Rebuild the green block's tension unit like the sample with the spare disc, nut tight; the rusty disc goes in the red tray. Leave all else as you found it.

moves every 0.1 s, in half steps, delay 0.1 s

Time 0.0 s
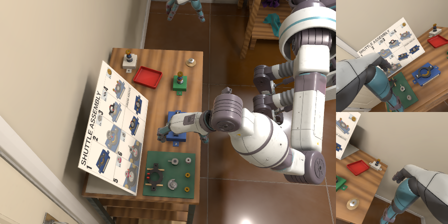C559 R511752523499600500401499514119t521486652i530630654m506630655e547704635 L507749375501600499599499486119t521514652i530370654m506370654e611773357

hold
Ri499500500m500498500
Ri497500500m500476498
Ri494500500m501446482
Ri493500499m502432454
Rm502450448
Rm502477461
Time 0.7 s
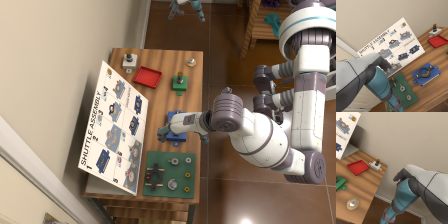C559 R511752523499600500401499514090t521486652i523627654m507566625e547704635 L507749375501600499599499486119t521514652i530370654m506370654e611773357

hold
Rm501498492
Ri499499500m500500494
R499500496t500503501i499496500
R499498487t500507501i499493500
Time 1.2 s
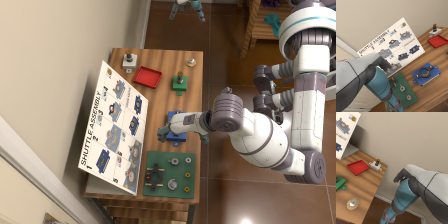C559 R511752523499600500401499514082t521486652i522623655m509554594e547704635 L507749375501600499599499486119t521514652i530370654m506370654e611773357

R497498475500502500500t500510501i500493499
R498496463500504500500t500511501i500493499
R497496450500506500500t500510500i500493499
R494496443500508500500t500511500i500492500e475482437
R495496440500508500500t500511500i500490497
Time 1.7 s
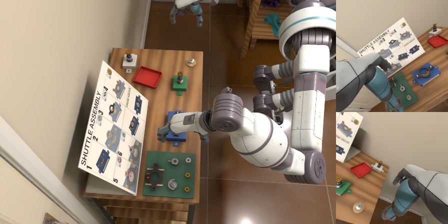C559 R511751514500600500401500517061t522501653i521611655m508555593e543702627 L507749375501600499599499486119t521514652i530370654m506370654e611773357

R493496437500508500500t500510499i501489491
R494498435500510500500t500510494i502489486e477482425
R494502435500510500500t502511487i503491484e490458424
R496502436500510502500t502511482i502491489e496452425
R495502438500512502500t502507485i502491494e493468429
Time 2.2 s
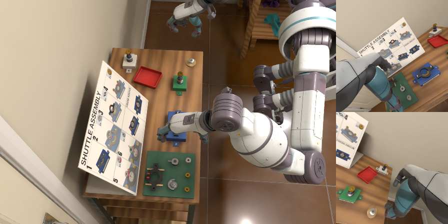C559 R509751498500600500403500525035t523519645i524593638m508555593e538696608 L506749375501600499599499486119t521513652i530370654m506370654e611773357

R495504438500512500500t501507491i501497498
R493510439500510500500t500504497i500497500
R493512439500510500500i500498500
R494514441500510500500
R495516446500510502500t500503500e492504433
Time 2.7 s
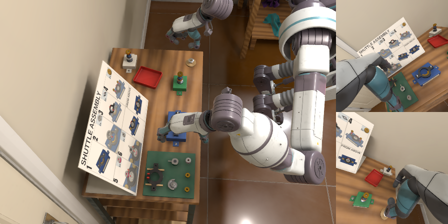C559 R508753481500600500406500535023t524527633i525586635m508555593e535693589 L506749375501600499599499486119t521514652i530370654m506370654e611773357

R496518452500510502500t500501500e495504440
R497518458500510502500t501506498i501494498m500500498e497504450
R497520465500508500500t500501500i500499500m500499500e497506456
R498518471500506500500t500501500i500499500e497508467
R499516477500506500500t500501501i500503501m500500501
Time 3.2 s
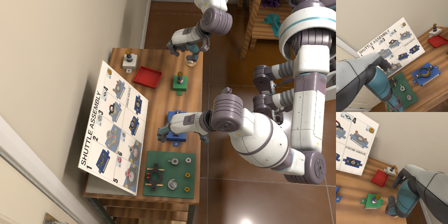C559 R507758470500600500410500543017t524531633i526582634m508554592e534694574 L507749375501600499599499486119t521514652i530370654m506370654e611773357

R497512485
R499508487500502500500t500501500
R499504494
R500502498
hold
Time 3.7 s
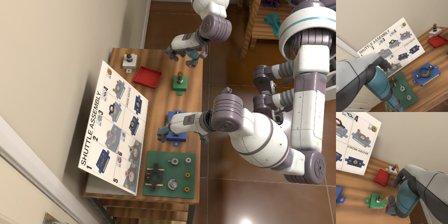C559 R507760467500600501411500545017t524532633i526585635m508554593e533696569 L507749375501600499599499486119t521514652i530370654m506370654e611773357

hold
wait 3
R494516499
R488536499
R488558499
R490570500e489534494
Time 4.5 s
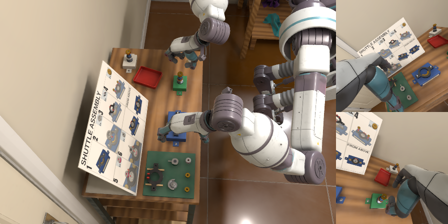C559 R506765467500600501411500545017t524532633i526585635m508554593e532698569 L507749375500600499599499486119t521514652i530370654m506370654e611773357

R496568499e492528492
R498556500
R500540498
R500530500
hold
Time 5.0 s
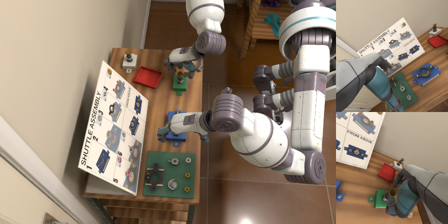C559 R505780466500600500411500545017t524532633i526585635m508554593e530706567 L507749375501600499599499486119t521514652i530370654m506370654e611773357

R500504500
hold
R502500500
Rt500501500i500499500
Rt500505500i500495500
hold
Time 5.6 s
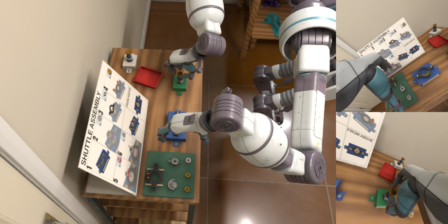C559 R505781466500600500411500545017t524532633i526585635m508554593e530707567 L507749375501600499599499486119t521514652i530370654m506370654e611773357

Ri500495500
Rt500497500i501495500
hold
Ri501495500
Ri500495500
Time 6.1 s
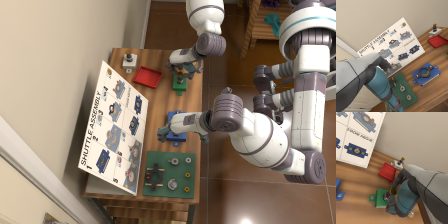C559 R505781466500600500411500545012t524533633i527577635m508554593e530707567 L507749375501600499599499486119t521514652i530370654m506370654e611773357

hold
Rt500506499i500496498m500500499
Rt501515495i502488493m500500496
Rt502523490i504481487
R500500500500498500500t503523489i505479486m500500496
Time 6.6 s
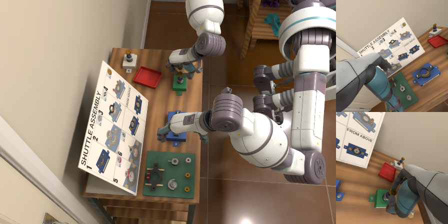C559 R504781466500600500411500545008t524536633i527573635m508554591e530707567 L506749375501600499599499486119t521514652i530370654m506370654e611773357

R500498500500478500500t503524488i505477486m500500496e492526527
R498498500500456500500t503524489i504477487m500500496
R498498500498444500500t503521491i505479489m500500496e491536561
R498498500498442500500t503523489i505477487m500500496e493538568
R498500500498440500500i505476486m500500496e494546566
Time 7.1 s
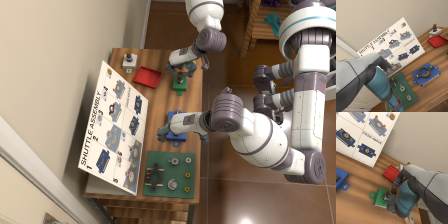C559 R504781466500600501402500521006t524538633i527573635m508555585e528712575 L506749375500600499599499486119t521514652i530370654m506370654e612773357

R498500500498440500500m500500496
R500500500498442500500m500500497
R500500498498446500500m500501497
R500500498498464500500e503510533
hold
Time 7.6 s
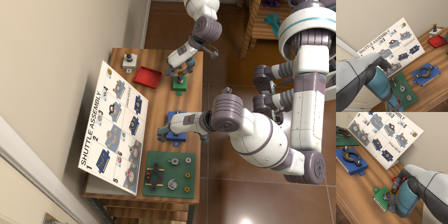C559 R504781466499600501405500470006t524538633i527573635m508555579e527720590 L506749375500600499599499486119t521514652i530370654m506370654e611773357

hold
hold
Rt503518492i503482490
Rt501506497i501493497
Rt500499500i499500500
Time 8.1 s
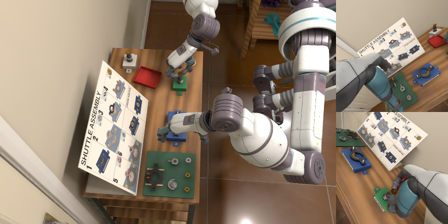C559 R503781466499600500407499464006t523538633i529573635m508556578e528720592 L506749375501600499599499486119t521514652i530370654m506370654e611773357

hold
R502502500t501499500i499500500
Rt501499499i499500499
Rt501497499i499502499
Rt501493500i498508499m500499504
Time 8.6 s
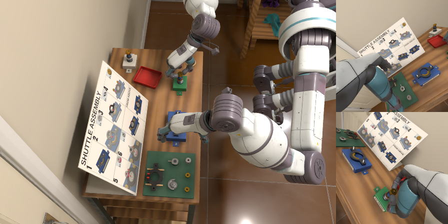C559 R504781466500600500407500464009t523536633i527576636m508556578e528720592 L507749375501600499599499486119t521514652i530370654m506370654e611773357

Rt501490500i498513499m500500507
Rt500490501i498515499m500500507
Rt498490507i498512502m500500508
Rt497490513i498509508m500500507
Rt497490516i497507513m500499506
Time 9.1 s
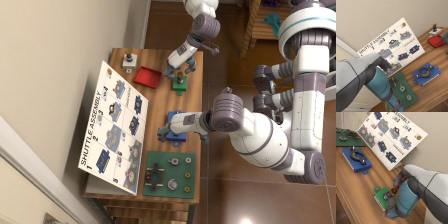C559 R504781466500600500407500464029t523524634i525592634m508555586e528720592 L507749375501600499599499486119t521514652i530370654m506370654e611773357

Rt499491514i497509517
Rt502492508i499506512m500500502
Rt501489504i500510506m500500501
Rt502489501i501511501
Rt500488500i500513500
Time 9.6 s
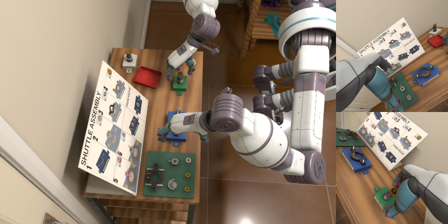C559 R504781466500600500407500464051t522509653i521605654m508554593e528720592 L507749375501600499599499486119t521514652i530370654m506370654e611773357

Rt501488500i500511500
Rt499492500
Rt499497500
Rt499501500
hold
R502498500
R504498501
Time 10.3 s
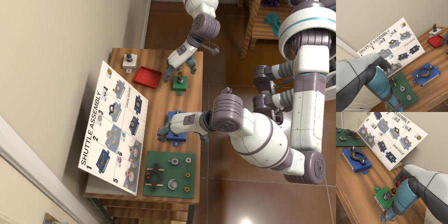C559 R504781466500600500407500464072t522495653i521621654m508554593e528720592 L507749375501600499599499486119t521514652i530370654m506370654e611773357

R510496502
R513494505
R517492506
R519490506
R521490505
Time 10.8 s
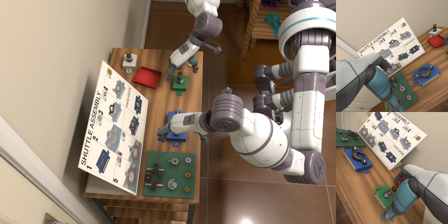C559 R506780467499600500407499464072t522495653i521621654m508554593e528720593 L507749375501600499599499486119t521514652i530370654m506370654e611773357

R521490505
R520490504
R519492506e503488505
R517492506e503484503
R516492503
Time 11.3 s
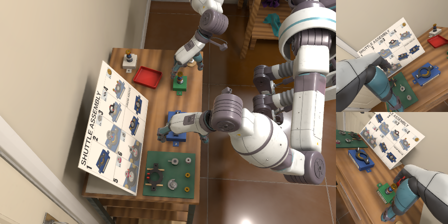C559 R512777468499600500407499464072t522495653i521621654m508554593e529718594 L507749375501600499599499486119t521514652i530370654m506370654e611773357

R512496503
R510496500
R516500493
R526500485
R533500489i500498501
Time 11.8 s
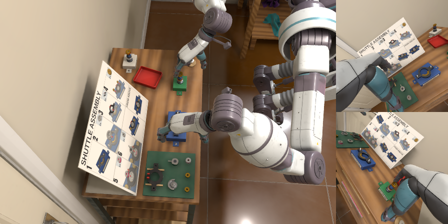C559 R515776469499600500407499464073t522495653i521623654m508554593e529716594 L506749375501600499599499486119t521514652i530370654m506370654e611773357

R535498499
R529498517i499493502
R521500527i498491502
R505500536i497492502e506498528
R490502537i496494501e507494532
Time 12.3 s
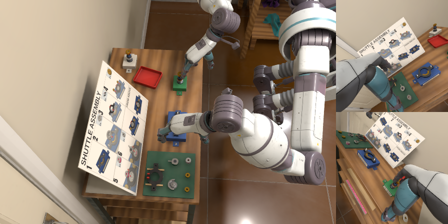C559 R523776469499600500407499463073t522495653i525623655m508554593e529716594 L507749374500600499599499486119t521514652i530370654m506370654e611773357

R475502529i495499500
R470502514i497502499
R468500497i498505499
R470500485i499507498
R481500475i501509498
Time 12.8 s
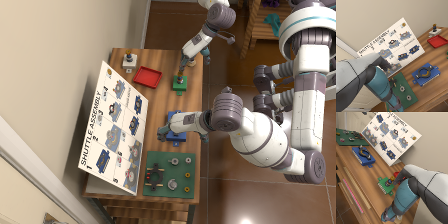C559 R518776474500600500407500464068t522495653i519613656m508554593e530716600 L506749375501600499599499486119t521514652i530370654m506370654e611773357

R493500466i501510498
R510500463i502506499
R522500472500498500500i503501500
R530500486i504498501e499492487
R533498501i503495501
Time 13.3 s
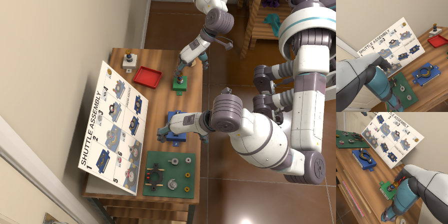C559 R517776468500600500406500465076t522495653i519628653m508554593e528716593 L506749374501600499599499486119t521514652i530370654m506370654e611773357

R527498516i502493502
R519500527i499491502
R505500534i498492502
R490500535i495493501
R475502529i494496500
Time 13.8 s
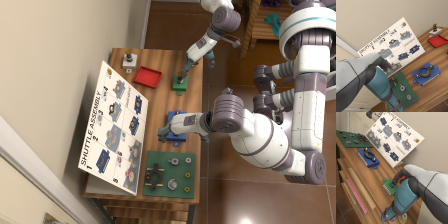C559 R523775470499600500407499462072t522495653i528621655m508554593e529716596 L507749374500600499599499486119t521514652i530370654m506370654e612773357

R468504516i495501499e503498513
R466502499i496506499
R471500483i497509498
R482500471i499510498
R495500466i501509498
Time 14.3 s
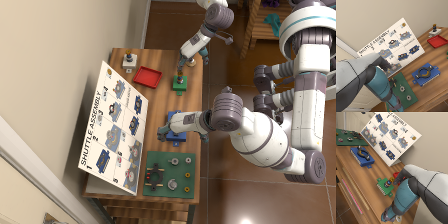C559 R516776474500600500406500465070t522495653i519615655m508554593e530716599 L507749375501600499599499486119t521514652i530370654m506370654e611773358

R512500466i502504499
R522500474i503500501
R529498488
R533498501i503494502e501492496
R527500516i502491502e504490511
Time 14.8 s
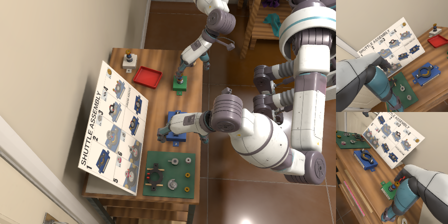C559 R519776467500600500406500465077t522495653i521629653m508554593e528716592 L507749374501600499599499486119t521514652i530370654m506370654e612773357

R521500527i500489503
R505498534i497491502
R488500534i497494501
R473502529i496498500
R468502514i496502499
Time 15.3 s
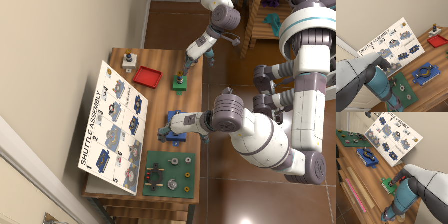C559 R522775473499600500407499463070t522495653i524615656m508554593e530715598 L507749374500600499599500486119t521514652i530370654m506370654e611773357

R468500497i496506498
R471502483i497509498
R482500471i499511498e495496474
R494500464i501511498e495492466
R512500464i502506499
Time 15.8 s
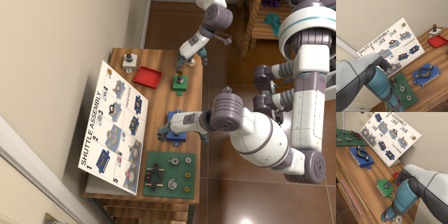C559 R515776473500600500406500465072t522495653i518619654m508554593e529716598 L506749375501600499599499486119t521514652i530370654m506370654e611773357

R524500475
R531498490i503498501
R530498504i502495502
R525500518i501492502
R519500527i499490502
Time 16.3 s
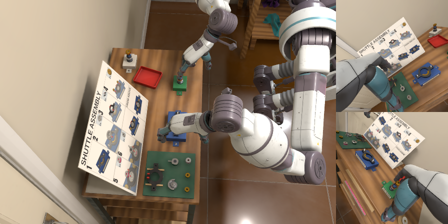C559 R520775467500600500407500464077t522495653i523630653m508554593e529715592 L507749374501600499599499486119t521514652i530370654m506370654e612773357

R505500534i497489502
R490498535i497489502
R475500531i493488502e506494528
R466502525i490490501
R469506518i490500499
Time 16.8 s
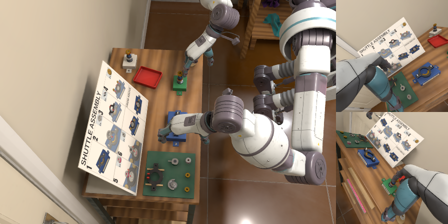C559 R522775472499600499408499461069t522495653i530614656m508554593e530716599 L507749374500600499599500486119t521514652i530370654m506370654e612773357

R483504504i492507498
Ri494508498
R501498496i500506499
Ri502505500
Ri503505500
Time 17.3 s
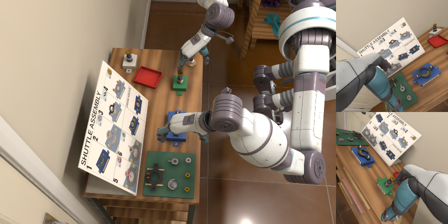C559 R518776475500600500407500464071t522495653i519617655m508554593e530716600 L506749375501600499599499486119t521514652i530370654m506370654e611773357

Ri503505500
Ri503504499
hold
Ri503503499
R499500496i503504499
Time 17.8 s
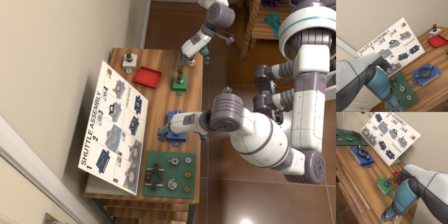C559 R518775475500600500406500465072t522495653i520620655m508554593e530715600 L507749375501600499599499486119t521514652i530370654m506370654e611773357

R492500490
R485498482i503503500
R485500474
R495500468
R507500469i503498501
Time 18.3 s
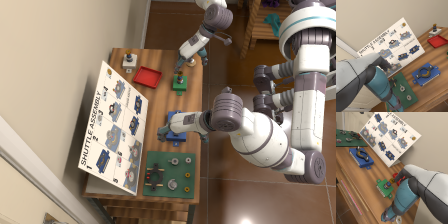C559 R515775472500600500406500465075t522495653i522625654m508554593e529716598 L507749375501600499599499486119t521514652i530370654m506370654e611773357

R515500477i501496501
R523500487i500495501
R526500493i499495501
R517500498i499495501
R508500502i498494501
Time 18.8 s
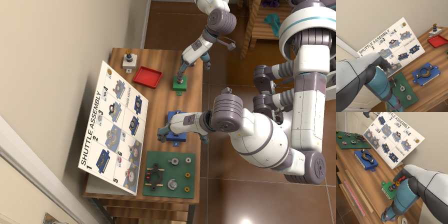C559 R519775467500600500407500464074t522495653i524625654m508554593e528716592 L507749374501600499599499486119t521514652i530370654m506370654e612773357

Ri498494501e502492500
Ri497495501
Ri497495501
Ri497496500
Ri497496500
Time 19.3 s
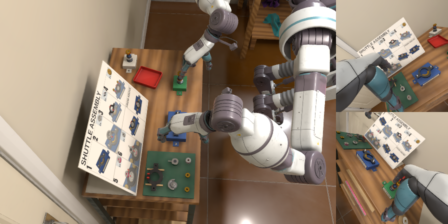C559 R520775467500600500407500464072t522495653i523621655m508554593e529715592 L507749374501600499599499486119t521514652i530370654m506370654e612773357

R499500504i497497500
R499500496t499504500i498498500
R496500481t500507500i499495500
R482500480t500510500i500492500
R464500488t500511500i500491500
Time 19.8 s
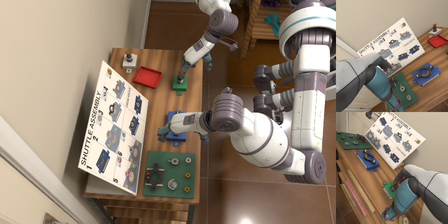C559 R520775465500600500407500464067t521498653i521616655m508554593e528715590 L507749375501600499599499486119t521514652i530370654m506370654e612773357

R454504502500508500500t500511500i500491499
R459508508500518500500t500510496i500491494e499498494
R470510508500524500500t501510489i501490489
R474510505500526502500t502510485i502491485
R478510506500526502500t502508485i503491485
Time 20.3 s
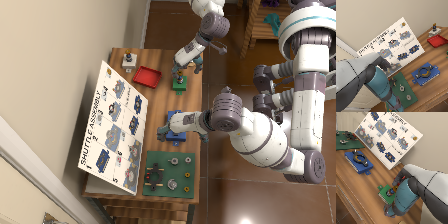C559 R511777465501600500403501474042t522515650i522600650m508554593e528716588 L506749375501600499599499486119t521514652i530370654m506370654e611773357

R480510506500526500500t501506489i499504503
R483508504502526500500t500507494
R485506503502526500500t500505497i498507509
R489504502502526502500t500502499e499494475
R491504502500526502500e500496473
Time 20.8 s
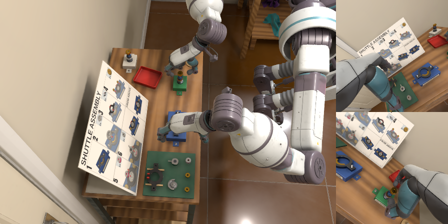C559 R506779466500600500400500498030t524527633i522601647m508554593e527717582 L507749375501600499599499486119t521514652i530370654m506370654e611773357

R493504503500526500500e500496473
R496502501502526500500
R498502500502520500500
hold
hold
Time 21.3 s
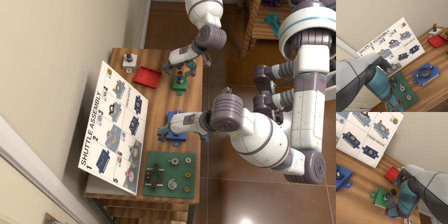C559 R504780466500600500402500520030t524527633i522601648m508554593e527716576 L507749375501600499599499486119t521514652i530370654m506370654e611773357

hold
Rt500499503i501493499m500500499
Rt500495503i500499499m500500501
Rt500499500i501497494m500500501
Rt500501498i501498492m500500501
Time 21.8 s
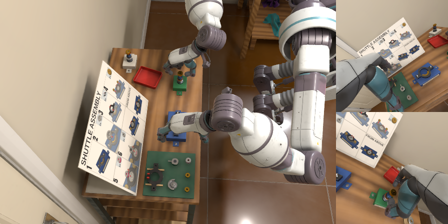C559 R504780466500600500402500521030t524525635i522596647m508554592e527716576 L507749375501600499599499486119t521514652i530370654m506370654e611773357

Ri502497492
Ri502496493
Ri501496496
Ri501496498
Rt500501500i500496499
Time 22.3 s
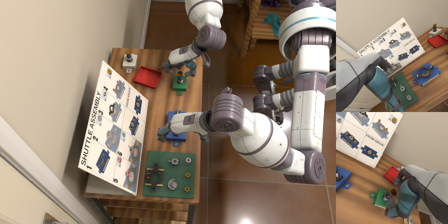C559 R504780466500600500402500521026t524526633i525592636m508554593e527716576 L507749375501600499599499486119t521514652i530370654m506370654e611773357

Rt500502500i500495500
Rt500505500i500495500
Ri500495500
Ri501495500
Rt500502500i501495500
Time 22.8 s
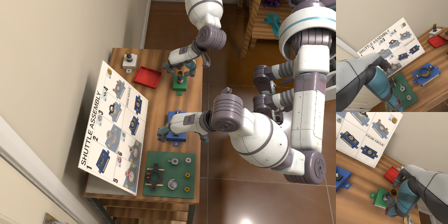C559 R504780466500600500402500521019t524530633i525585635m508554593e527716576 L507749375501600499599499486119t521514652i530370654m506370654e611773357

Rt500502500i501495500
Rt500503500i500495500
Rt500503500i500495500
Rt500504500i500495500
Rt500504500i501495500
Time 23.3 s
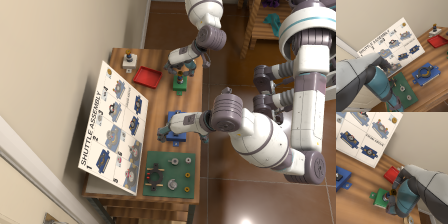C559 R504780466500600500402500521012t524534633i526578636m508554593e527716576 L507749375501600499599499486119t521514652i530370654m506370654e611773357

Rt500500499i500499499
Rt501503498i501496497m500499496
R500500500500494500500
R500500500500480500500t501505499i501495499m500499496
R498500500500468500500t500504499m500500496
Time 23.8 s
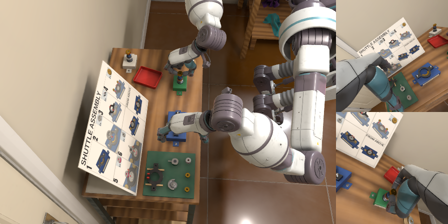C559 R504780466500600500402500519008t525536633i527575635m509554591e527716576 L507749375501600499599499486119t521514652i530370654m506370654e611773357

R498500502498462500500m500500496e502502539
R498500500498460500500m500500496
R498500500498460500500m500500496
R498500500498460500500
R498498500498460500500t500503499m500500496e504508540
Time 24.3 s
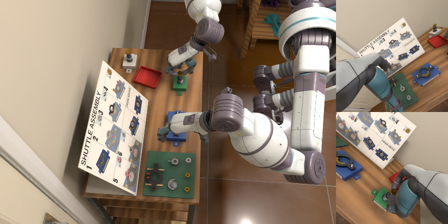C559 R504780466500600500401500486007t525536633i527575636m509553585e527718586 L507749375500600499599499486119t521514652i530370654m506370654e611773357

R500490500500466500500
R500470500500482500500m500501497
R497454503498494498500
R493442513e506472518
R485450532m500502498e511472533
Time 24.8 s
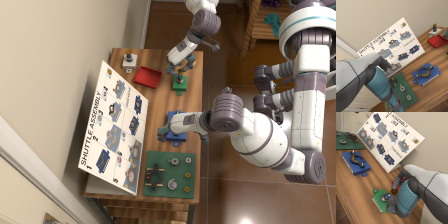C559 R504774466500600500407500464008t525536633i527575636m509554580e528717592 L507749375501600499599499486119t521514652i530370654m506370654e612773357

R476470556e513488554
R467496579e515506573
R460518592e519516584
R460532592
R466548583
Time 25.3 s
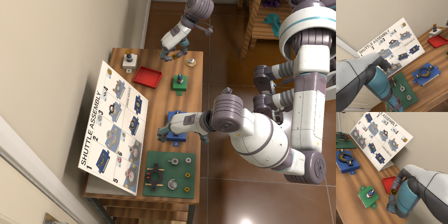C559 R496769481500600500407500464009t525536633i527575636m509556578e532715607 L507749375500600499599500486119t521514652i530370654m506370654e612773357

R471562565
R480580547e510544541
R487586530
R495578515
R496564507
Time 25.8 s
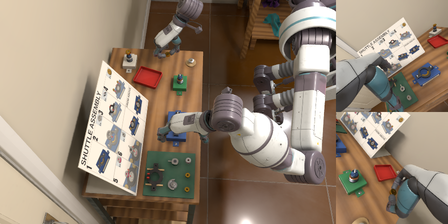C559 R490786497500600500407500464009t525536633i527575636m509556578e535726621 L507749375500600499599499486119t521514652i530370654m506370654e612773357

R500546502e498524500
R500530500e498510498
hold
R500502500
hold
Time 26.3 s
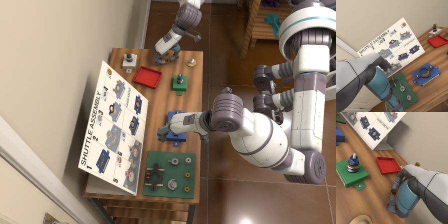C559 R489797498500600500407500464009t525536633i527575636m509556578e535732622 L507749375500600499599499486119t521514652i530370654m506370654e611773357

hold
R500502500
R500506500
R500510500
R500510500
R500508500
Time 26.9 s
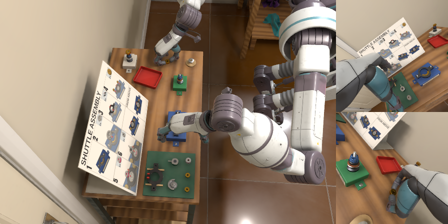C559 R489798498500600500407500464009t525536633i527575636m509556578e535733622 L507749375501600499599499486119t521514652i530370654m506370654e611773357

R500500500
hold
hold
R500500500
hold
hold
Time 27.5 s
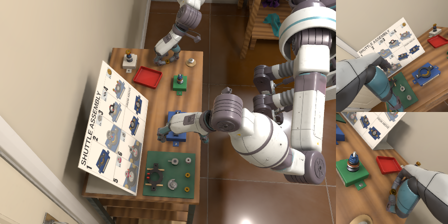C559 R489798498500600500407500464009t525536633i527575636m509556578e535733622 L507749375501600499599499486119t521514652i530370654m506370654e611773357

R502500500t500502500i500497499 L500502520t500497501i500503501m500503500
Rt500501500i500499500 L500506545500498500500t500494501i500506501m500507500
Rt500499500i500501500 L500510574500496500500t500491501i500509501m500510500
L498512596500494500500t500489500i500510500m500511500
Rt500499500i500501500 L497514608500494500500t500489500i500510500m500511500
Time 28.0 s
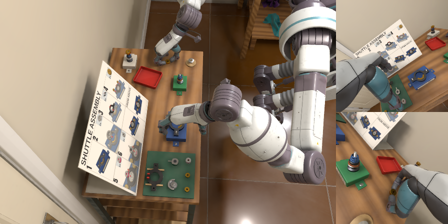C559 R489798498500600500407500464010t525535634i527576636m509556578e535733622 L506750386501600499599499488107t522506653i530379655m506378654e611773357

Rt500498500i500501500 L499514610502494500500t500489500i500510500m500511500
Rt500495500i499505500 L501514609502492500500t500489500i500511500m500511500
R500496500t500492499i499511499m500499506 L501514609502490500500t500489500i500511500m500511500
R500482500t500495500i499512499m500499507 L499514610502490500500t500489500i500511500m500511500
R498464502t500499500i499506499m500500507 L498514612502490500500t500489500i500510500m500511500
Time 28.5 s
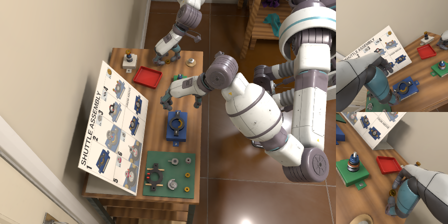C559 R489797498500600500407500464020t525529633i526583635m509556581e535733622 L506754414500600498600500496074t522489653i530395655m506395654e609763355

R497440503t500503500i499500500m500500507e505462505 L499512610502490500500t500490500i500511500m500511500
R498422508t500504500i500498500m500500507 L499512606502488500500t500491500i500511500m500511500
R502416521m500499506 L500514602504490501500t500491500i500511500m500512500
R501426533i500499500 L501516600504490499500t500491500i500506500m500505500e468334526
R500442547e526468542 L499518600504490499500t500492500i500505500m500505500e459338540
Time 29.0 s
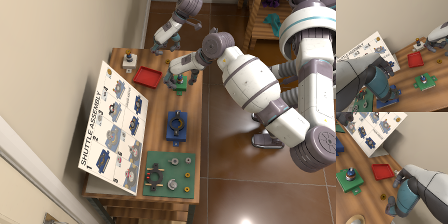C559 R489780501500600500407500464018t524531633i525586635m509555592e536724624 L505757441500600499600500506042t522475653i530412655m506412655e605727354

R499460559m500500501e530478551 L499520600502492500500t500495499i500506499m500503499e448352552
R499480559500500500500e530490551 L500522586502494502500t500502500i500501500m500501500
R499498551 L499524569502494500500t499500500i500501500m500501500
R499512531 L497526542t500492499i500505499m500502500
R499520514 L498526518502496500500t500501500i501500500m500500501
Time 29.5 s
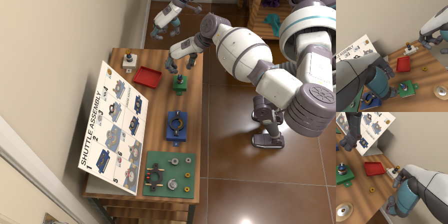C559 R489774515500600500407500464017t524532633i525585635m509555593e544721637 L505764464500600499599500513033t521469653i530417655m506416654e590690368

R500516502 L500518502t500500501i500499500m500499500
L500508498t500503501m500499500
hold
hold
hold
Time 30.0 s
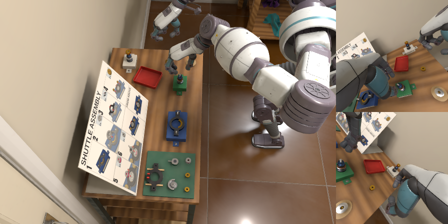C559 R489776515500600500407500464017t524532633i525585635m509555593e544722638 L505766464500600500599500514033t521469654i530416654m506415654e589690369

hold
hold
hold
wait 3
L497514503
L496530507
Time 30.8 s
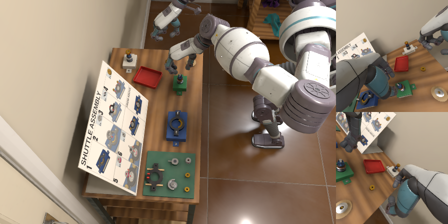C559 R489776515500600500407500464017t524532633i525585635m509555593e544722638 L505766464500600500599500514033t521469654i530416654m506415654e589690369

L496548507
L495556505
L497556503e477520503
L500548502e482522500
L502534500e490514498
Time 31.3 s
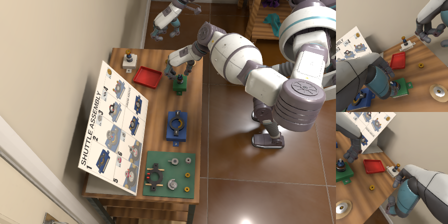C559 R489776515500600500407500464017t524532633i525585635m509555593e544722638 L504779466500600500599500514033t521469654i530416654m506415654e583691371

L502522500
L502512500
hold
hold
hold
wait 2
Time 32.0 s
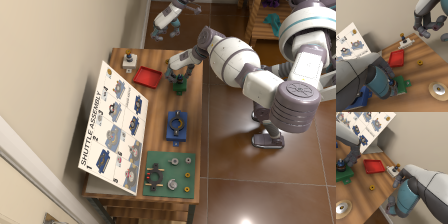C559 R489776515500600500407500464017t524532633i525585635m509555593e544722638 L504783466500600500599500514033t521469654i530416654m506415654e581693371

hold
Lt500495500i500503500m500503500
Lt500493500i500505500m500505500
hold
Lt500495500i500505500m500505500
Lt500495500i500505500m500505500
Lt500495500i500505500m500505500
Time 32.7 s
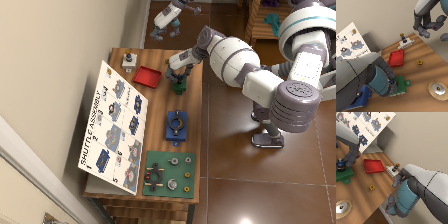C559 R489776515500600500407500464017t524532633i525585635m509555593e544722638 L504783466500600500599500514020t522461654i530422655m506421654e581693371

Lt500495500i500505500m500505500
Lt500498499i500501500m500501500
Lt500495498i500502499m500501499
Lt500494498i500502499
L500500500t500493498i500504499m500503499
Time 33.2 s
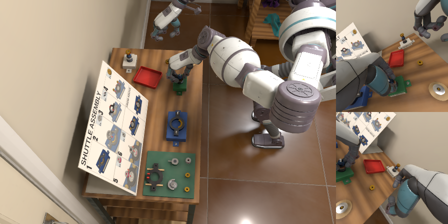C559 R489776515500600500407500464017t524532633i525585635m509555593e544722638 L504783466500600500599500514014t522459653i530425655m506424655e581693371

L498496500
L498494500
L498492500t500495499
L500492498t500494499
L500494498t500495499
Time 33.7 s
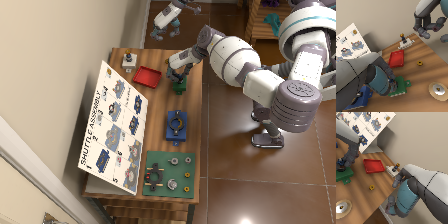C559 R489776515500600500407500464017t524532633i525585635m509555593e544722638 L504782466500600500599500514013t522459653i530426655m506425655e581693371

Li500501499
hold
hold
Li500502500
hold
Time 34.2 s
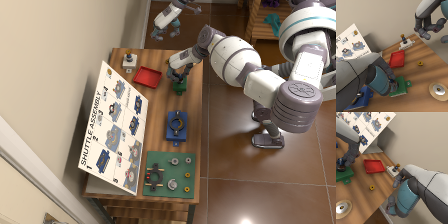C559 R489776515500600500407500464017t524532633i525585635m509555593e544722638 L504781465500600500599500514013t522458653i530426654m506425655e582693370

hold
L498494500
L498486500
L500476500
L500470500500500498500t499495498
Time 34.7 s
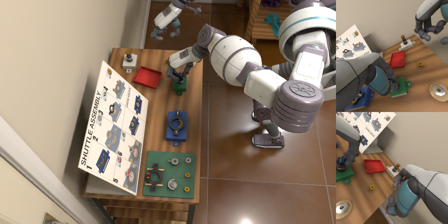C559 R489776515500600500407500464017t524532633i525585635m509555593e544722638 L504779465500600500599500514013t522459654i530426655m506425655e582693370

L498462500499500494500t499494498i500503499
R500498500 L497456497501500488500
R500480498 L495452485499500484500
R502458492e500472492 L495454466499500484500
R509442469e491458474 L494466433499500484500
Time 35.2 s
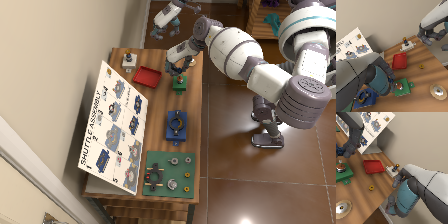C559 R489773515500600500407500464017t524532633i525585635m509555593e544722637 L503769463509600500599491514012t522458653i530426654m506424655e586689371

R516440444 L494480407501500486500
R523456415 L495492392500500492500
R526476399e463472416 L495498390e555614446
R529492394e463476406 L495500392e549634451
R532496392e466480403 L495500392
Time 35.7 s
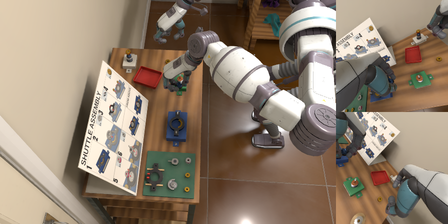C559 R494762497500600500407500464017t524532633i525585635m509555593e538713624 L503765439517599501598483514012t522458653i530426654m506424655e598706359

R532498392e468488401 L497500399
R528502398e474490404 L498502403
R525518411e479498416 L497502418
R520538429 L496500434
R514566454 L498498453
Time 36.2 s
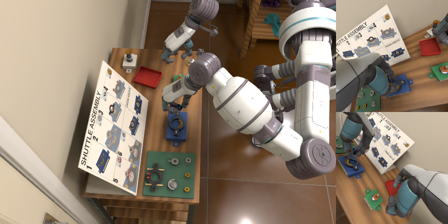C559 R502765471500600500407500464017t524532633i525585635m509555593e531709599 L503765415517598501598483514012t522458653i530426654m506424655e606745353

R507584475e487542475 L499496467
R504586491e490542490 L499500484
R500572498
R502556500
R500534500
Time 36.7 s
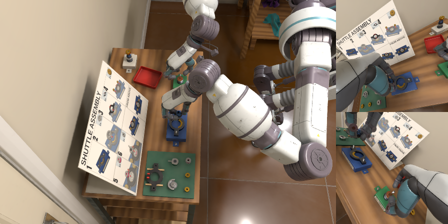C559 R504784466500600500407500464017t524532633i525585635m509555593e528719592 L503765409518598500597483514012t522458653i530426654m506424655e607753354

R500516500
hold
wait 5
Rt500503500i501497500
Rt500504500i501495500
Rt500504500
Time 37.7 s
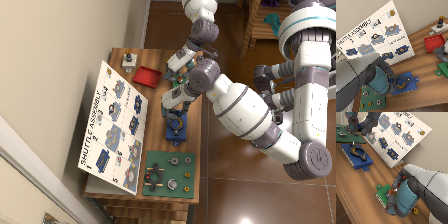C559 R504787466500600500407500464017t524532633i526584635m509555593e527722592 L503765409517598500597483514012t522458653i530426654m506424655e607753354

Rt500503500i500495501
Ri500496501
Ri500495500
Rt500502500i501494500 Lt500495499m500504498
Rt500503500i501494500
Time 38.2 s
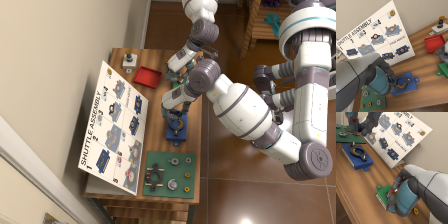C559 R504787466500600500407500464008t525537633i526577636m509555593e527722592 L503765409517598500597483514012t522458653i530426654m506424655e607753354

Rt500499499i500499499
Rt500502498i500499498m500500498
Rt500503498i500498498m500499496
Rt500504499i500497499
R502492500m500500496
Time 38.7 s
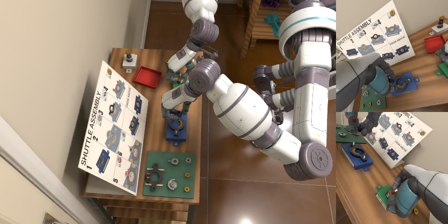C559 R503787466500600500407500464007t524537633i527575635m509555591e527722592 L503765409517598500597483514012t522458653i530427654m505425654e607753354

R500474500i501496499m500500496
R500452500m500500496e505466503
R500432500
R491428502t501504498i501495498m500500496
R476440507
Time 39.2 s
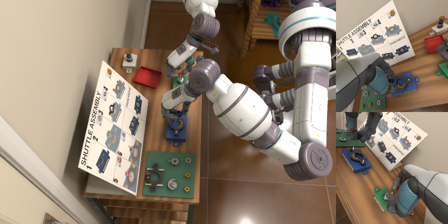C559 R504776466500600500407500464007t524537634i527575636m509554585e529715592 L503765409517598500597483514012t522458653i530427654m505425654e607753354

R450460512
R425480516m500501498e503494513
R407496521e500504510
R403510524e498516508
R409528521e495532505
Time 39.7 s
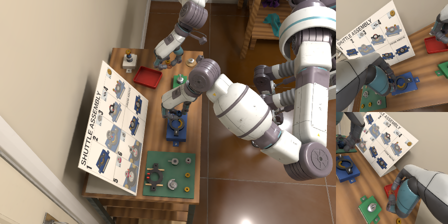C559 R489769469500600500407500464007t525537633i527574636m509555581e529714594 L503765409517598500597483514012t522458653i530427654m505425654e607752354

R420542519e495534505
R437558515e494540501
R455568511e495540503
R474570507e496538501
R489566504
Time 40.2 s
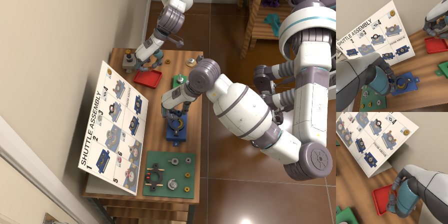C559 R470780473501600500407501464007t525537633i527574636m509555581e528722595 L502765409517598500597483514012t522458653i530427654m505425654e607752354

R496550499
R500538500
R500522500500500502500
hold
hold
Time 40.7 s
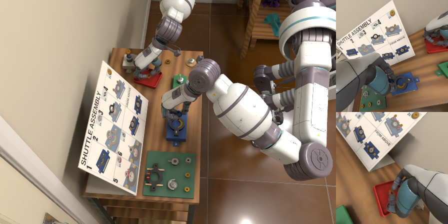C559 R468792474500600500407500464007t525537633i527574636m509555581e527730595 L503765409517598500597483514012t522458653i530427654m505425654e607753354

hold
R502500500t500502499i500498499
Rt501500500i500499500 Lm501502499
Rt500499500i500501500
Rt500499500
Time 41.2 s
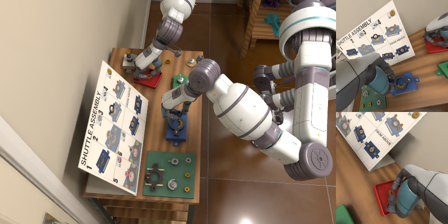C559 R469793474500600500407500464008t525536634i527574636m509555581e527730595 L503765409517598500597483514013t522458653i530427654m506425654e607753354

Rt500498500i500502500
Rt500498500i500504500m500500502
Rt500495500i499508500m500499506
R502496500t500495500i499509500m500499508
R504486501m500500507
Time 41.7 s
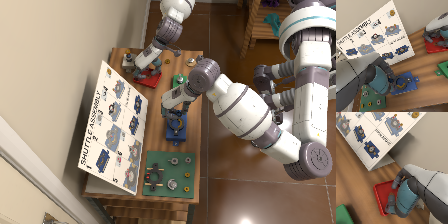C559 R469793474500600500407500464014t525533633i527580636m509554585e527730595 L503765409517598500597483514013t522458653i530426654m506424654e607753354

R509476504t499500500m500500506
R531472517e507478526
R557474529e511474543
R575478539m500500501e515474554
R587484543e516482557
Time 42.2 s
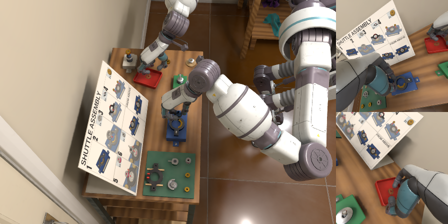C559 R477787478499600500407499464018t524532633i526585636m509554592e528726600 L503765409517598500597483514013t522458653i530426654m506424654e607753354

R590490546e518488559
R591494544e518490557
R589496544e518488549
R589498544e518488547
R583500543e518490541
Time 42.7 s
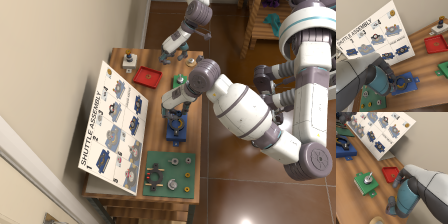C559 R500784490498600499407498464018t524531633i526585636m509554592e533723615 L503765409517598500597483514013t522458653i530426654m506424654e607753354

R575502539e516496538
R561504532e512500527
R546508522e508502518
R528516514e504504509
R513520505
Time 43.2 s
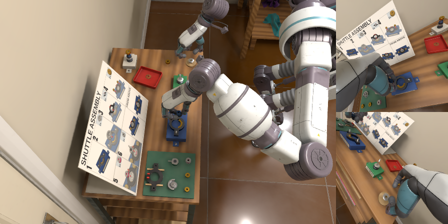C559 R516786498499600500407499464018t524531633i526585636m509554592e537722624 L503765409517598500597483514013t522458653i530426654m506424654e607753354

R504512501
hold
R500500500
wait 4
R499514496
R500526492
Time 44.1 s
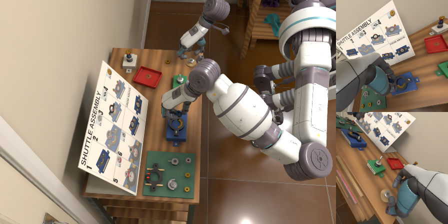C559 R517788498499600500407499464018t524531633i526585636m509554592e537723624 L503765409517598500597483514013t522458653i530426654m506424654e607753354

R500530492
R499524496
R500516500
hold
hold
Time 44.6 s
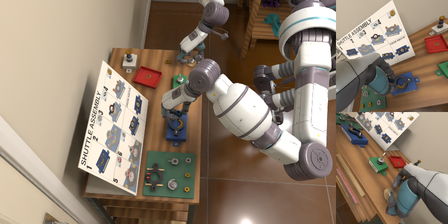C559 R517794497500600500407500464018t524531633i526585636m509554592e535727623 L503765409517598500597483514013t522458653i530426654m506424654e607753354

hold
Rt500502500i499498500
Rt500505500i500494500
Lt501495499i499502499m500503499
Ri501494500
Ri501494500
Rt500501500i501494500
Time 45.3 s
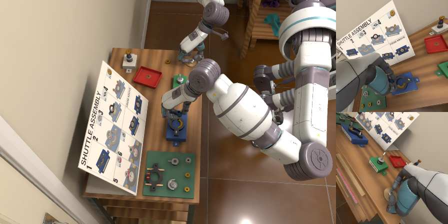C559 R517794497499600500407499464010t524536633i526578636m509554592e536727623 L503765409517598500597483514013t522458653i530426654m506424654e607753354

Rt500502500i500494500
Rt500499499i500499499
Rt501501499i501498498m500500496
Rt501501498
R500498498t501504499i501497499
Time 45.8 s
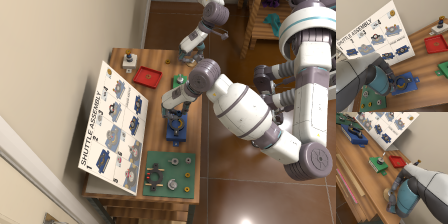C559 R517794497499600500407499464008t524536633i527574635m509554592e536727623 L503765409517598500597483514013t522458653i530426654m506424654e607753354

R500482498m500500496e501484496
R498464498i500497499m500500496e503470497
R494444489t500504499i500496499m500500496e501462488
R489432475m500500496e496460479
R481434457e490458459
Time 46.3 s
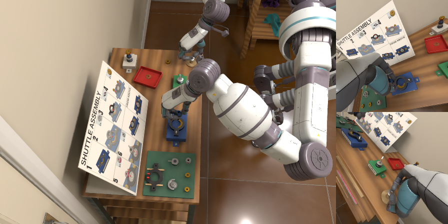C559 R516787496499600500407499464007t524537633i527574635m509554585e536722622 L503765409517598500597483514013t522458653i530426654m506424654e607753354

R474442441
R467460425m500501498
R464472419
R464484419e479490420
R469492428e485492427
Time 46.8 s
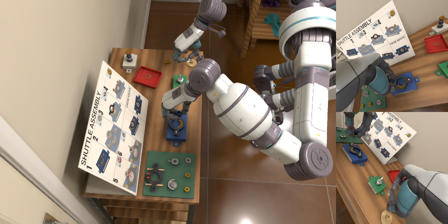C559 R510774480500600500407500464007t524537633i527574636m509555581e532715606 L503765409518598500597483514013t522458653i530426654m506424654e607752354

R474500441e488500442
R479508455e491506457 Lt499495499
R488516473
R496520489
hold
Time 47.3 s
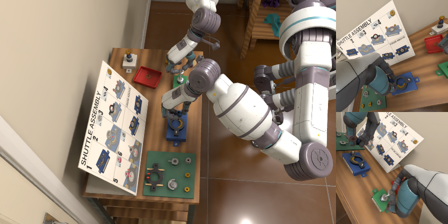C559 R504774466500600501407500464007t524537633i527574636m509555581e529715592 L503765409517598500597483514013t522458654i530426654m506424654e607752354

R500504502
hold
hold
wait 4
R498502502
R495506503
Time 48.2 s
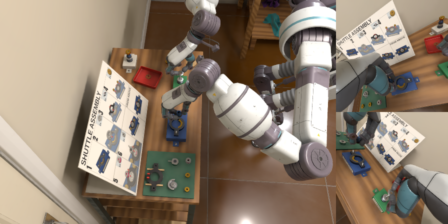C559 R504776466500600500407500464007t524537633i527574636m509555581e528716592 L503765409517598500597483514013t522458654i530426654m506424654e607753354

R497510503
R500510502
R500510500
R500512500
R500512500
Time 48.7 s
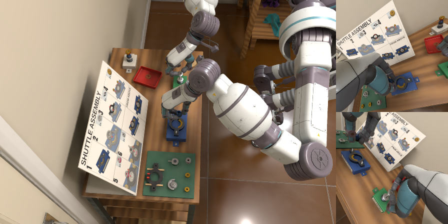C559 R503778466500600500407500464007t524537633i527574636m509555581e528718593 L503765409517598500597483514013t522458654i530426654m506424654e607753354

R500512500
R500510500
R500510500
R500510500
R500512500
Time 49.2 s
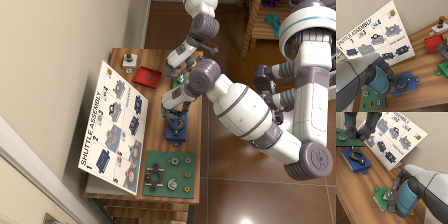C559 R503781466500600500407500464007t524537633i527574636m509555581e528720593 L503765409517598500597483514013t522458654i530426654m506424654e607753354

R500512500
R500510500
R500510500
R500510500e500498500
R500512500
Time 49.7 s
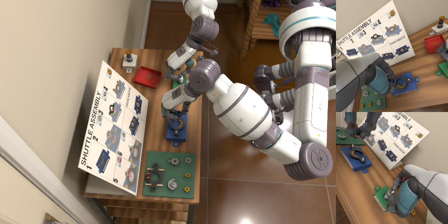C559 R503784466500600500407500464007t524537633i527574636m509555581e528721592 L503765409517598500597483514013t522458654i530426654m506424654e607752354

R500510500
R500510500
R500508500
hold
hold
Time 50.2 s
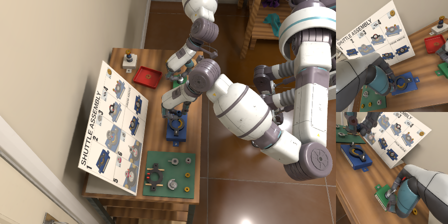C559 R503787466500600500407500464007t524537633i527574636m509555581e528722592 L503765409517598500597483514013t522458654i530426654m506424654e607753354

hold
R502502500t500502499i500498499
Rt500499500i500499500
Ri500501500
hold
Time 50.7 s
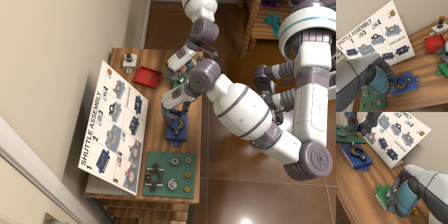C559 R503787466500600500407500464007t524537633i527574636m509555581e528722592 L503765409517598500597483514013t522458654i530426654m506424654e607753354

Rt500499500i500502500
Rt500498500i500502500
R500498500t500495500i499506500m500500501 Lt499494498i500502500
R500494500t500493501i499510500m500499506
R500478500t500495500i499508499m500500507
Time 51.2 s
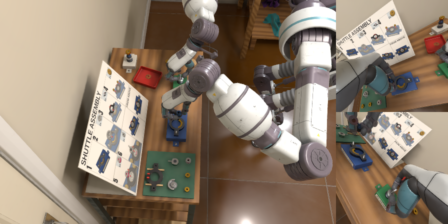C559 R503787466500600500407500464011t524534633i526577636m509555581e528722592 L503765409517598500597483514013t522458654i530426654m506424654e607753354

R498462500t500499500m500500508
R498448500t500502499m500500506e505468503
R498444502m500500505e506466501 L502500502
R494454517t500501500e507474514 L500500518
R490472537e508488537 L500504539
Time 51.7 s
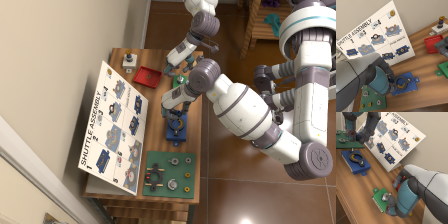C559 R503777466499600500407499464018t524531633i526585635m509554591e529716593 L503765409517598500597483514013t521458653i530426655m506424654e607752354

R479480567e515490563 L500500566
R476494591e520506588 L504502587
R474498603e525510600 L503500599
R473502605e530510597 L504502603
R471502604e535508596 L504504603e464352535
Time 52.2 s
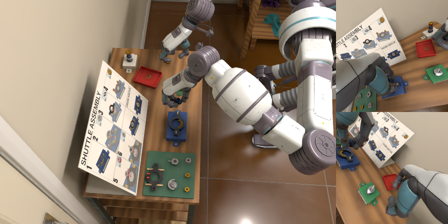C559 R498773484499600500407499464018t524531633i526585635m509555593e533716610 L503765426517599499598483514013t521458653i530426655m506424654e604727354

R472500600e538508590 L502504603e454372543
R474500593 L503506601502500498500
R476500581 L503506599
R482502564 L501510590
R486506546e521506537 L501514578
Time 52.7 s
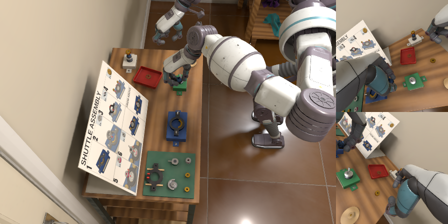C559 R491773509499600500407499464018t524531633i526585635m509555593e541719632 L503767452518598499597483514013t521458653i530426655m506424654e592693366

R493514523e510506519 L502520556
R499520506e503508507 L501526535
R500514498e500502500 L501526516
Re500500500 L501524506
L500514500
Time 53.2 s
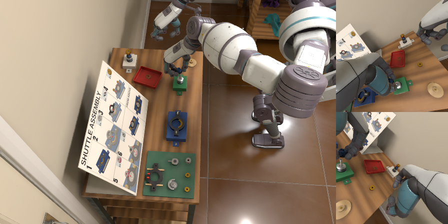C559 R489776515500600500407500464018t524531633i526585635m509555593e544720637 L503772466518598499597483514013t521458653i530426655m506424654e581682376

L500506500502500500500
hold
hold
hold
L502500500499500504500
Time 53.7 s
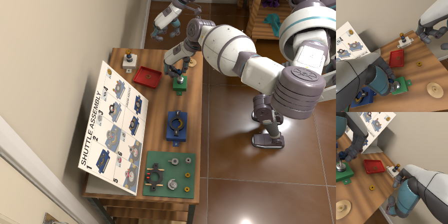C559 R489776515499600500407500464018t524531633i526585635m509555593e544720637 L503774466517598500598483514013t521458653i530426655m506424654e581683376

L504500499500500508500
L504502499499500512500
L504504499499500512500
L504504501500500508500
L502504500501500506500
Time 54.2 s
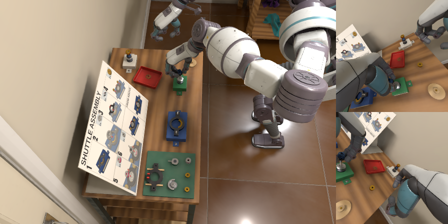C559 R489776515499600500407499464018t524531633i526585635m509555593e544720637 L504774466509600500599491514013t521458653i530426655m506424654e583685374

L500504500
L500504500
L500504500
L500504500
hold
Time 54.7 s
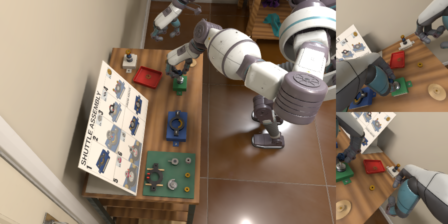C559 R489776515499600500407500464018t524531633i526585635m509555593e544720637 L504776466507600500599493514013t521458653i530426655m506424654e583686373

L500502500
hold
hold
hold
L502500498500500510500
L506500499499500524500
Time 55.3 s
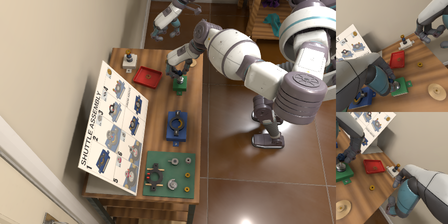C559 R489776515499600500407500464018t524531633i526585635m509555593e544720637 L504776466507600500599493514013t521458653i530426655m506424654e583686373

L508500500497500532500
L508502500498500528500
L504502501498500518500
L502502500t500495499i500503499
L500502500
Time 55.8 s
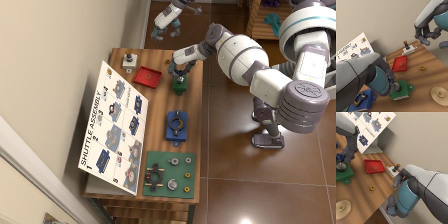C559 R489776515499600500407499464018t524531633i526585635m509555593e544720637 L504776466486599498598514513013t521458653i530426655m506424654e585692369

L500502500
L500502500
L498502500500500498500
L498504500502500492500
L496504499501500488500
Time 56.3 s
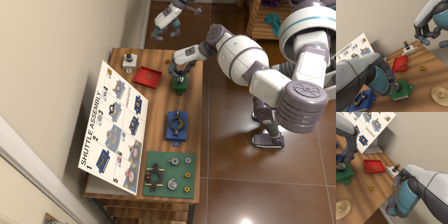C559 R489776515499600500407499464018t524531633i526585635m509555593e544720637 L504776466486599498598514513013t521458653i530426654m506424654e585692370

L496504499501500484500
L496504501501500484500
L498502500503500488500t500496499i500502500
L498502500
L500500500i500502499
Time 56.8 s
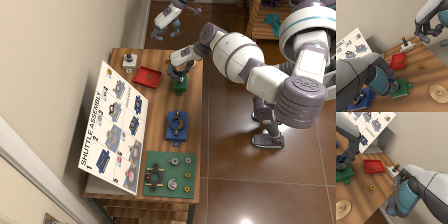C559 R489776515499600500407500464018t524531633i526585635m509555593e544720637 L504778466498600500599502514013t521458653i530426655m506424654e584689371

Lt501495499
hold
L500502500
L500506500500500498500
L500510500501500496500t500495499
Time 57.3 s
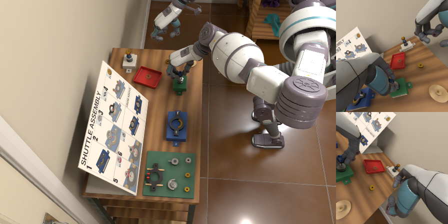C559 R489776515499600500407499464018t524531633i526585635m509555593e544720637 L504778466498600500599502514013t522458654i530426654m506424654e584689371

L500512500
L500510500
L500510500
L500510500
L500510500
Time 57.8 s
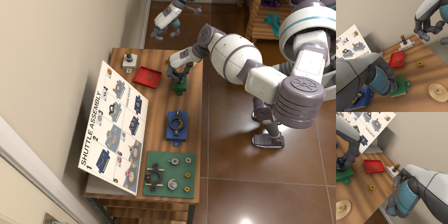C559 R489776515499600500407500464018t524531633i526585635m509555593e544720637 L504780466500600500599500514013t522458654i530426654m506424654e582689372

L500510500
L500510500
L500508500
hold
hold
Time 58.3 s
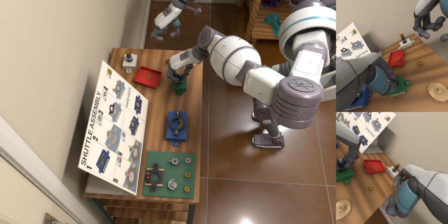C559 R489776515499600500407500464018t524531633i526585635m509555593e544720637 L504783466500600500599500514013t522458654i530426654m506424654e581690372

Lt499496499
L500500500t500499500i500501500m500501500
Lt500501500i500499500m500499500
hold
L500498500t500501500i500499500m500499500
L500496500t500501500i500498500m500499500
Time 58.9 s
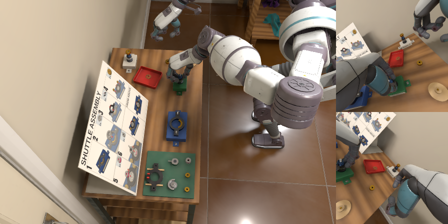C559 R489776515499600500407500464018t524531633i526585635m509555593e544720637 L504783466500600500599500514015t522460654i530425654m506423655e581690372

L500490500t500503500i500496500m500497500
L500484500t500507500i500493500m500493500
L500474500t500510499i500490500m500490500
L500466500t500511499i500489500m500489500
L500458500t500511500i500488501m500489500
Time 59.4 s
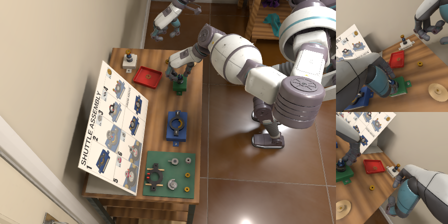C559 R489776515499600500407500464018t524531633i526585635m509555593e544720637 L504779466500600500599500514028t522466654i530418654m506417655e583689372

R500498500 L498450500t500511500i500488500m500489500e519490496
R499488496 L499440494t500511500i500489500m500489500e526494493
R499480485 L501432484i500494500m500494500e536500485
R500486461 L506432462m500498500e550522470
R501506441 L511442441e557552455
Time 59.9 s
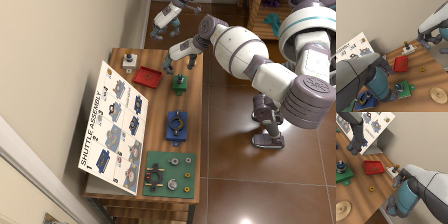C559 R489774514499600500407499464018t524531633i526585635m509555593e544719636 L504765464500600500599500514060t522481653i530401655m506400655e589687370

R500536434 L514460419500500500500e562594442
R500558445 L514476407e558632439
R499560467 L512490415
R499548485 L512496427498500500500
R501540496 L512500433
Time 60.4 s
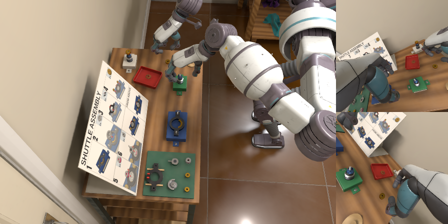C559 R489783501500600500407500464018t524531633i526585635m509555593e537723625 L508756445500600501599500514062t522483653i530401655m506401655e604715356

R502534498 L511502431e504668491
R500526498e498508498 L512502427e508642502
R500518498 L514502417e521614507
L516500407e526610512
R502502500 L517502401e525606518
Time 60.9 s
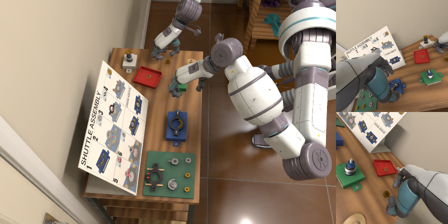C559 R489791500499600500407500464018t524531633i526585635m509555593e536727624 L511755427500600501599500513062t522483653i530401655m506401655e607755354

L516502405e523590517
L515502413
L512500427496498499500
L510498443e524518501
L507500459e526498495
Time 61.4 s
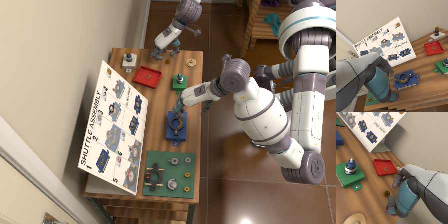C559 R489791500499600500407499464018t524531633i526585635m509555593e536728624 L516756404500600501599500513062t522483653i530401655m506401655e612778359

L504500474e520492494
Le509496496
L500500498
hold
hold
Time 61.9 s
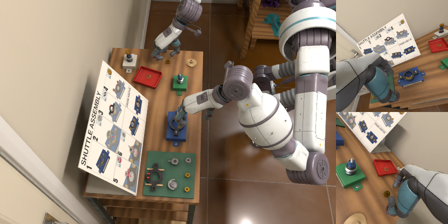C559 R489791500499600500407500464018t524531633i525585635m509555593e536728624 L517756398500600500599500514062t522483653i530401655m506401655e616778358

hold
hold
hold
R502516492
R503530486
R503536488
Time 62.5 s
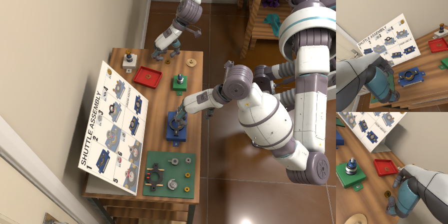C559 R489793499500600500407500464018t524531633i526585635m509555593e536728623 L517756398500600500599500514062t522483653i530401655m506401655e616777358

R501530496
R500520500
hold
hold
hold
Rt500503500i500497501
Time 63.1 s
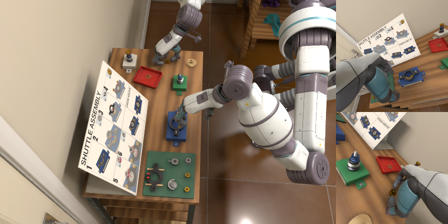C559 R489798498499600500407500464018t524531633i526585635m509555593e535733622 L517756398500600500599500514062t522483653i530401655m506401655e616777358

Rt500505500i500496501
Ri500495500
Ri501495500
Rt500502500i501495500
Ri501495500
Rt500502500i500495500
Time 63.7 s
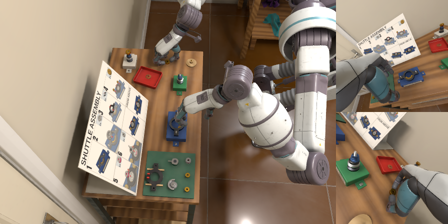C559 R489798498499600500407499464010t524536633i526578635m509555593e535733622 L517756398500600500599500514062t522483653i530401655m506401655e616777358

Rt500499499i500499499
Rt500502498i500498498m500499496
hold
Rt501504499i501496499
R500498500m500500496
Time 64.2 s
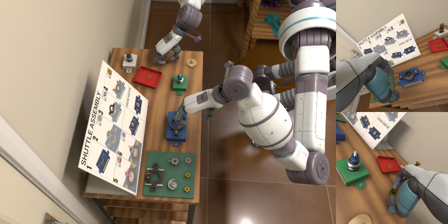C559 R489798498499600500407500464008t524536633i527576635m509554590e535733622 L517756398500600500599500514062t522483653i530401655m506401655e616777358

R500488500m500500496
R500470500t500504499i500496499m500500496e502478500
R503448497t500505499m500500496e502462498
R505426489m500500496e500454490
R512422472e495456476
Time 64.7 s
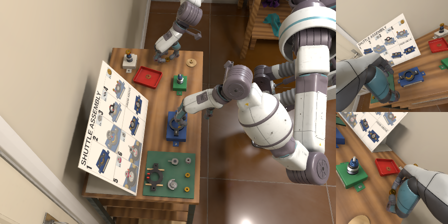C559 R489792498499600500407499464007t524537633i526575636m509554584e535728622 L517756398500600500599500514062t522483653i530401655m506401655e616777358

R518426455i501495498m500500497e490456461
R526442436e484460441
R534456419m500501498e480466424
R538472410e479474418
R538484412
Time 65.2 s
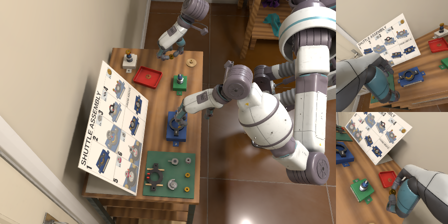C559 R495775485500600500407500464007t524537633i527575636m509554580e532718611 L517756398501600500599499514062t522483653i530401655m506401655e616777358

R533492423
R527504440
R517510459
R509516479
R502516492
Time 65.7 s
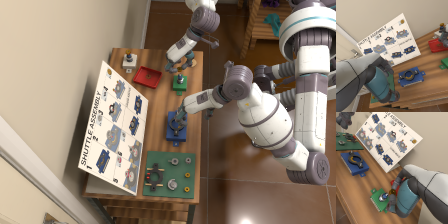C559 R503774467500600500407500464008t524537633i527575636m509555579e529716593 L517756398501600500599499514062t522483653i530401655m506401655e616777358

R500510500e500500500
hold
hold
hold
hold
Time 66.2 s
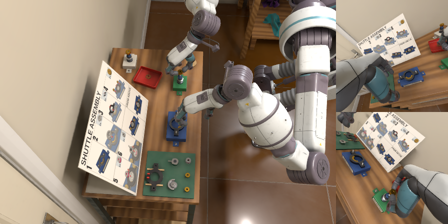C559 R504776466500600500407500464008t524537633i527575636m509555579e528717592 L517756398500600500599500514062t522483653i530401655m506401655e617777358

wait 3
R498502500
R498506500
R498508500
R500508500
R500508500
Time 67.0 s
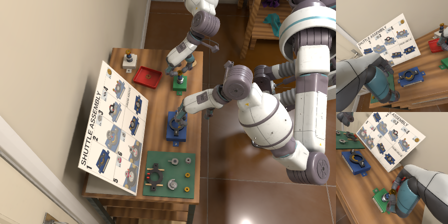C559 R503777466500600500407500464008t524537633i527575636m509555579e528718592 L517756398500600500599500514062t522483653i530401655m506401655e617777358

R500508500
R500508500
R500508500
hold
hold
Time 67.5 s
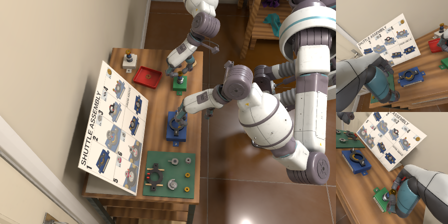C559 R504779466500600500407500464008t524537633i527575635m509555579e528719592 L517756398500600500599500514062t522483653i530401655m506401655e617777358

hold
R498502502500508500500
R500502502500524500500
R500502500500536500500
R500502500502540500500
R500502502502540500500
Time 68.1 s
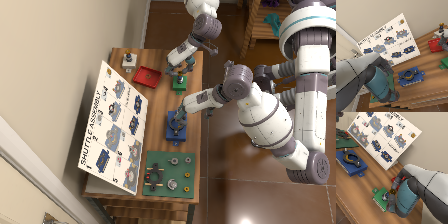C559 R504779466500600499402500478008t524537633i527575635m509555579e528719589 L517756398500600500599500514062t522483653i530401655m506401655e617777358

R500502500502540500500
R500502500502542500500
R500502500502542500500
R500502500502532500500
hold
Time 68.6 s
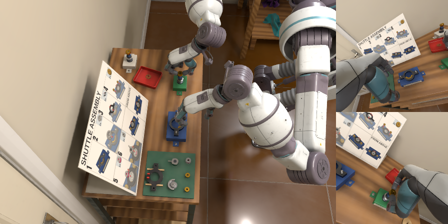C559 R504779466500600500401500515008t524536633i527574635m509555579e527718578 L517756398500600500599500514062t522483653i530401655m506401655e616777358

hold
hold
hold
Rt501502499i500498499
Rt499500500i500499500
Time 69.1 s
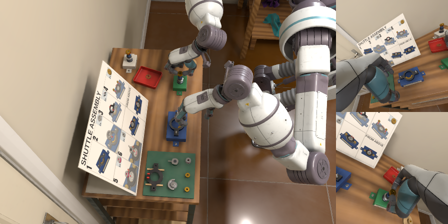C559 R504779466499600500402499521008t524536633i527574635m509555579e527718576 L517756398500600500599500514062t522483653i530401655m506401655e616777358

Rt500499500i500501500
hold
Rt500499500i500501500
Rt500498500i500502500
Rt500494501i499506500m500500501
Rt501491500i499511500m500499506
Rt501490500i498512500m500500507
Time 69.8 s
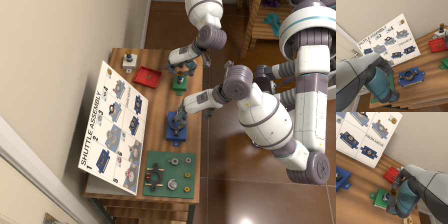C559 R504779466499600500402499521013t523533634i526578635m509555579e527718576 L517756398500600500599500514062t522483653i530401655m506401655e617777358

Rt500491504i498512501m500500507
Rt497491510i498511506m500500507
Rt496491515i498507510m500500506
Rt498491515i497511516m500500505
Rt502490510i499507513
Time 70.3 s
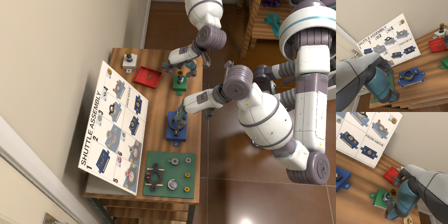C559 R504779466499600500402499521037t521518643i523596641m509554590e527718576 L517756398500600500599500514062t522483653i530401655m506401655e616777358

Rt502490505i499511508
Rt502490501i500511502
Rt501488500i500512500
Rt501487500i500512500
Rt498491500
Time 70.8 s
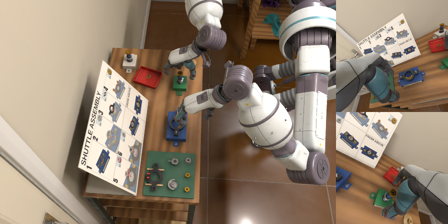C559 R504779466499600500402499521061t523502653i521613654m509554593e527718576 L517756398500600500599500514062t522483653i530401655m506401655e616777358

Rt498497500
Rt498501500
hold
R500500500500496500500
R503498503500488500500
R507498504500480500500
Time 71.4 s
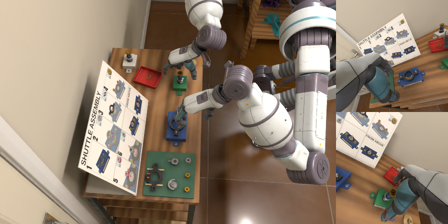C559 R504779466499600500402499519073t521495654i521621655m509554593e527718577 L517756398500600500599500514062t522483653i530401655m506401655e616777358

R511496505498478500500e502492527 L500500500
R514494503498478498500
R518492504500476498500
R519490506500476500500
R521492507498478500500
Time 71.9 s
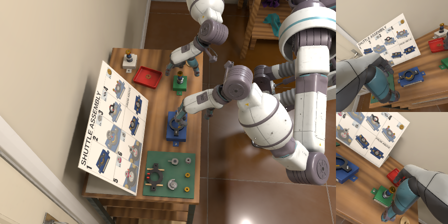C559 R507778467500600500400500500073t521495654i521621655m509554593e527717583 L517756398500600500599500514062t522483653i530401655m506401655e616778358

R521492505498478500500
R519492506500478500500
R518494504500478500500
R516494503500478498500e504496529
R512496503500476498500
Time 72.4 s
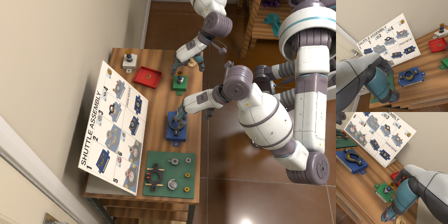C559 R512776468499600500402499480073t521495654i521621655m509554593e528717590 L517756398500600500599500514062t522483653i530401655m506401655e616778358

R508496502498476500500
R508500510498482500500
R507498524
R514500530
R523500525
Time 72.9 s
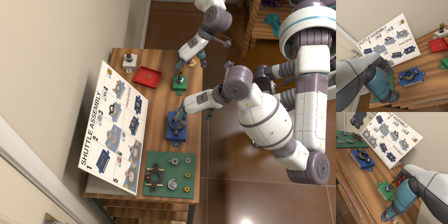C559 R515775471499600500407499464074t521495654i521623654m509554593e529718597 L517756398501600500599499514062t522483653i530401655m506401655e617777358

R530500513i500496501
R533500499i501495502e501488496
R530500486i502494502
R522500474
R512500466i504497501
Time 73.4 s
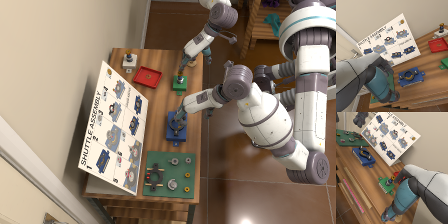C559 R521775474499600500406499465073t521495654i518621654m509554593e530717599 L517756398501600500599499514062t522483653i530401655m506401655e616777358

R501502459i505500501
R482504468i504505500
R471502481i503508499
R466502499i501511498
R466502513i499510497
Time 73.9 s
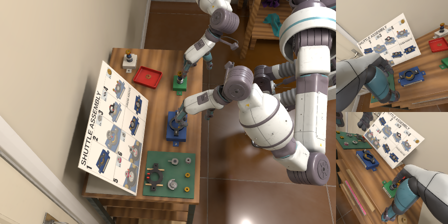C559 R520775467499600500407500464069t521495654i524614657m509554593e528717592 L517756397500600500599500514062t522483653i530401655m506401655e617777358

R476502525i498508497
R489500532i498503498e506498528
R503500531i497499500e507494526
R517500524i496497501e506494522
R528500514i497495501e503498507
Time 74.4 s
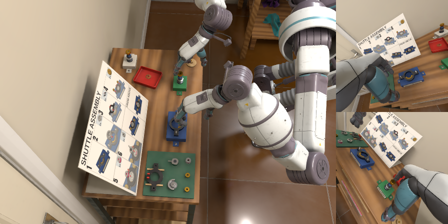C559 R515775473499600500407499464076t521495654i524627653m509554593e529718599 L517756398500600500599500514062t522483653i530401655m506401655e616777358

R531500501i498493502e500494498
R529502488i501492502
R524498475i502493502
R514502466i503496501
R501502457i504498501
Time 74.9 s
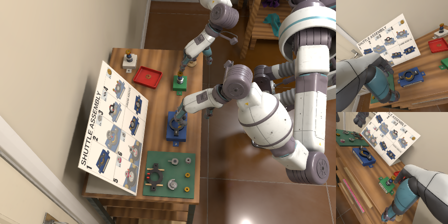C559 R521775474499600500406499466072t521495654i518620654m509554593e529717598 L517756399501600500599500514062t522483653i530401655m506401655e616777358

R483504466i504504500
R471502481i503507499
R466502499i501511498
R466500513i499510498
R475500523i498510498e505496526
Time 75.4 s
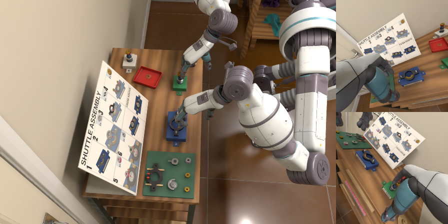C559 R519776467500600500407500464070t521495654i525615656m509554593e528718592 L517756398500600500599500514062t522483653i530401655m506401655e616777358

R485500532i497505499
R501500531i496500500
R517500526i496497500
R525500516i497494501
R530500502i499493501
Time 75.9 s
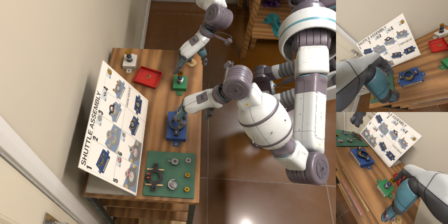C559 R517776474499600500407499464076t521495654i521628653m509554593e529718600 L517756398500600500599500514062t522483653i530401655m506401655e616778358

R529500488i501492502
R524500476i503493502
R513502468
R501502459i504499501e495494466
R485504466i504504500
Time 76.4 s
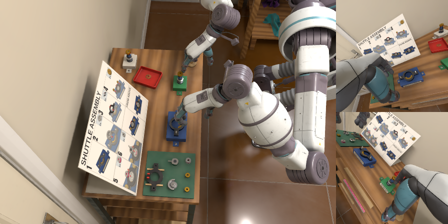C559 R523775472499600499406499466070t521495654i519615655m509554593e529718596 L517755399500600500599500514062t522483653i530401655m506401655e616777358

R472502480i503507499
R466502497i501511498
R465500511i499510498
R473500523i498510498
R483500531i497505498
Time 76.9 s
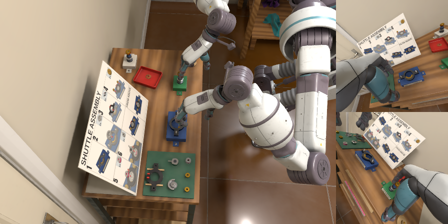C559 R518776467500600500407500463072t521495654i526620655m509554593e528718593 L517756398500600500599500514062t522483653i530401655m506401655e617777358

R499500533i496500499
R514498528i496497500
R525500516i497495501
R530500502i499494502e501492496
R529500490i500492502e499488487
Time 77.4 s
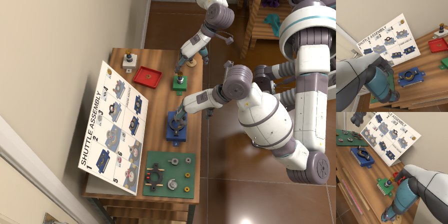C559 R518776475499600500407499464076t521495654i520627652m509554593e529719600 L517756398500600500599500514062t522483653i530401655m506401655e617777359

R524500476i502492502
R513500468i503495502
R503502460i504499501
R485504464
R472502478i503506499
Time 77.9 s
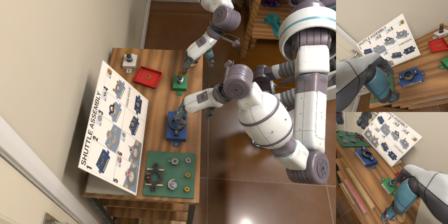C559 R523776470499600500406499465069t521495654i520614656m509554593e529717594 L517756398500600500599500514062t522483653i530401655m506401655e616777358

R471502492i501510498
Ri500510498
Ri498510498
Ri497508498
hold
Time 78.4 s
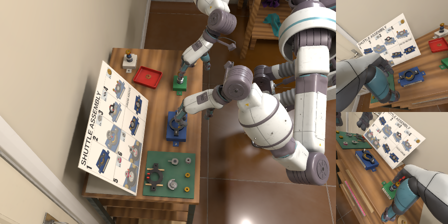C559 R519776467500600500407500464073t521495654i525622655m509554593e528718592 L517756398500600500599500514062t522483653i530401655m506401655e616778358

Ri496501499
hold
Ri496498500
Ri497497500
Ri497496501
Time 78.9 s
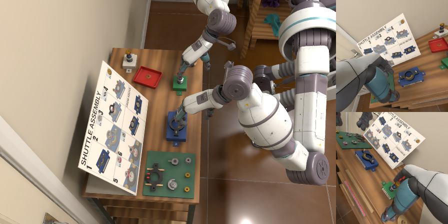C559 R519776467500600500407500464075t521495654i522626653m509554593e528718593 L517756398500600500599500514062t522483653i530401655m506401655e616778358

Ri497495501
R493500505i497494501
R483500511i498493501
R480500518e504492519
R484500525i497494501e505494524
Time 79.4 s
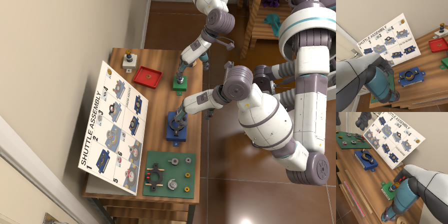C559 R517776467500600500407499463074t521495654i521623654m509554593e528719593 L517756398500600500599500514062t522483653i530401655m506401655e616778358

R496500530i498493501
R506500528
R515502524i500492502
R521500515i501493502
R519500506i502495502
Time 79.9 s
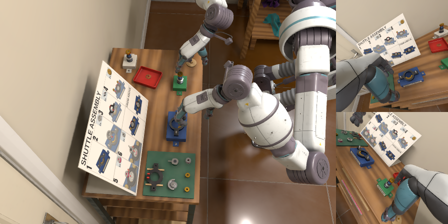C559 R517776474499600500407499464072t521495654i518619655m509554593e529718600 L517756398500600500599499514062t522483653i530401655m506401655e616777358

R510500502i502498501
Ri502501500
Ri502502500
Ri502503499
R501500504t500502500i501502499
R505500513t500506500i500499499
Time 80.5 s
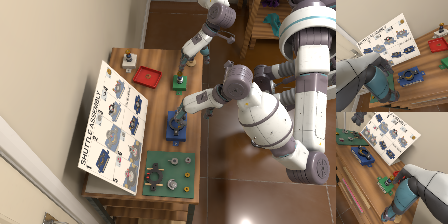C559 R519776475499600500407499465070t521495654i521616656m509554593e530718600 L517756398500600500599500514062t522483653i530401655m506401655e617777358

R495500515t500509500i500495499
R470500506t500510500i500491500e502498509
R454500488t500510500i500490500
R453500471t500509499i500489495
R463504465500496500500t500509495i501489489
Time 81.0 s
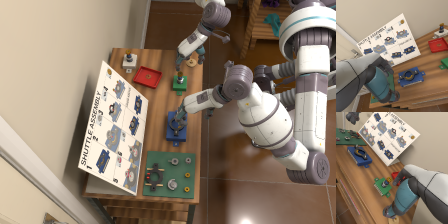C559 R513776475500600500407500464053t521507654i521607655m509554593e530718602 L517756398500600500599500514062t522483653i530401655m506401655e616777358

R473508472500488500500t501509489i502490485
R480512481500482500500t502510484i503492485
R483512484498480500500t502507486i500499498
R485512484498480502500t502507490i499505506e500508502
R487510485500480502500t501506495i498506508e499510504
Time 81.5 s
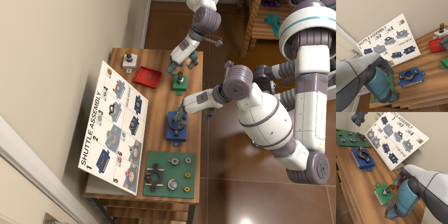C559 R506778469500600500412500453032t524522637i523594640m509554593e529722598 L517756398500600500599500514062t522483653i530401655m506401655e616777358

R488508487500480500500t500504498e499512504
R490508490498480500500t500502499e499516504
R492504492498480500500e500512508
R495504495498480500500e501510506
R495504495500480500500
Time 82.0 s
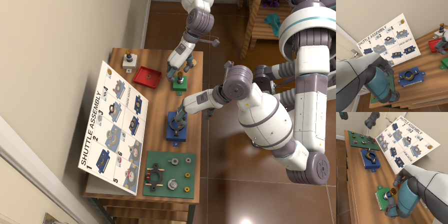C559 R504780466500600500422500437029t524527633i522599646m509554593e528724599 L517756398500600500599500514062t522483653i530401655m506401655e616778358

R497504497500480500500
R498502500498484500500
Rt500498501
Rt499497503i500497500m500500499
R500498498t500496501i501498498m499500500
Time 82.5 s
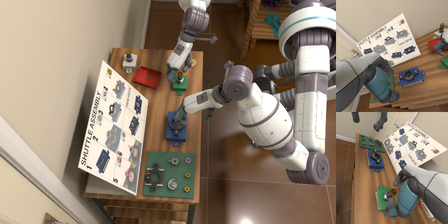C559 R503781466500600500431500428030t524526634i522599646m509554593e529727601 L517756398500600500599500514062t522483653i530401655m506401655e616777358

Rt500501499i502496492m500500501
Rt500505498i502494490m500500501
Rt500503498i502491492
Ri501491496
Rt500501500i500497499
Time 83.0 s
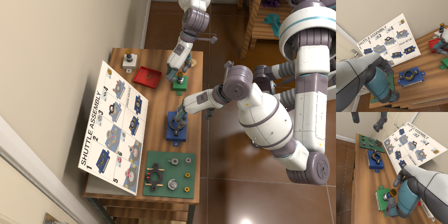C559 R503781465500600500430500428024t524528633i525589636m509554593e529727601 L517756398500600500599500514062t522483653i530401655m506401655e616777358

Rt500499500i500497500
Rt500502500
Rt501500500i500499500
Rt500503499i500498499m500500498
Rt500502500i500497500m500500499
Rt500504500i501495500
Rt500504501m500500501
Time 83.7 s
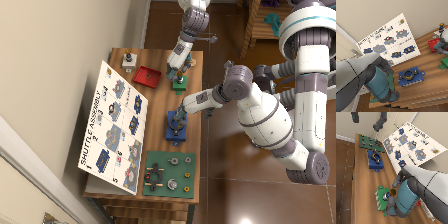C559 R503781465500600500430500428018t524530633i526583635m509554592e529727601 L517756398500600500599500514062t522483653i530401655m506401655e616777358

Rt500504500i501495500
Rt500503500i501495500
Rt500503500i500495500
Rt500503500i500495500
Rt500498500i500495500
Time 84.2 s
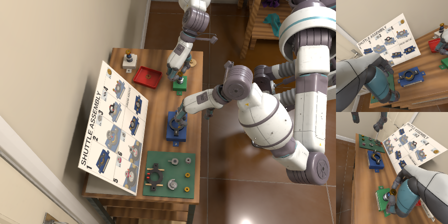C559 R503780465500600500430500428010t524535633i527576635m509554593e529727601 L517756398500600500599500514062t522483653i530401655m506401655e616777358

Rt500503498i501496498m500500499
Rt501514494i502488493m500500497
Rt502524489i504480487m500499496
Rt503525488i505479487m500500496
R500498500500512500500t503525488i505477487m500500496
R500498502502534500500m500500496
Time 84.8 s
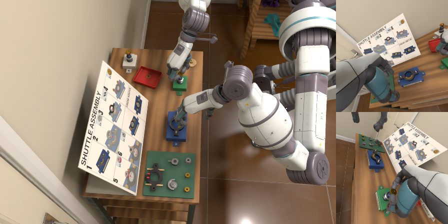C559 R503781465500600499430499429005t524538632i527573634m509554589e529727601 L517756398500600500599500514062t522483653i530401655m506401655e616777358

R500498502502552500500m500500496e495476464
R502500502502558500500t504525488m500500496
R502500502500558500500
R502500502502558500500i505477486m500500496e495478448
R502500502502558500500
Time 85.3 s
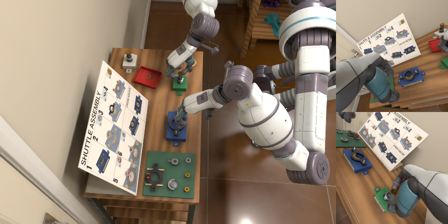C559 R504781466500600499405500468005t523538633i527573635m509554583e527723593 L517756398501600500599500514062t522483653i530401655m506401655e616777358

R502500500502558500500
R502498502502558500500m500501498e497490438
R502500502502558500500
R502500500502558500500
R502498500502558500500e501490437
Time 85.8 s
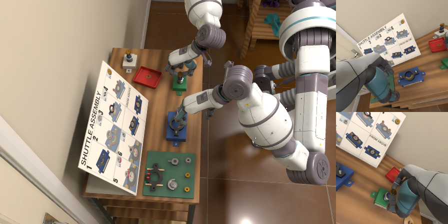C559 R504781466500600499402500520006t523538633i527573635m509555579e527720578 L517756398501600500599499514062t522483653i530401655m506401655e616777358

R502498500502556500500e508462436 Le498500500
R502498500502556500500e509464441
R502498500502558500500e509476441 Le500500500
R500498500502558500500e511474441 Le500504500
R502498500502558500500e510486447
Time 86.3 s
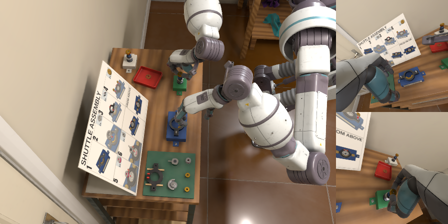C559 R505781466500600500425500566006t522538633i527573635m509555579e528715563 L517756398501600500599499514062t522483653i530401655m506401655e617777358

R502498500502558500500e508496453
R500498500500546498500e508494465
R500498500500524500500
Rt508525487
R500500500 L500500502
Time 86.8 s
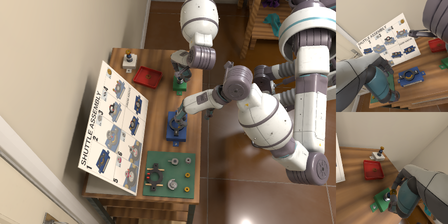C559 R505781466499600500453499588005t520538633i527573635m509555579e530713553 L517756398501600500599499514062t522483653i530401655m506401655e616778358

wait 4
Rt508524488i504479488
Rt504512495i502489495
Rt500499500i500499500
R500500498i499500500
hold
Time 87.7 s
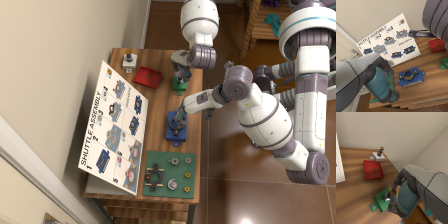C559 R505781466499600500453500588007t520537633i527574635m509555579e530713553 L517756398500600500599500514062t522483653i530401655m506401655e616778358

Rt501499499i500500499
Ri501500499
R502500500t501494500i500505499m500500501
R502494500500498500500t503491500i499511499m500499507
R500478502500484500500t503488502i498516499m500498509
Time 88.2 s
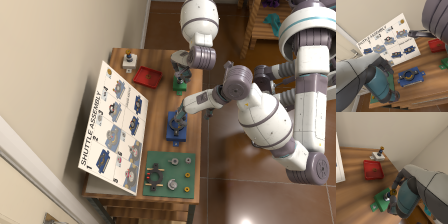C559 R505781466500600500453500588013t521533633i527578635m509555580e530713553 L517756398500600500599500514062t522483653i530401655m506401655e616778358

R500458502498468498500t502490503i498514500m500498509
R503432507498462498500t498491509i497511506m500500507e508444537
R507414514498460500500t497491514i498505510m500501505e522406542
R520412531500460502500t498492515i497508515e525402563
R535424548500460500500t502490512i498505514e519430584
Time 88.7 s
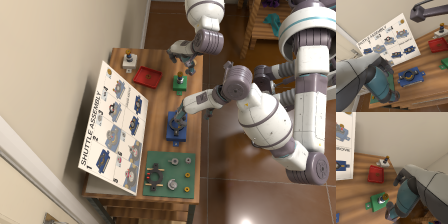C559 R506766468500600500430500571038t521517645i523596642m509554592e532701560 L517756398501600500599499514062t522483653i530401655m506401655e616778358

R544446563500460498500t502495506i499504509e511460599
R545466565498460498500i500504504e510476603
R538482553498462498500
R527490537500464498500t501500500i500503501
R515496518500478498500t500499500
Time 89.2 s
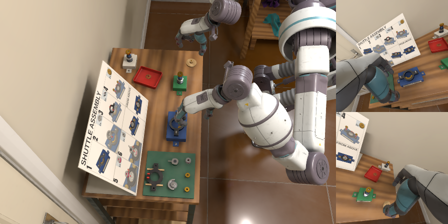C559 R516755482500600500409500542048t523511653i522605654m509554592e536689583 L517756398500600500599500514062t522483653i530401655m506401655e616778358

R505500505500492500500t499500500 L500500498
Rt498500500
hold
L500500500
hold
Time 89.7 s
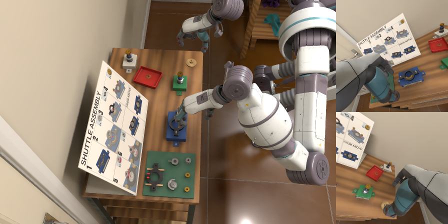C559 R517754483500600500406500535049t522510653i521606655m509554592e536689588 L517756398500600500599500514062t522483653i530401655m506401655e616778358

hold
hold
hold
hold
hold
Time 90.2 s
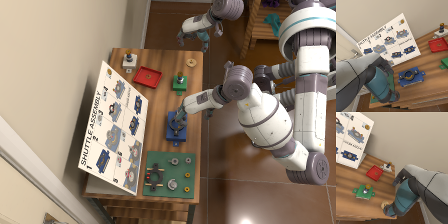C559 R518754483500600500407500536049t521510653i521606655m509554592e536690588 L517756398500600500599500514062t522483653i530401655m506401655e616778358

hold
hold
hold
hold
hold
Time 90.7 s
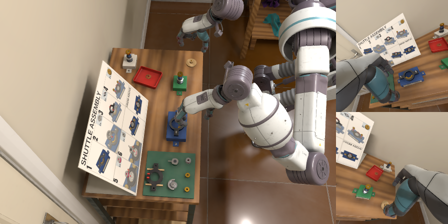C559 R518754483500600500407500536049t521510653i521606655m509554592e536690588 L517756398500600500599500514062t522483653i530401655m506401655e616778358

done
